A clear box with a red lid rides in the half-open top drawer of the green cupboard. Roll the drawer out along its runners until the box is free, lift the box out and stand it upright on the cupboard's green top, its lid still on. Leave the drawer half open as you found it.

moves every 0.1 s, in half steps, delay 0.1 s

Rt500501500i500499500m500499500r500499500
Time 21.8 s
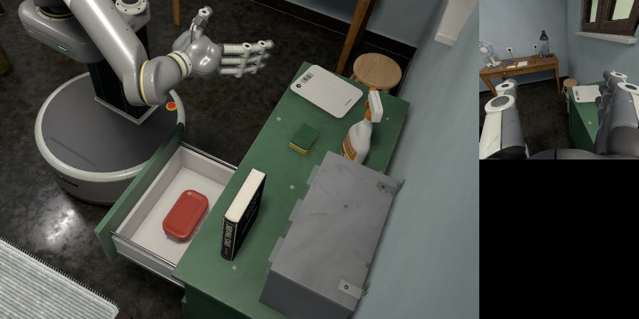C555 R509668455562515577576512436152t500408676i530590678m500590678r470590678e405604459

R500504498500502500500t500509500i500491500m500491500r500491500
R501508496502506502500t500512500i500488500m500488500r500488500
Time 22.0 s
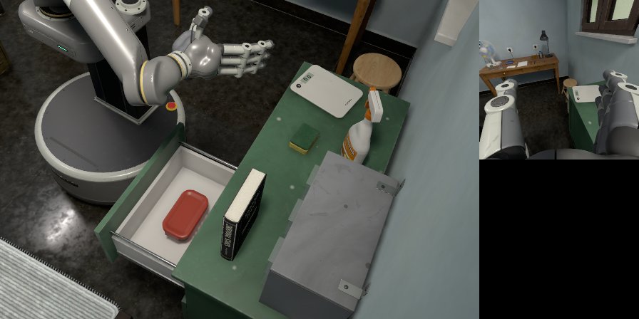C555 R509668455562515577576512436152t500408676i530589678m500589678r470589678e405604459

R500518492503514505500t500511499i500489499m500489499r500489499
R500528488502522509500t500508499i500491499m500491499r500491499
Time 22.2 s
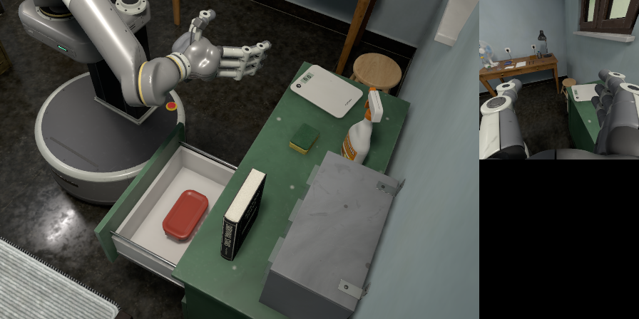C555 R509669454564515575574514434139t500417677i530580679m500580679r470580679e405604459

R501538482504528511500t500507500i500496500m500496500r500496500
R502542480506532511500t500499500i500499500m500499500r500499500
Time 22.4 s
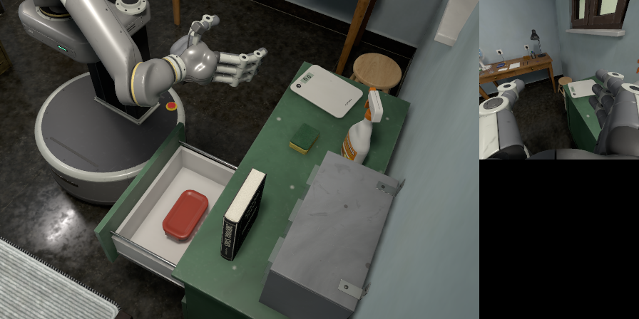C555 R509673452571516569567517428130t500422676i530575678m500575678r470575678e405602460

R502544478506534511500t500504502i500496501m500496501r500496501
R502544480506536513500t500500499i500498500m500498500r500498500
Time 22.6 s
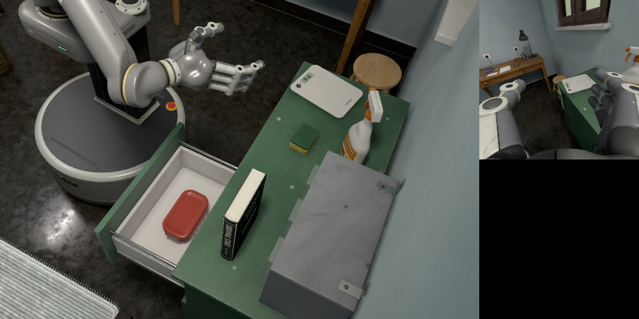C555 R510678449578518560556522420129t500422676i530574678m500574678r470574678e404601462

R500546480506536513500t500503500
R500544480504534513500t500512501i500494501m500494501r500494501
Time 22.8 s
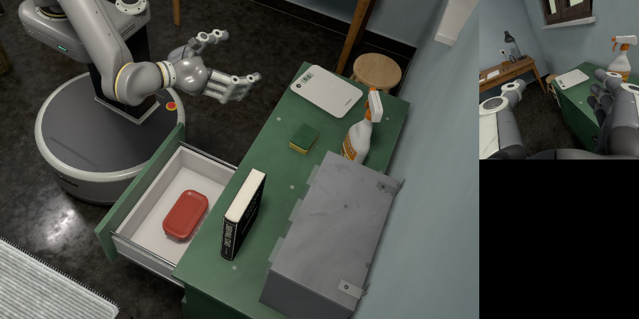C555 R510683447584520550544527414125t500424677i530572678m500572678r470572678e404600464

R502542480506534513500t500501500i500501500m500501500r500501500
R504540480506534513500t500504500i500498500m500498500r500498500
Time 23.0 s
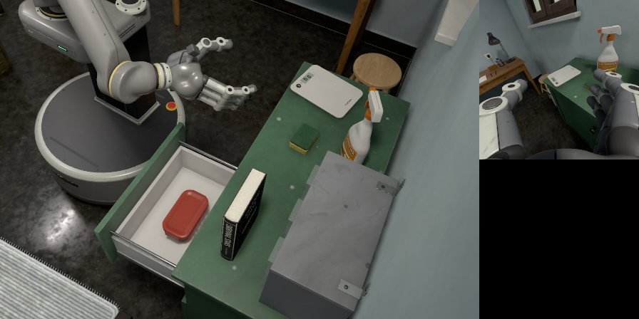C555 R510688444589524539531530410119t500428677i530570679m500570679r470570679e404598465

R502540478506534513500t500496498i500503499m500503499r500503499
R502540478506534513500
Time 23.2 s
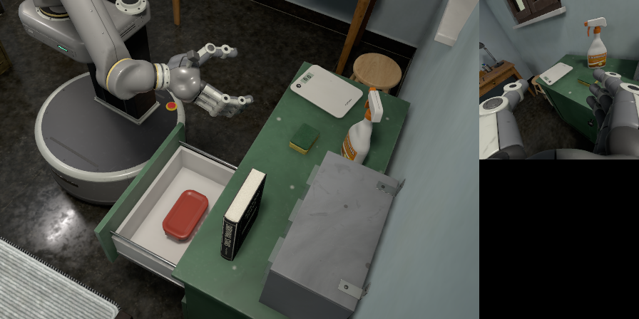C555 R511693442592527528518534408119t500428677i530570679m500570679r470570679e404597467

R504538478508534514500t500497499
R504536478507534516500
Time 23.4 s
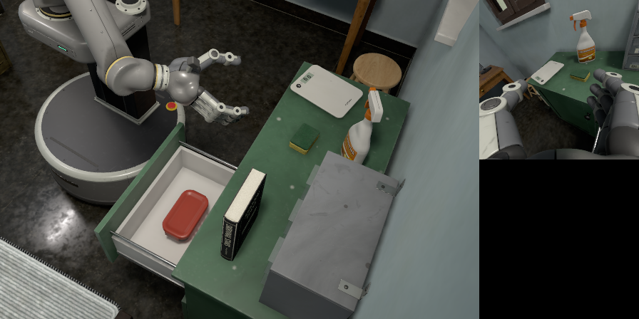C555 R511697439593531517504537407122t500426676i530572678m500572678r470572678e405596469

R502536478507534516500
R500536478507532516500
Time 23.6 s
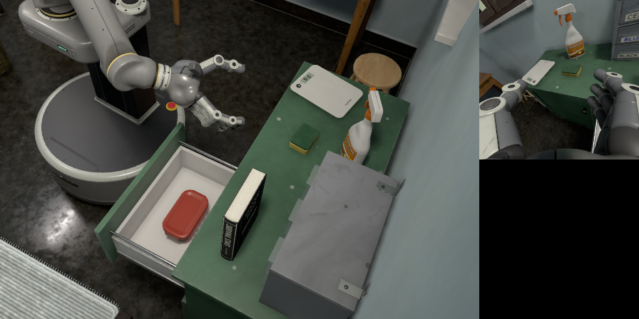C555 R512702436593536506490540409123t500426676i530572678m500572678r470572678e407595471

R499536475509532518500
R495534473509532518500
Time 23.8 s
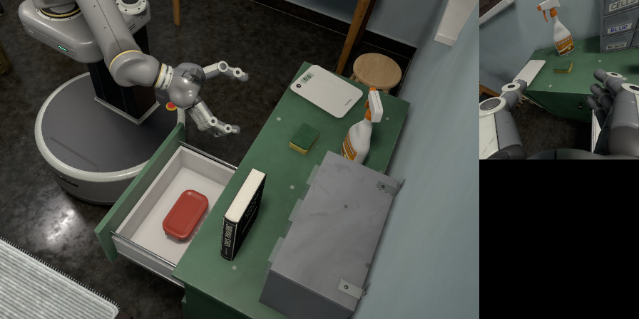C555 R511706433591542496477542412124t500425676i530572678m500572678r470572678e408595473

R493530472508530520500
R491528472510530520500
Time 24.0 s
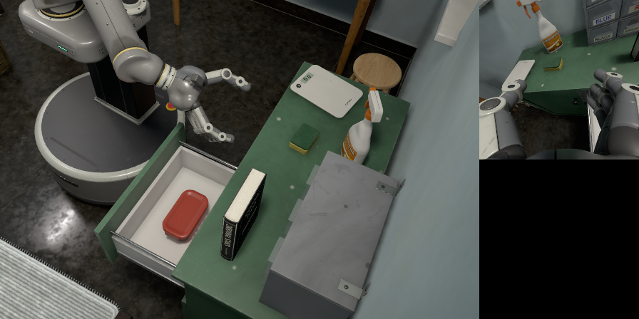C555 R511710430587548488464543417124t500425676i530572678m500572678r470572678e410594475

R488524469510530520500
R484520466512528521500
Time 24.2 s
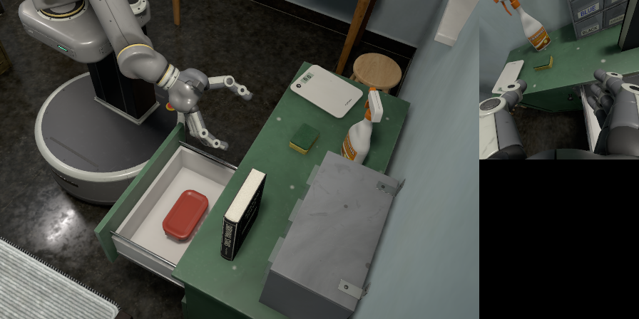C555 R509713426581556480452543424124t500425676i530572678m500572678r470572678e411594477

R480516468512528521500
R479512472512526521500
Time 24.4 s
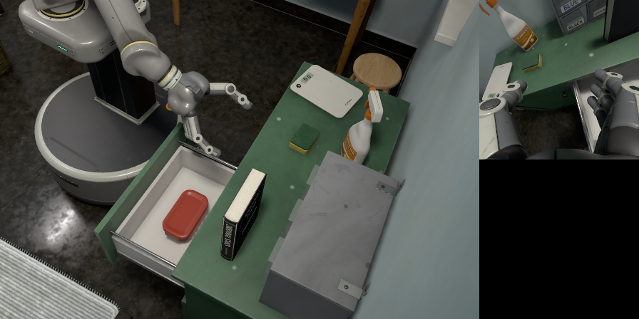C555 R507716422574563475441543432124t500425676i530572678m500572678r470572678e412593478

R478508477512524521500
R475504479513522519500
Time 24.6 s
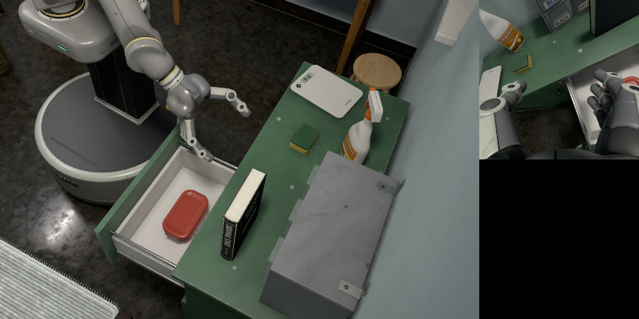C555 R505717419566569472431541440124t500425676i530572678m500572678r470572678e412592479

R476502485511518516500
R476500487508516514500
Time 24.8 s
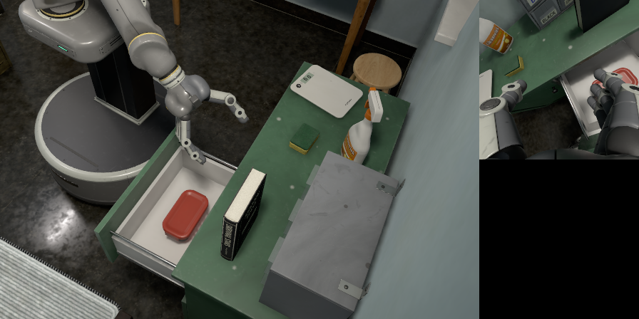C555 R502718417559575470424539448124t500425676i530572678m500572678r470572678e409592479

R479498490506516511500
R480498496506514511500
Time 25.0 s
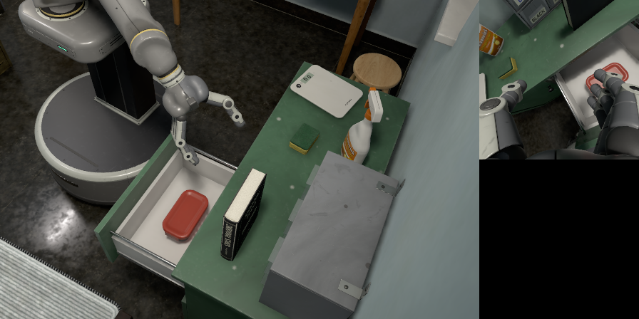C555 R499718416553578468419536453124t500425676i530572678m500572678r470572678e405592476

R478496496506512511500
R468496498506518513500e475500491
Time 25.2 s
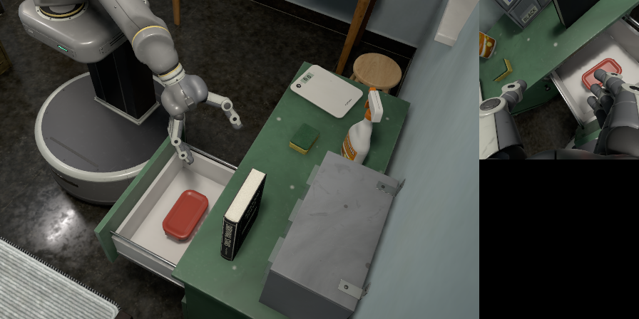C555 R497717415548581467415534459124t500425676i530572678m500572678r470572678e401593473

R453496499507526518500e488492510
R443496499505530519500
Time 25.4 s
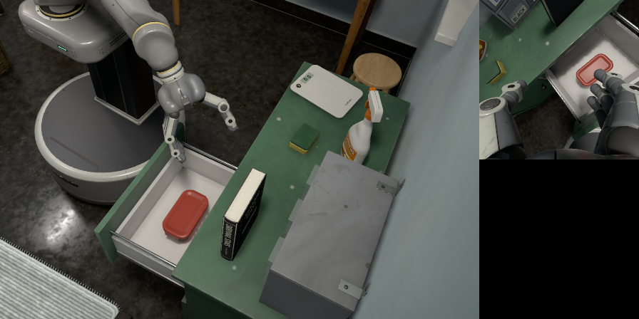C555 R492717415541585466411530466124t500425676i530572678m500572678r470572678e399593472

R441498501501530518500
R439504501499532516500
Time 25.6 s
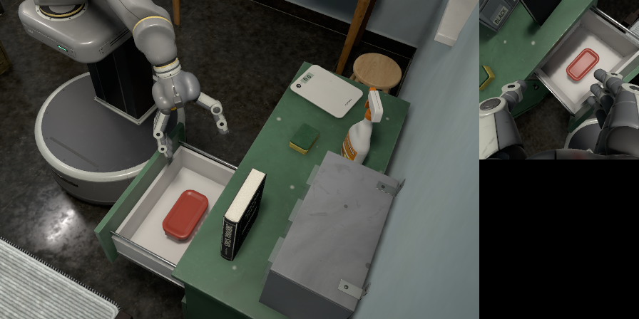C555 R486717415531588463405524478124t500425676i530572678m500572678r470572678e398591475

R439512501497534516500
R441524501495534515500
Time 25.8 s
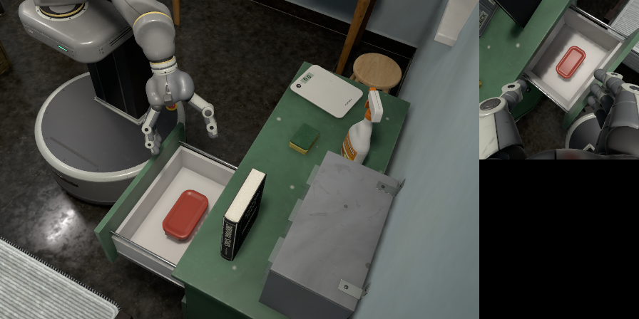C555 R478718415521589459402518490124t500425676i530572678m500572678r470572678e400590479

R442534503495534515500
R444546506495532515500e543512498
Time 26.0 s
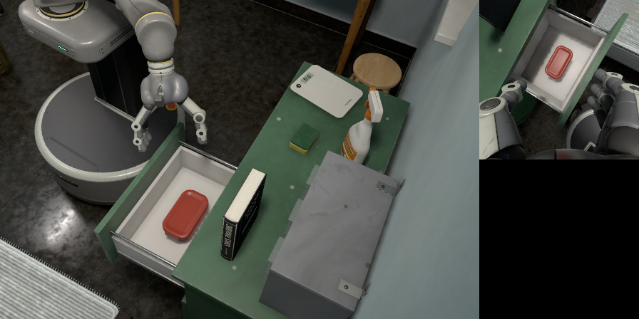C555 R472720415510589455401513502124t500425676i530572678m500572678r470572678e403589481

R448558508493534515500
R451568509491534515500
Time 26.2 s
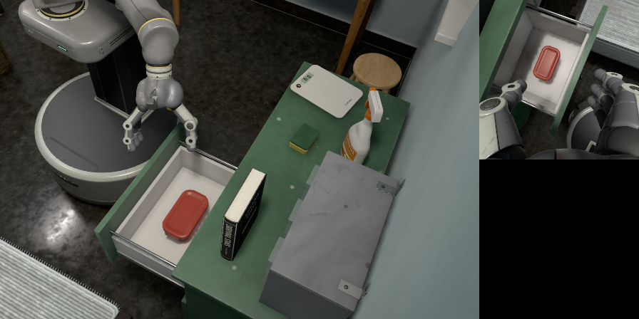C555 R465726415500588453401507514124t500425676i530572678m500572678r470572678e407590481

R449576509489534514500
R453574510490530510500
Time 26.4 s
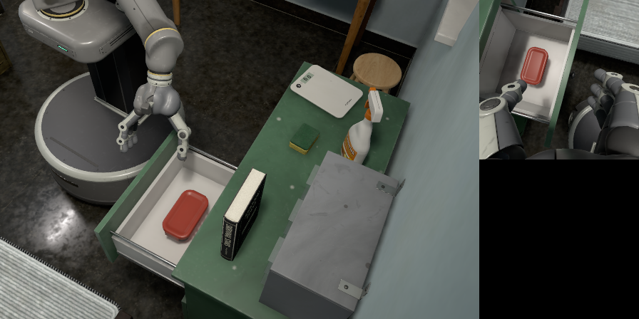C555 R460734416489586451404503527124t500425676i530572678m500572678r470572678e413594478

R462564509490526508500
R471548505493518507500
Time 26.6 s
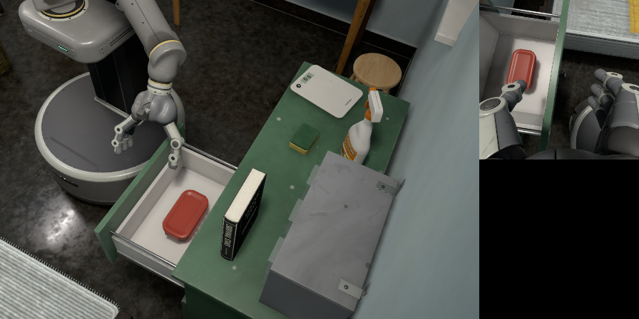C555 R455742417481584449407501537124t500425676i530572678m500572678r470572678e420598475

R483530503495510503500
R489514502498506502500
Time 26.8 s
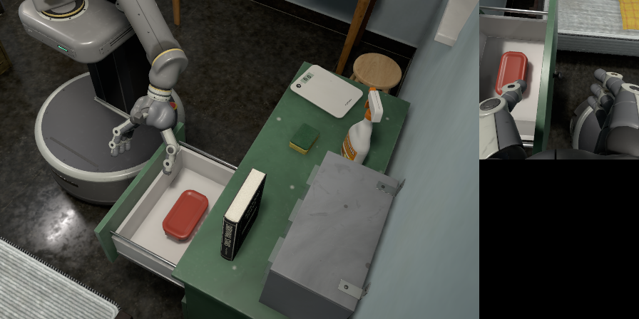C555 R452746417476582448409500543124t500425676i530572678m500572678r470572678e425602472

hold
hold
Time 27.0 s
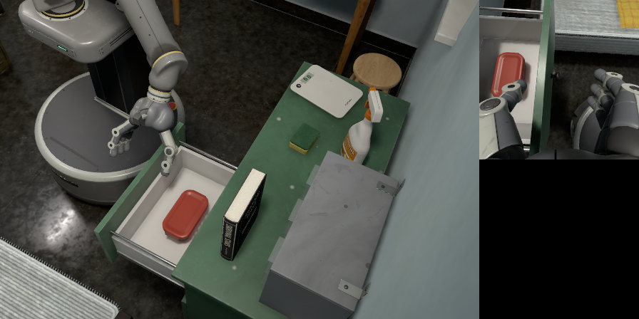C555 R451747418475582448410500544124t500425676i530572678m500572678r470572678e426603472

R495500503
R488500508
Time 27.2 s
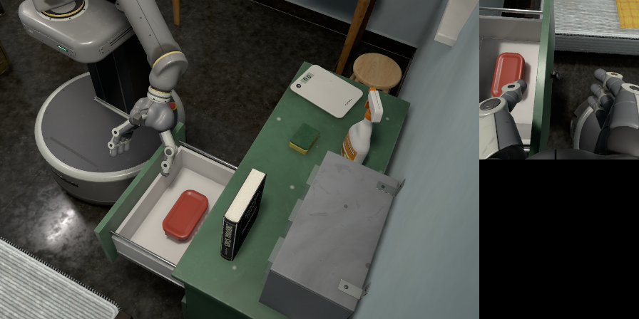C555 R451747418475582448410500544124t500425676i530572678m500572678r470572678e426603472

R477500512
R471500515
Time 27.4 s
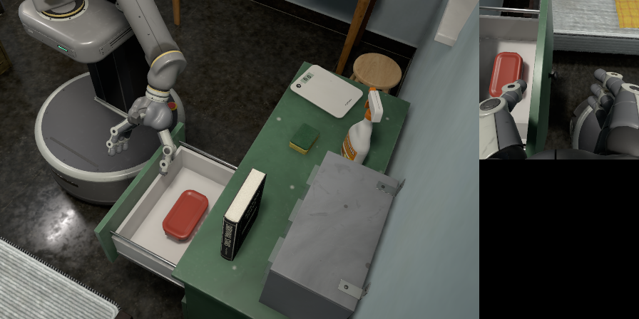C555 R449747419475582448410500544124t500425676i530572678m500572678r470572678e426603472

R468500516
R471498515
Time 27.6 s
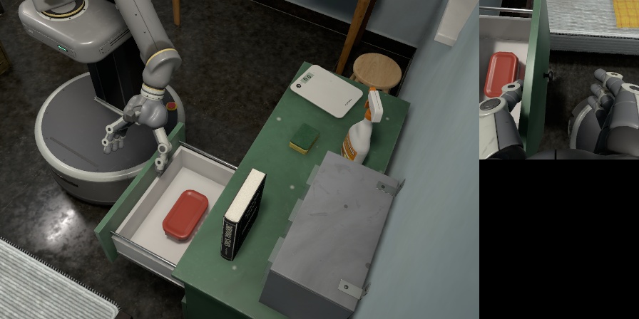C555 R446747420475582448410500544124t500425676i530572678m500572678r470572678e425602473

R473500513
R477500512t500504501
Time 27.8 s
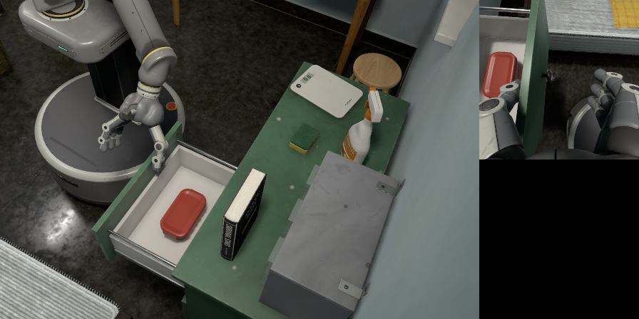C555 R443747422475582448410500544127t500422675i530572678m500572678r470572678e424601474

R484500507t500504501
R491500506t500505501
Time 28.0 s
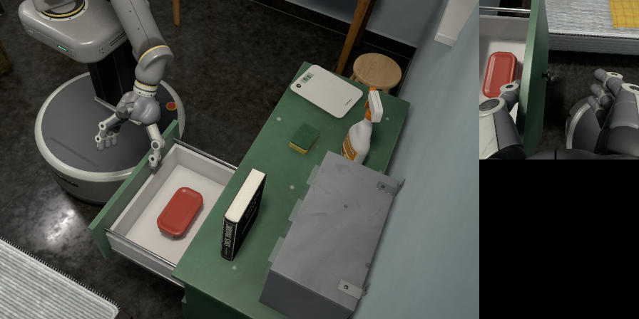C555 R441747423475582448410500544126t500423675i530572678m500572678r470572678e423600474

R495500503
Rt500505501
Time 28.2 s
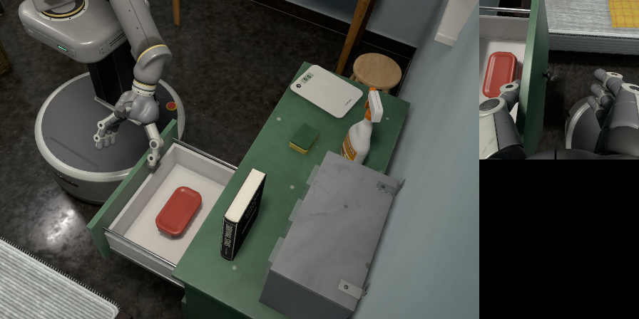C555 R440747423475582448410500544126t500423675i530572678m500572678r470572678e423600475

Rt500505501
hold
R500498500t500503501i500497500m500497500r500497500
R505492497t500507502i500497501m500497501r500497501
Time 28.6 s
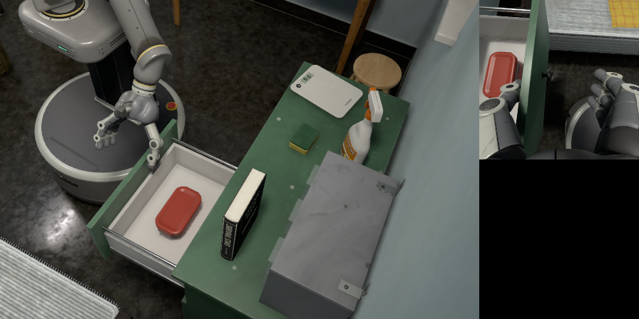C555 R440747423475582448410500544125t500424675i530572678m500572678r470572678e423600475

R514484490500502500500t500514502i500493501m500493501r500493501
R531468477500504500500t500521502i500490502m500490502r500490502
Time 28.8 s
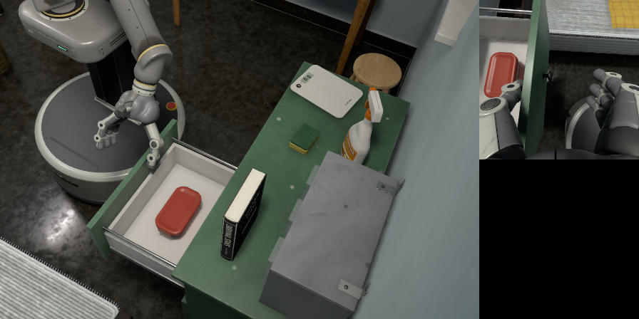C555 R441746422474582448410500544120t500427676i530570678m500570678r470570678e423599475

R547454466500504500500t500518501i500491501m500491501r500491501
R558442460500506498500
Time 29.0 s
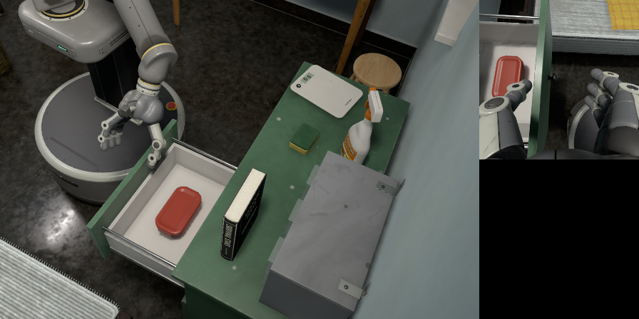C555 R445742420473582449411500546103t500438678i530564679m500564679r470564679e422599475

R563438455500506500500t500488498i500506498m500506498r500506498
R568442452500506500500i500508499m500508499r500508499
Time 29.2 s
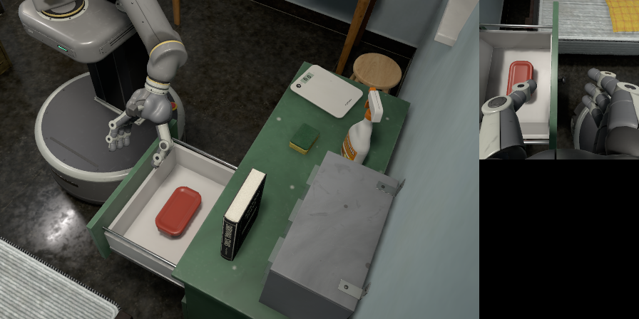C555 R452735415473582450412500548093t500445678i530561679m500561679r470561679e421598476

R570454452500506500500i500507499m500507499r500507499
R568472454500506500500
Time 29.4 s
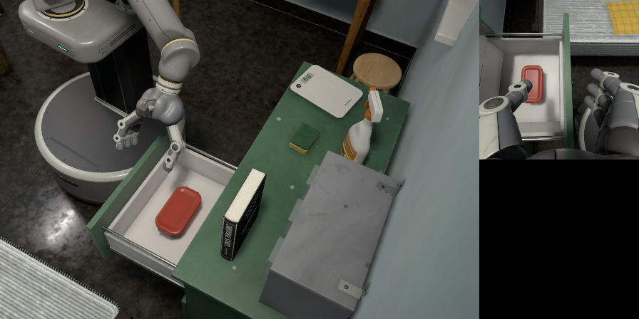C555 R459729410471582451413500550111t500433677i530567678m500567678r470567678e421598475

R565492455498506500500
R556512460498504500500
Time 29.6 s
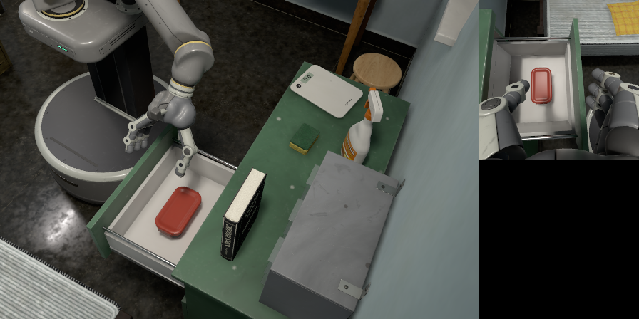C555 R467727405470582452415499552115t500430676i530569678m500569678r470569678e424601473

R545528466498502500500
R529548475
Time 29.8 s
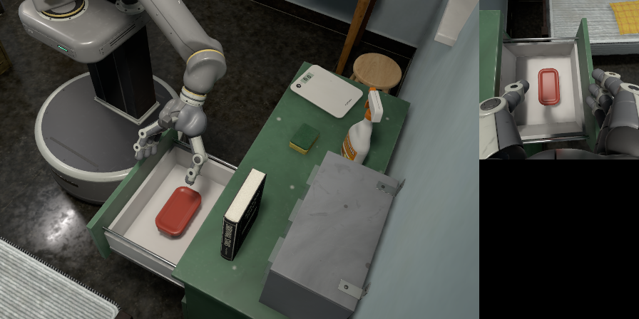C555 R473729401469582452416499554116t500430676i530569678m500569678r470569678e428606470

R517568483498500498500
R510586490
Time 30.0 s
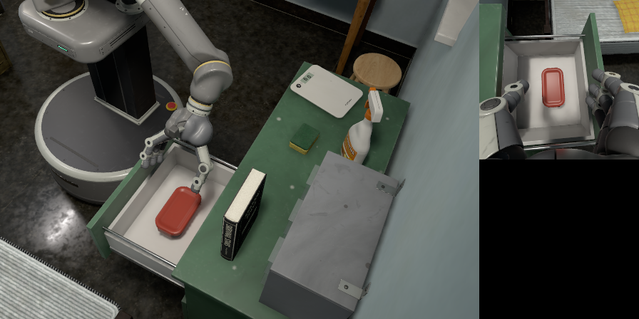C555 R476735398469582452416499554116t500430676i530569678m500569678r470569678e432611466

R505594495
R503588496
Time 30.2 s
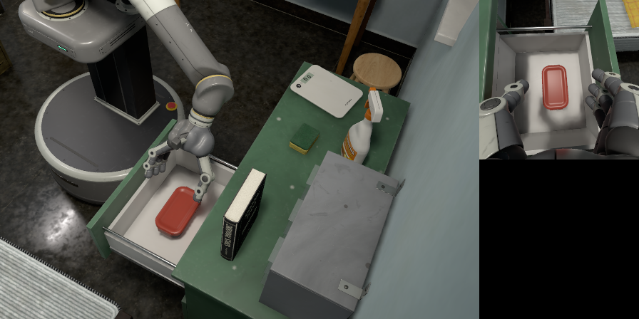C555 R477745397469582452416500554116t500430676i530569678m500569678r470569678e436616463

R502574498
R502552498
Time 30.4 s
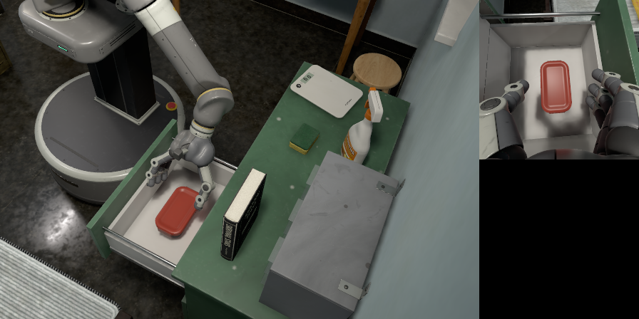C555 R477755397469582452416500554116t500430676i530569678m500569678r470569678e439623460

R502530500500500500500
R500512500
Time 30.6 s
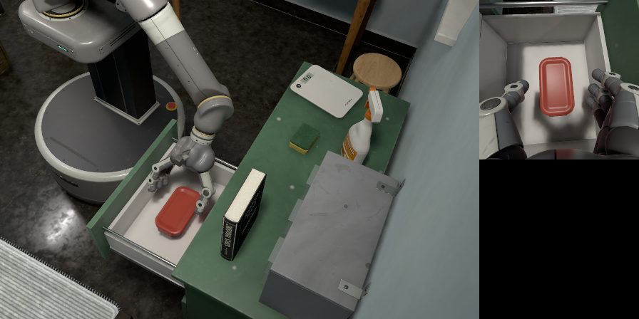C555 R477760396469582452416500554116t500430676i530569678m500569678r470569678e442627459

hold
hold
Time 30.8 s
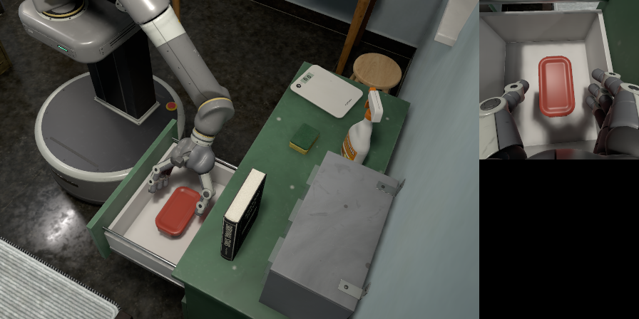C555 R477761396469582452416500554116t500430676i530569678m500569678r470569678e443628459

hold
R500508498t500508500i500496500m500496500r500496500
R501518496
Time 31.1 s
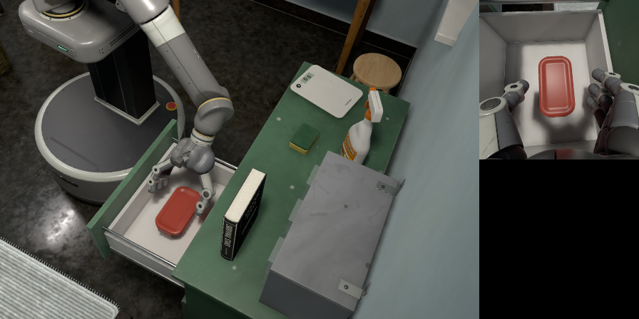C555 R477761396469582452416500554116t500430676i530569678m500569678r470569678e442628459

R500534492t500506500i500496500m500496500r500496500
R500546490t500502500i500495500m500495500r500495500
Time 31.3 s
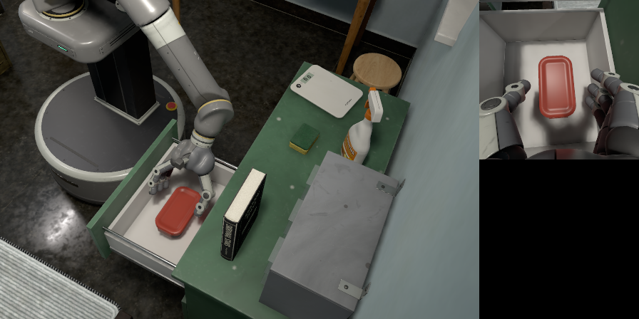C555 R477763396469582452416500554108t500434676i530566678m500566678r470566678e443630458

R496554489
R494552489t500496500i500495500m500495500r500495500
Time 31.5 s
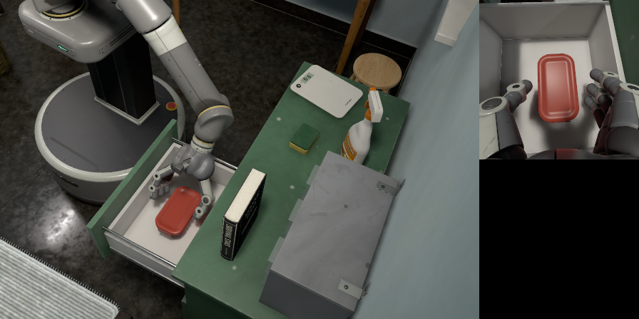C555 R477768395469582452416500554105t500436676i530564678m500564678r470564678e444634456

R493538493i500495500m500495500r500495500
R497522495t500496500i500495500m500495500r500495500
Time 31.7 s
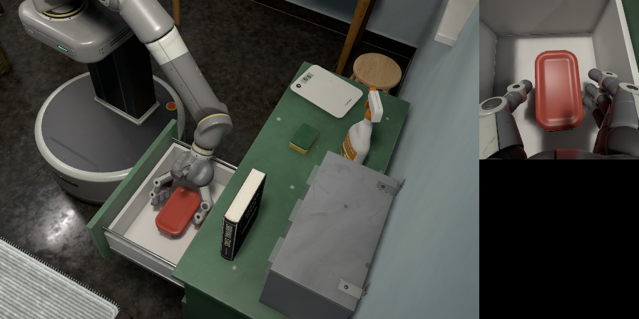C555 R477774393468582452416500554103t500436676i530561678m500561678r470561678e446638455

R498508500i500495500m500495500r500495500
R498504502i500495500m500495500r500495500
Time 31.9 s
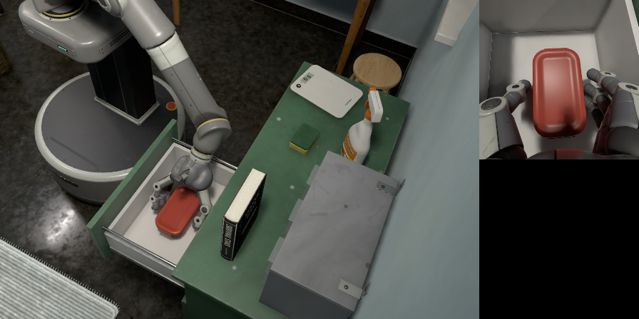C555 R476776393469582452416500554102t500433676i530558678m500558678r470558678e446640454

Ri500495500m500495500r500495500
Ri500495500m500495500r500495500
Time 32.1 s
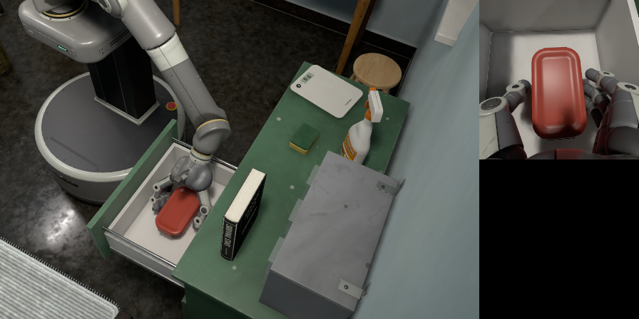C555 R476777393469582452416500554100t500432676i530556678m500556678r470556678e446640454

Ri500495500m500495500r500495500
Ri500495500m500495500r500495500
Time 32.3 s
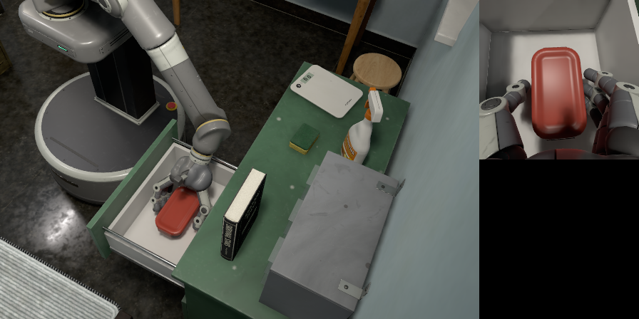C555 R476777393469582452416500554098t500432676i530553678m500553678r470553678e446640454

Ri500495500m500495500r500495500
Ri500495500m500495500r500495500
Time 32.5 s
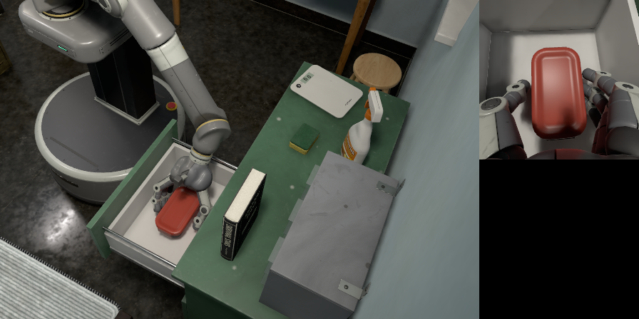C555 R476777393469582452416500554095t500431676i530550678m500550678r470550678e446640454

Ri500495500m500495500r500495500
Ri500495500m500495500r500495500
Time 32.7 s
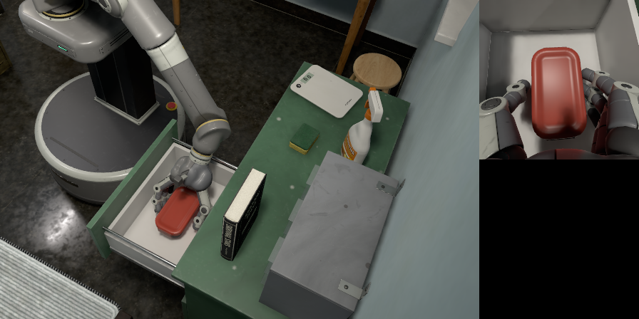C555 R476777393469582452416500554092t500431676i530547678m500547678r470547678e446640454

Ri500495500m500495500r500495500
Ri500495500m500495500r500495500
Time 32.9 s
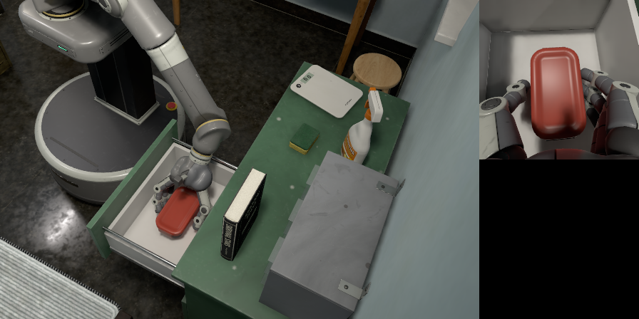C555 R476777393469582452416500554090t500431676i530545678m500544678r470544678e446640454

Ri500495500m500495500r500495500
Ri500495500m500495500r500495500
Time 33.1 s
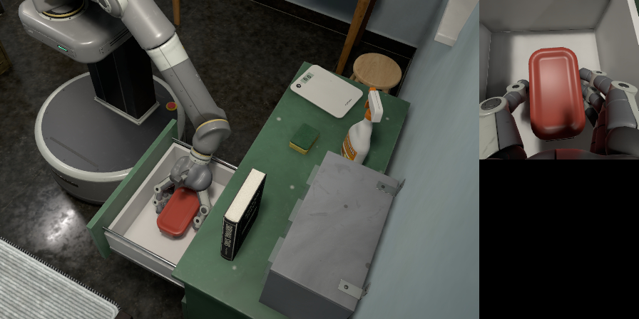C555 R476777393469582452416500554087t500431676i530542678m500542678r470542678e446640454

Ri500495500m500495500r500495500
Ri500495500m500495500r500495500
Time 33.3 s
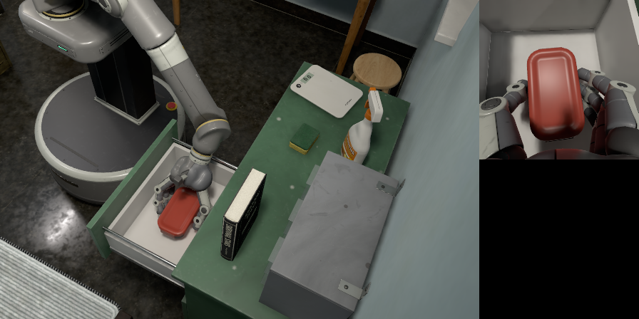C555 R476777393469582452416500554084t500431676i530540678m500539678r470539678e446640454

Ri500494500m500495500r500495500
Ri500494500m500495500r500495500
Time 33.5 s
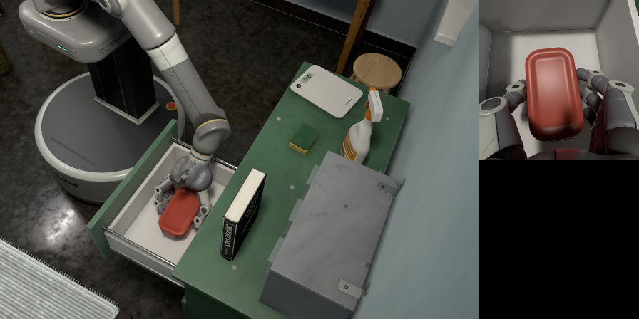C555 R476777393469582452416500554081t500431676i530537678m500536678r470536678e446640454

Ri500494500m500495500r500495500
Ri500499500m500495500r500494500
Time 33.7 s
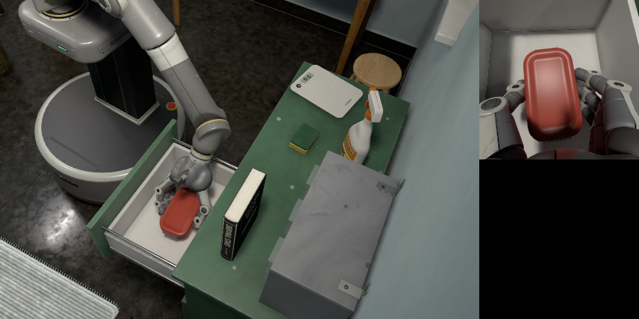C555 R476777393469582452416500554078t500431676i530534678m500533678r470534678e446640454

Rm500495500r500500499
Rm500495499
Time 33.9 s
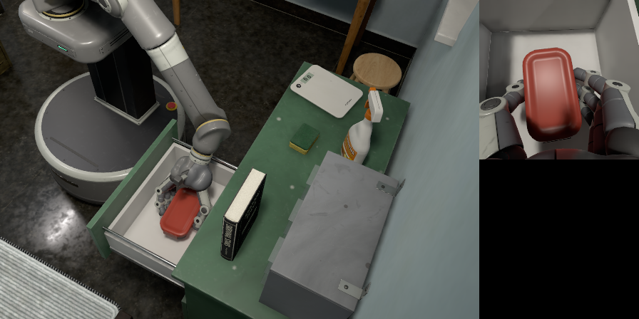C555 R476777393469582452416500554076t500431676i530533679m500530678r470532679e446640454

Rt500507500i500498499m500499499r500498499
R500494500t500513500i500496499m500498499r500495499
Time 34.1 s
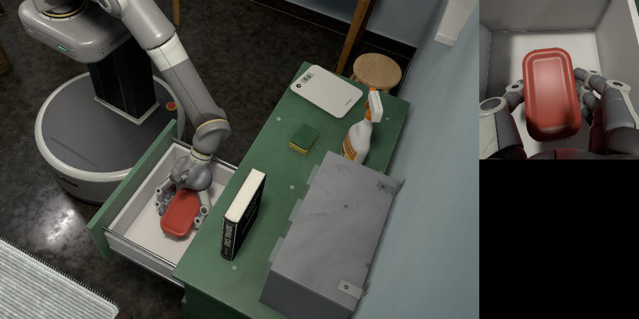C555 R476777393469582452416500554075t500430676i530533679m500529678r470532678e446640454

R502482500t500517501i500494499m500495499r500493500
R506466503t500518500i500492498m500492498r500491498
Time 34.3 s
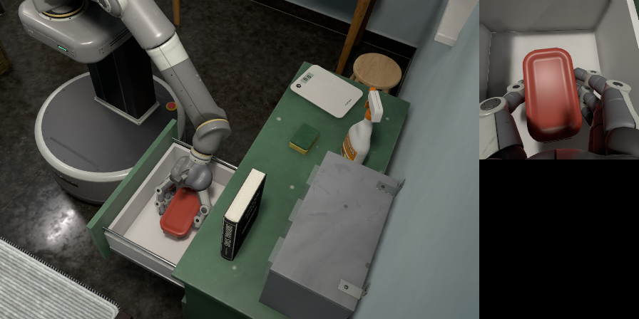C555 R476776393469582452416500554073t500434675i530533678m500530678r470532678e446640454

R511446508i500491498m500491498
R513428519i500490498r500490498
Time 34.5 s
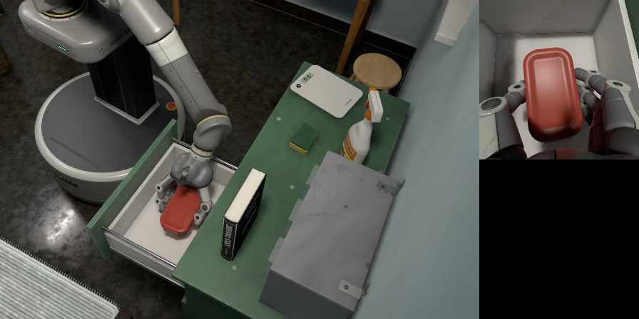C555 R477772393469582452416500554071t500436675i530533679m500530678r470532678e446638455

R506418532t500514501
R505412538500498500500
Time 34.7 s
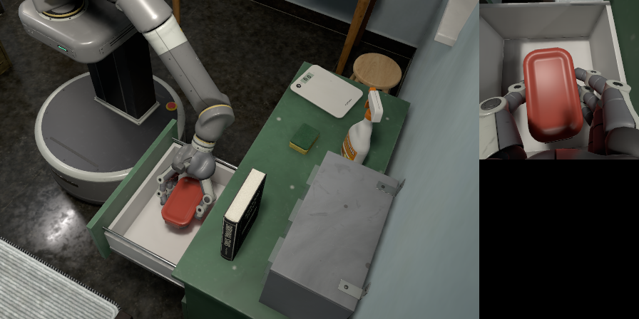C555 R478763396469582452416500554071t500436675i530533679m500530678r470532678e444632457

R512408535
R523406529500494500500
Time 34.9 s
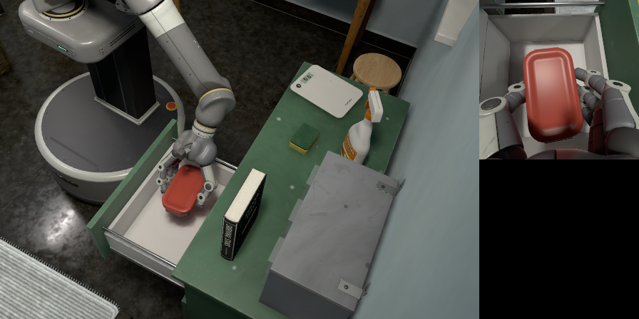C555 R479753400470582451415501553071t500436675i530533679m500530678r470532678e441624461

R539408522502490500500
R548412515502488502500
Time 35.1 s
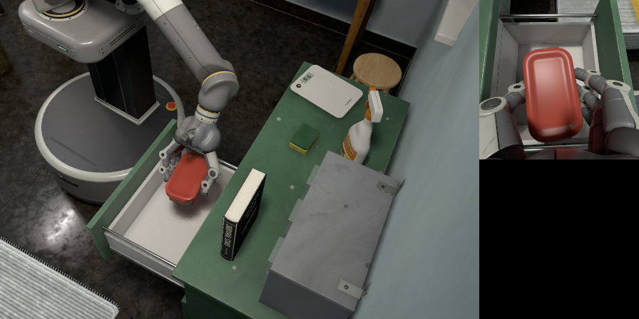C555 R482743403472582450414501550071t500435675i530533679m500530678r470532678e439618465

R557418511500488502500
R566426506500488500500
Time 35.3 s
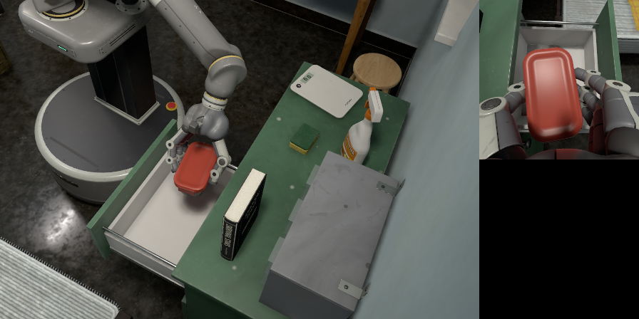C555 R488734404474582449411500546071t500435675i530533679m500530678r470532678e437613467

R575438504500486500500
R582456499500486500500
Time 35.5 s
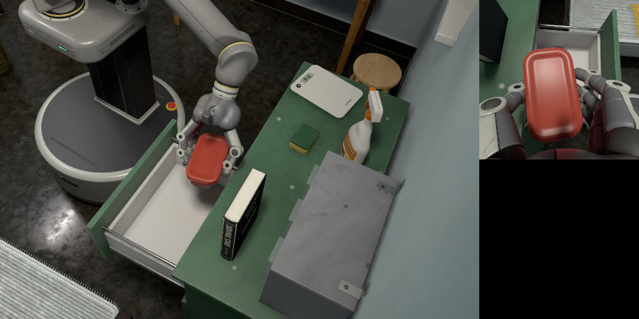C555 R496726405476582448409500542071t500435675i530533679m500530678r470532678e437612469

R592474497500486500500
R597486492498486500500
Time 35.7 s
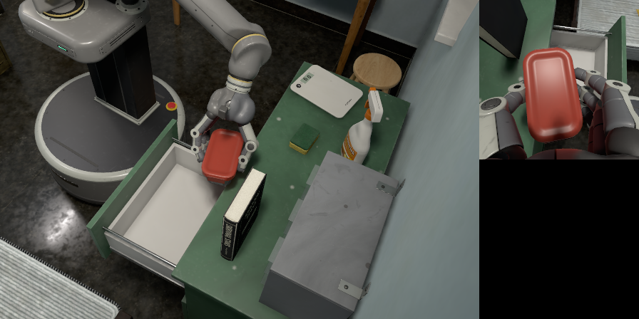C555 R505722405479582447407500537071t500435675i530533679m500530678r470532678e439613470

R602496489498486500500
R598502488498486498500
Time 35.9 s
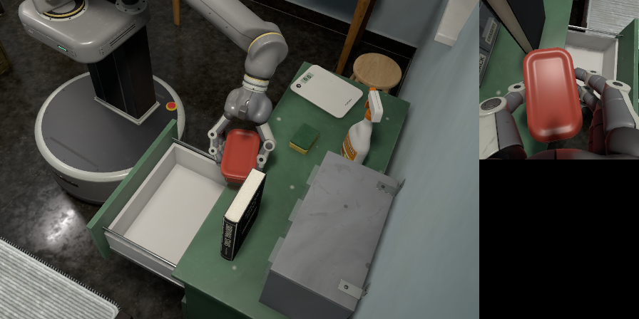C555 R516721404481582446405499532071t500435675i530533679m500530678r470532678e444618469

R588506488498490498500
R571504491498494498500
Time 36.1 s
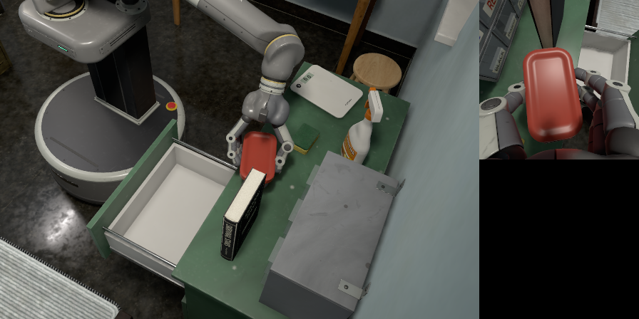C555 R527721403484582445404499528071t500435675i530533679m500530678r470532678e449626469

R550502495498496498500
R525500497
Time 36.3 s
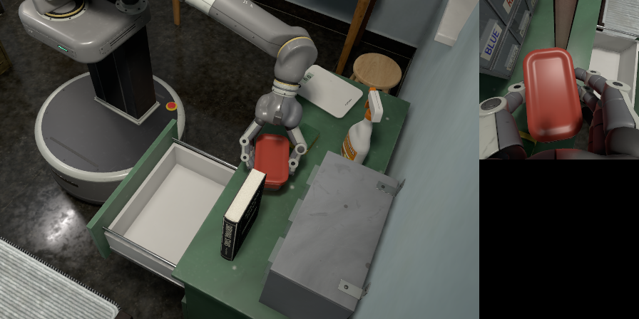C555 R534722402485582445403499526071t500435675i530533679m500530678r470532678e455633469

R509500498
hold
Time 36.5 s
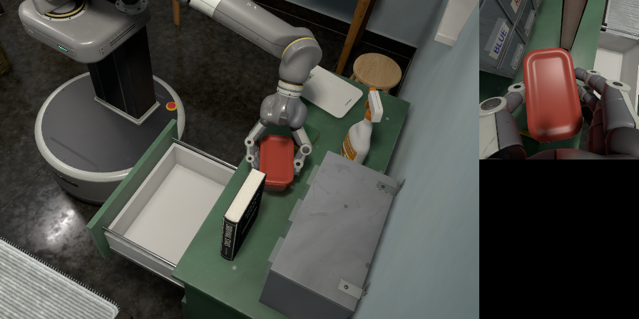C555 R536722402485582445403500526071t500435675i530533679m500530678r470532678e457636469

hold
hold
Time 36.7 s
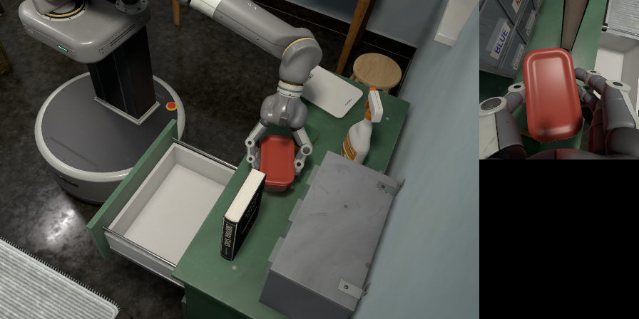C555 R537722402485582445403500525071t500435675i530533679m500530678r470532678e457636469

R500506500500500502500
R500518502501500504500
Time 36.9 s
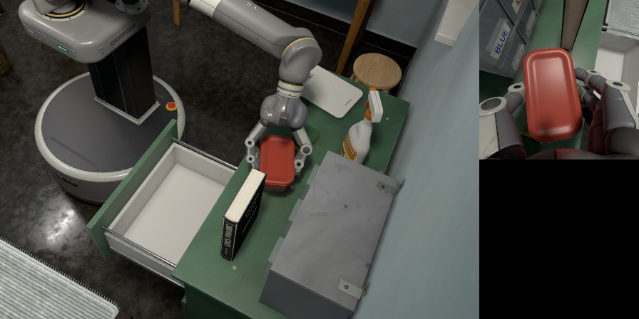C555 R536722401485582444403500525071t500435675i530533679m500530678r470532678e457636469

R500528502503500505500
R500528500503500505500
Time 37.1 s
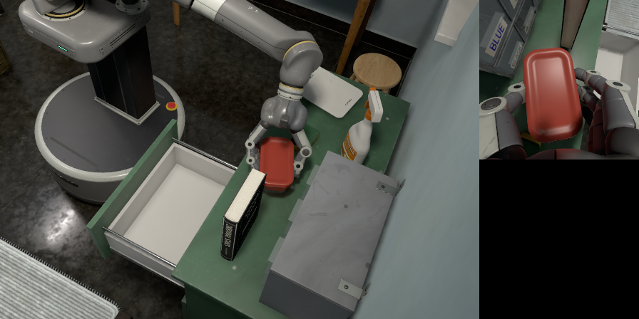C555 R536725402484582445403498525071t500435675i530533679m500530678r470532678e458638469

R500520500
R500516502500500502500
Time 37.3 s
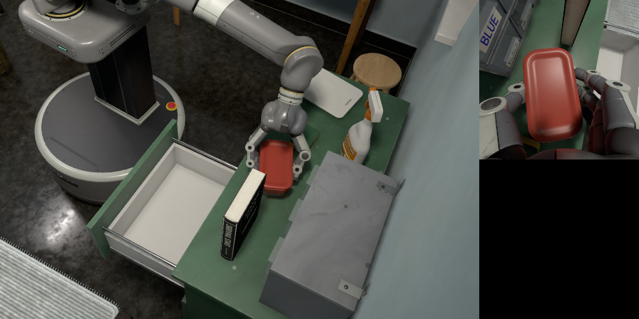C555 R536728402482582446403496526071t500435675i530533679m500530678r470532678e459641469

hold
hold
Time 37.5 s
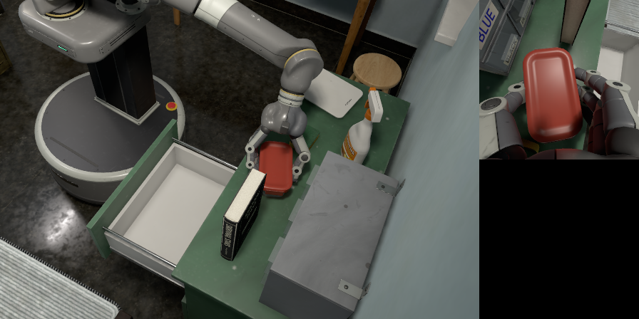C555 R536729402482582446403496526071t500435675i530533679m500529678r470531678e459642469

hold
Rt500507501i500495499m500496499r500495499
R500498500t500499500i500499500m500499500r500500501
Rt500498500i500502500m500502500r500502500
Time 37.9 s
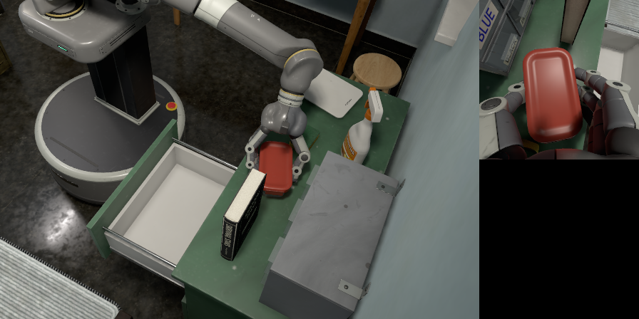C555 R536729402482582446403496526071t500435675i530533679m500530678r470531678e459642469

R498496500t500498500i500503500m500503500r500503500
Rt500497500i500504500m500504500r500504500
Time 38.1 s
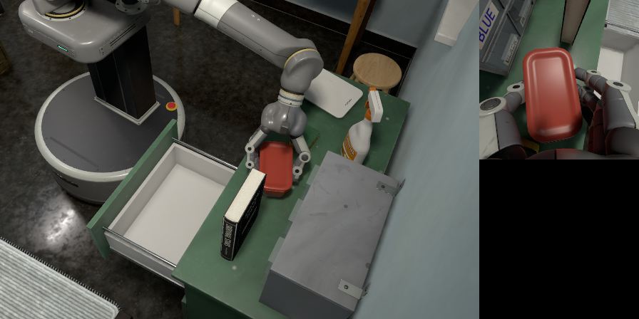C555 R536729402482582446403496526075t500433675i530535679m500531679r470533679e459642469

R500496500t500494500i500511500m500512500r500511500
R500496500t500487500i500526500m500531499r500526500
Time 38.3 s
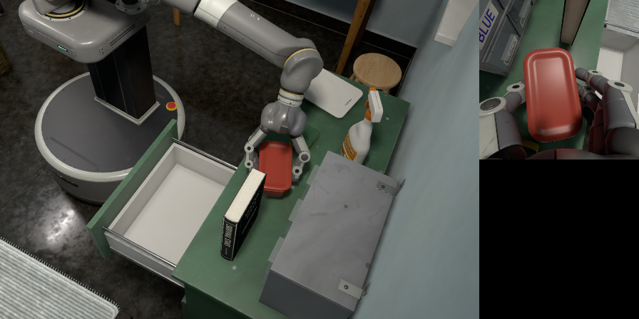C555 R536729402482582446403496526078t500432675i530537679m500534679r470535679e459641469

R500496500t500481500i500532499m500539499r500531500
R500494500t500485501i500527499r500529499
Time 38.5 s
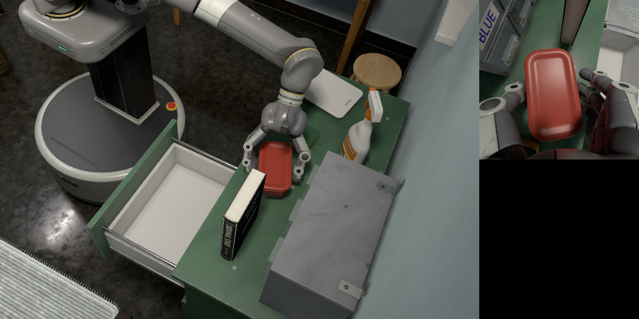C555 R536728402482582446403495526102t500425676i530552679m500551679r470550679e459641469

R500492500t500496501m500515499
R500484502t500502500
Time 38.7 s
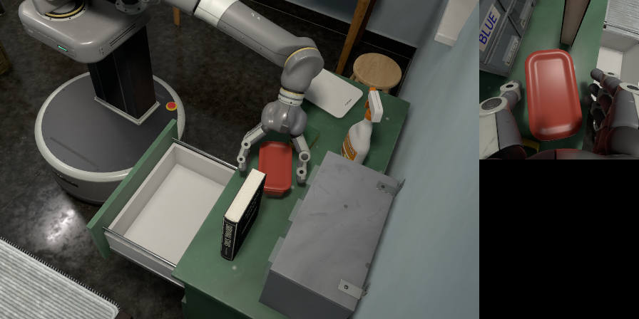C555 R536728402482582446403495526134t500414676i530569679m500571678r470568679e459641469

R498472502t500505500
R495450503t500505500
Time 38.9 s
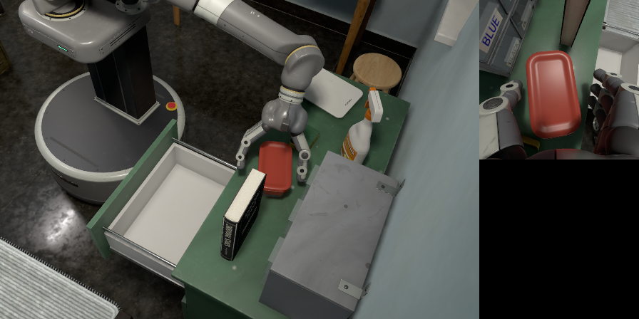C555 R536726402482582446403496526132t500417676i530572678m500573678r470572678e459641469

R491430504t500506500
R484428507t500506500
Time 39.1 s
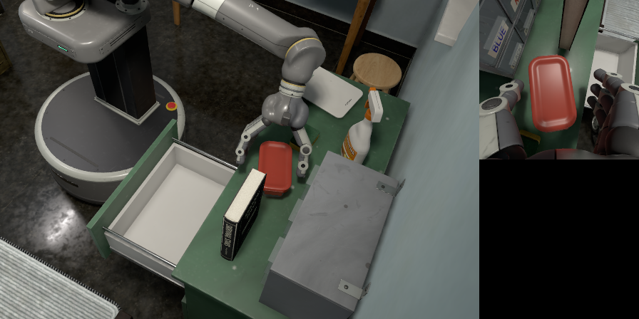C555 R536719402482582446403496525129t500420676i530572678m500573678r470572678e458638469

R473438511
R459458515
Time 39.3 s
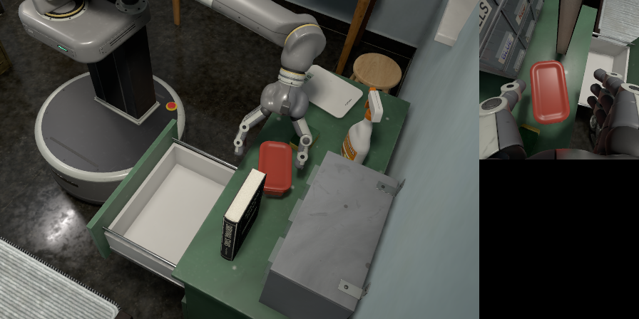C555 R534712403482582446403496525125t500424676i530572678m500573678r470572678e455633470

R442478516
R425498518500504500500
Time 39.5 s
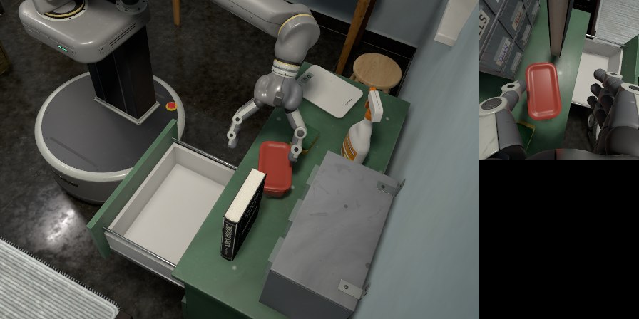C555 R529708405482582445403496525124t500425676i530572678m500573678r470572678e451626470

R411514520500508500500
R405522521500508500500
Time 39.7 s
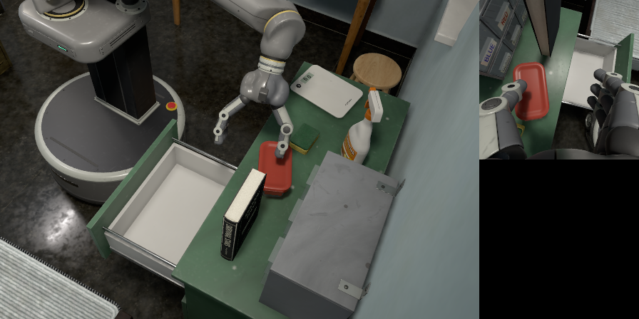C555 R520708407482582445404497527124t500425676i530572678m500573678r470572678e445618471

R405530521502508500500
R406538521502508500500
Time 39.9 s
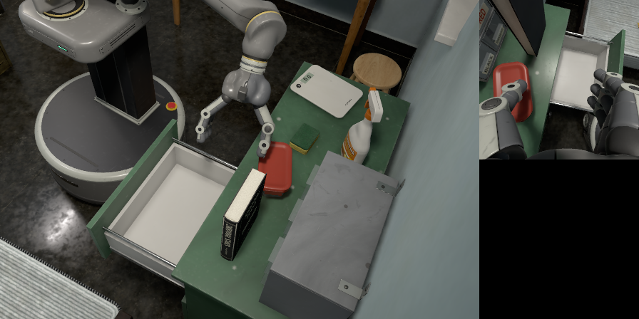C555 R509711409481582445404497529124t500426676i530572678m500573678r470572678e439612472

R411544520500508500500
R415550519500508500500
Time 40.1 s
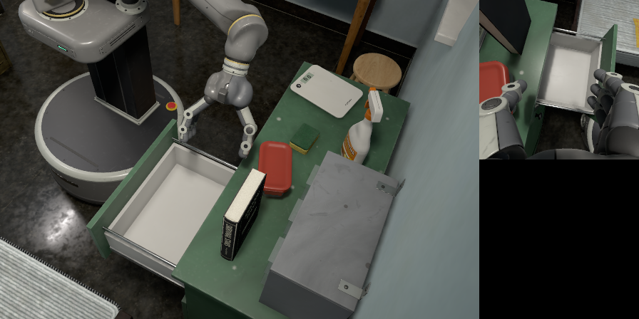C555 R499716411480582446405498532124t500426676i530572678m500573678r470573678e434607473

R415554519500508500500
R417548519500508500500
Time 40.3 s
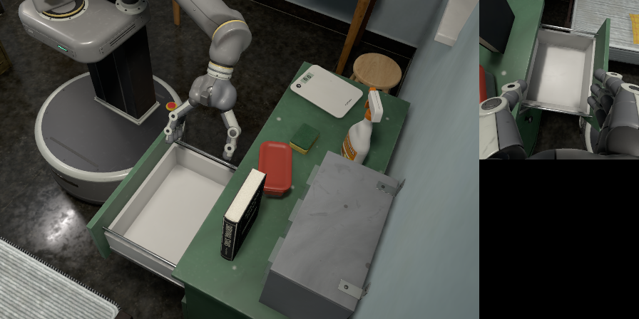C555 R489721413478582446406498535124t500426676i530572678m500573678r470573678e431604474

R417534521500508498500
R413518520500508498500
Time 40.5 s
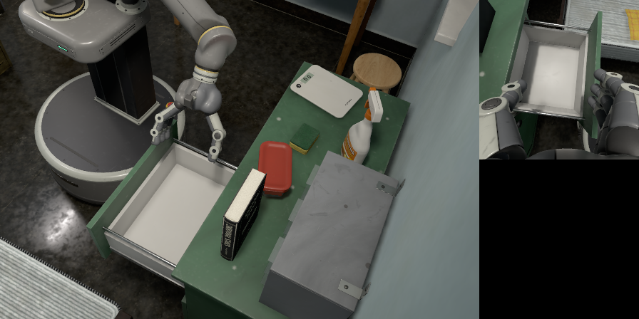C555 R480726415477582447407499537124t500426676i530572678m500573678r470573678e428602475

R417506521500508500500
R434510514502506500500
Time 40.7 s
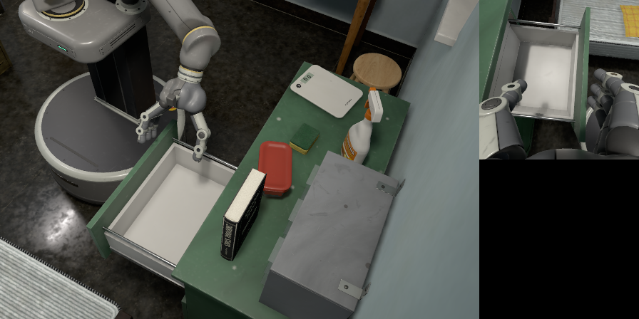C555 R470728417477582447408500540124t500426676i530572678m500573678r470573678e424599476

R456522506502506500500
R476544498500506500500
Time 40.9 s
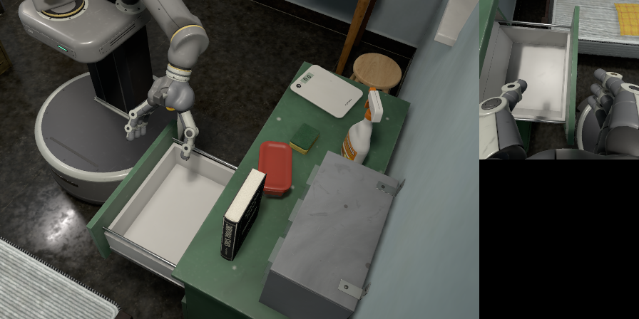C555 R464729419476582448409500542124t500426676i530572678m500573678r470573678e421597478

R489562492500506500500e535530476
R500572488
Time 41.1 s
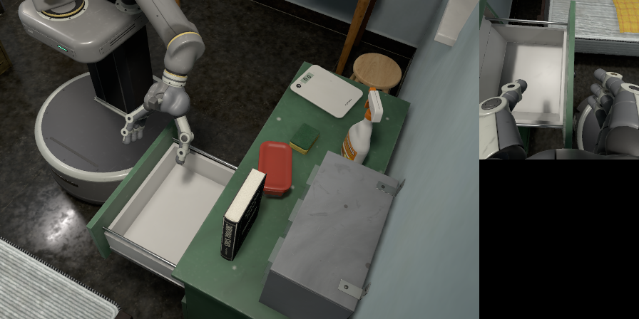C555 R462735418475582449410500544124t500426676i530572678m500573678r470573678e422598476

R507572487
R506556491
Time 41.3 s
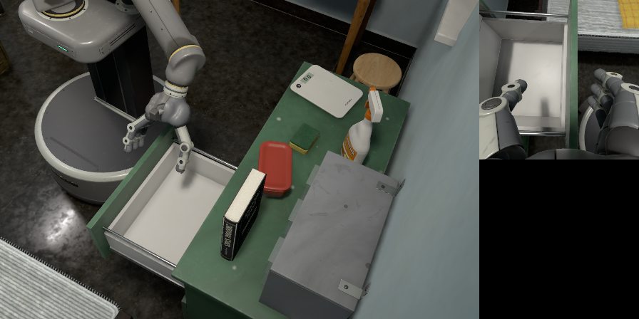C555 R462743417474582449411500545124t500426676i530572678m500573678r470573678e427603473

R505534497
R502514500
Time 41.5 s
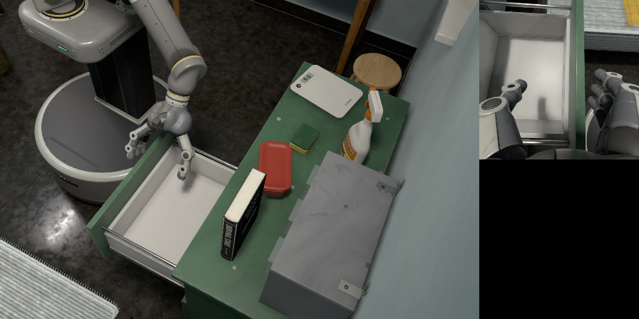C555 R463749416474582449411500545124t500426676i530572678m500573678r470573678e431607470

hold
R500500500
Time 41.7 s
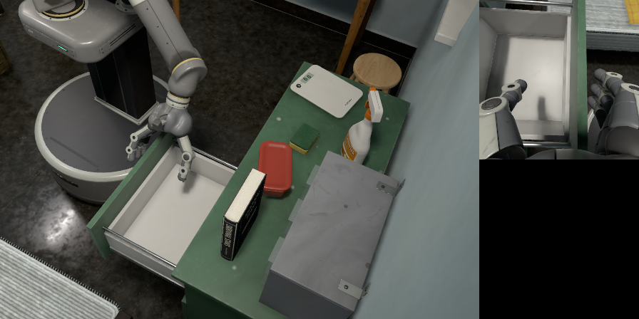C555 R463750416474582449411500545124t500426676i530572678m500573678r470573678e432609469

hold
R500500500
R504500499
R509500496
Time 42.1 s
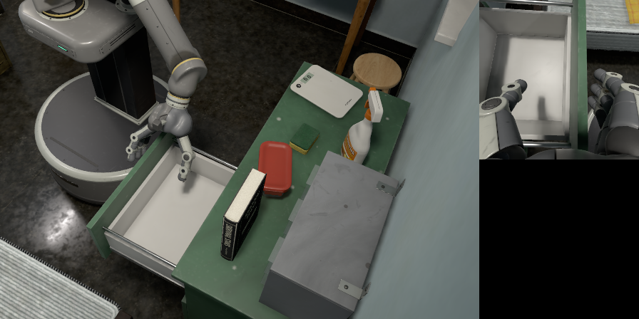C555 R463750416474582449411500545124t500426676i530572678m500573678r470573678e432609469

R518500491
R525498488
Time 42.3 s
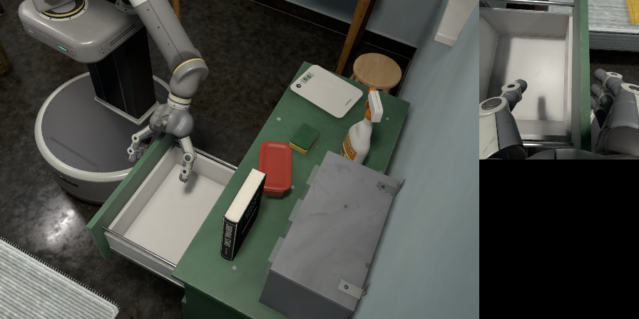C555 R464750415474582449411500545124t500426676i530572678m500573678r470573678e433609469

R525498486
R523498488
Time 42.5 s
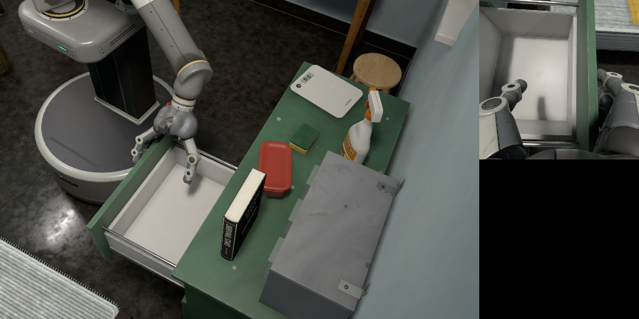C555 R467750414474582449411500545124t500426676i530573678m500573678r470573678e434610468

R523500488m500499500r500498500
R518500491
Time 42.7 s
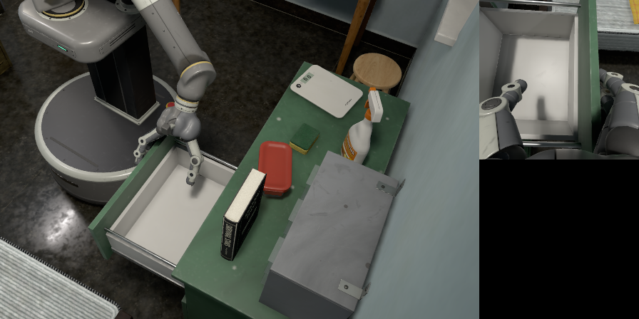C555 R469750413474582449411500545125t500426676i530574678m500574678r470574678e434611468

R511500494i500498500
R509500496r500498501
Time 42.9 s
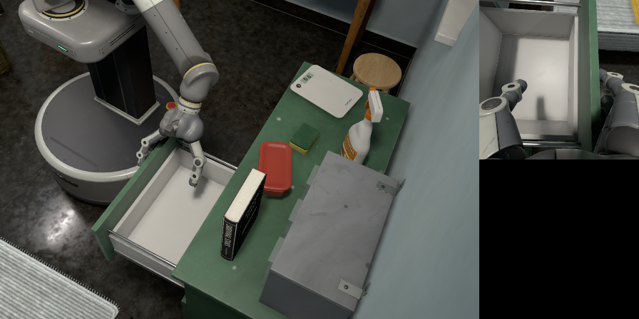C555 R471750412474582449411500545125t500426676i530574678m500574678r470574678e435612467

Rm500498501r500497501
hold
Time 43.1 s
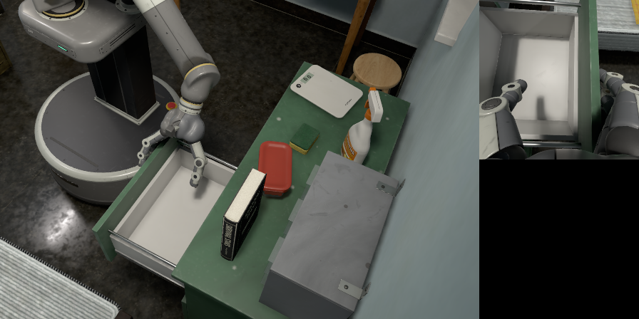C555 R471750412474582449411500545125t500426676i530574678m500574678r470574678e435613467

hold
R496492501i500498501m500498501r500497501
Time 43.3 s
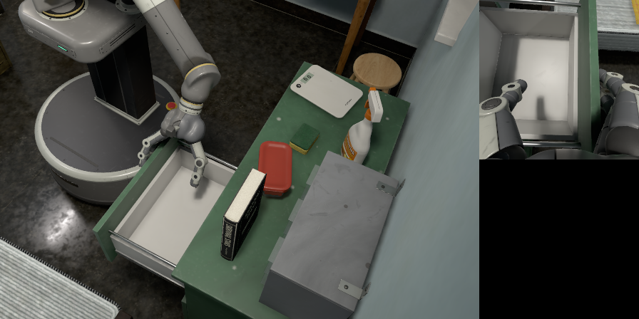C555 R472750412474582449411500545124t500426676i530573678m500573678r470573678e435613467

R491482506m500497500
R488464512m500499500
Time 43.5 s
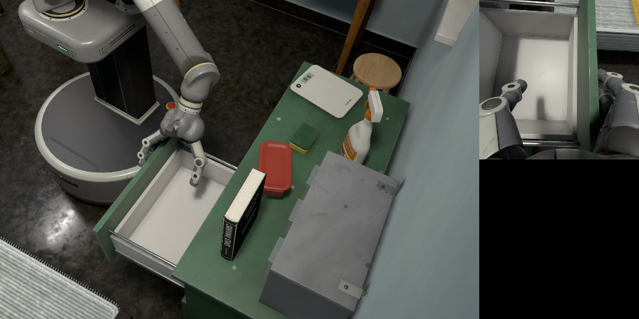C555 R471749412474582449411500545123t500426676i530572678m500572679r470572678e435612467

R488446520i500501500r500501500
R493428525m500502499
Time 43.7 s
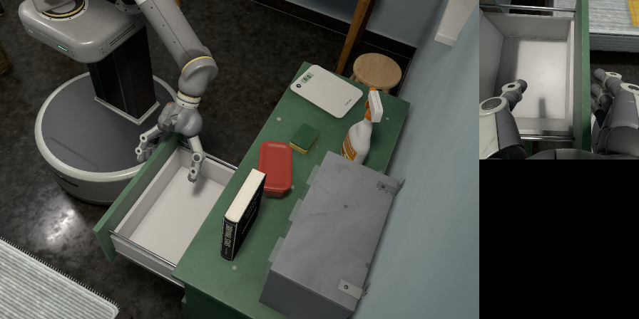C555 R470744413475582449411500545122t500426676i530572679m500571679r470571679e433609469

R499420528
R501424527m500501500
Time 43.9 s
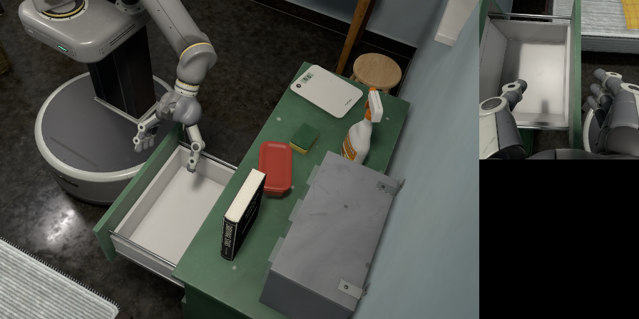C555 R469736417475582449410501544123t500426676i530572679m500572678r470572679e429604473

R502436521
R501456514
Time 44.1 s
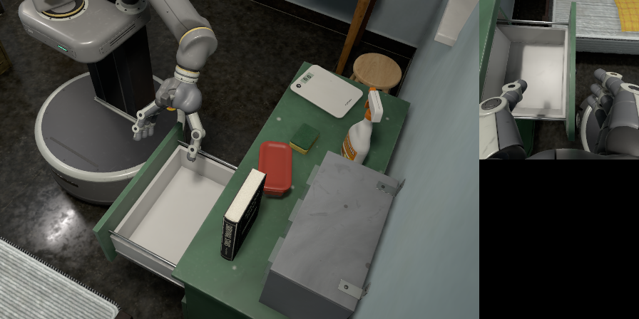C555 R469728419475582449410500544124t500426676i530573678m500573678r470572679e425599477

R500474510
R499488504
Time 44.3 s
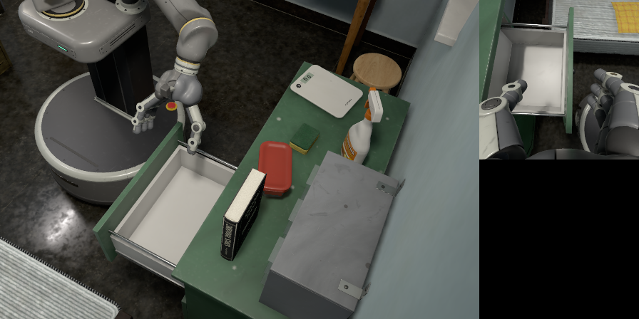C555 R469724421475582449410500545124t500426676i530573678m500573678r470572679e422596480

R500496500
hold
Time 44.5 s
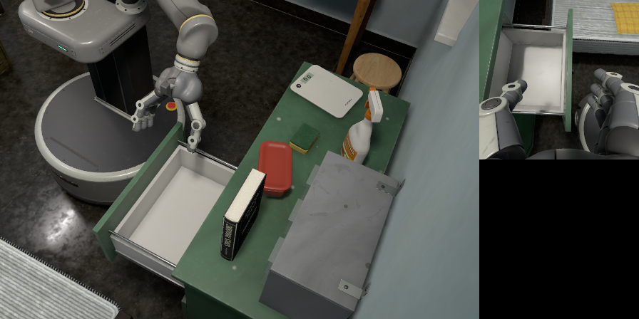C555 R469723421475582449411500545124t500426676i530573678m500573678r470572679e422596481

R500500500
hold
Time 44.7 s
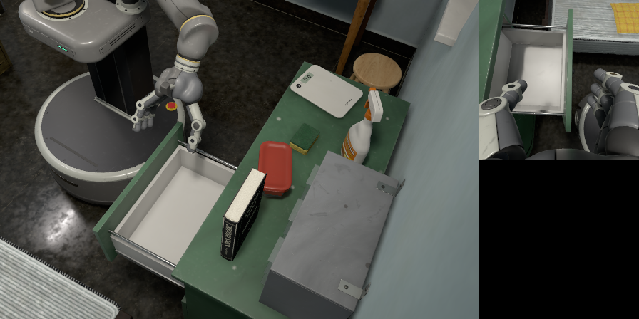C555 R469723421474582449411500545124t500426676i530573678m500573678r470572679e422596481

hold
hold
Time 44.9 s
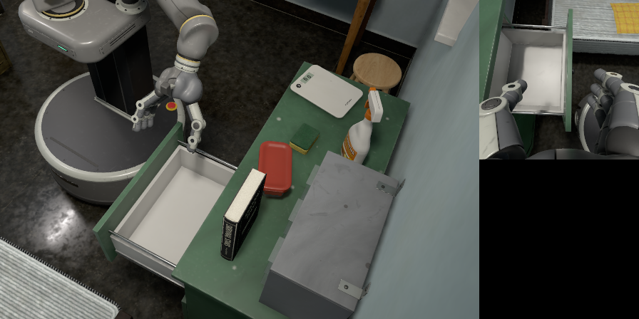C555 R469723421474582449411500545124t500426676i530573678m500573678r470572679e422596481

hold
hold
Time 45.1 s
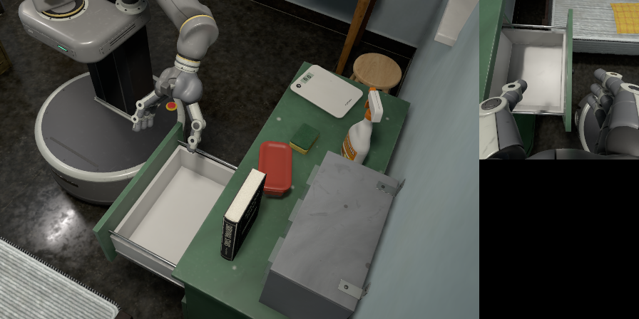C555 R469723421474582449411500545124t500426676i530573678m500573678r470572679e422596481

hold
hold
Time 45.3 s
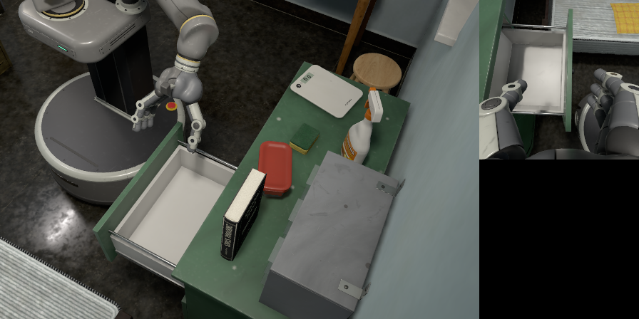C555 R469723421474582449411500545124t500426676i530573678m500573678r470572679e422596481

done
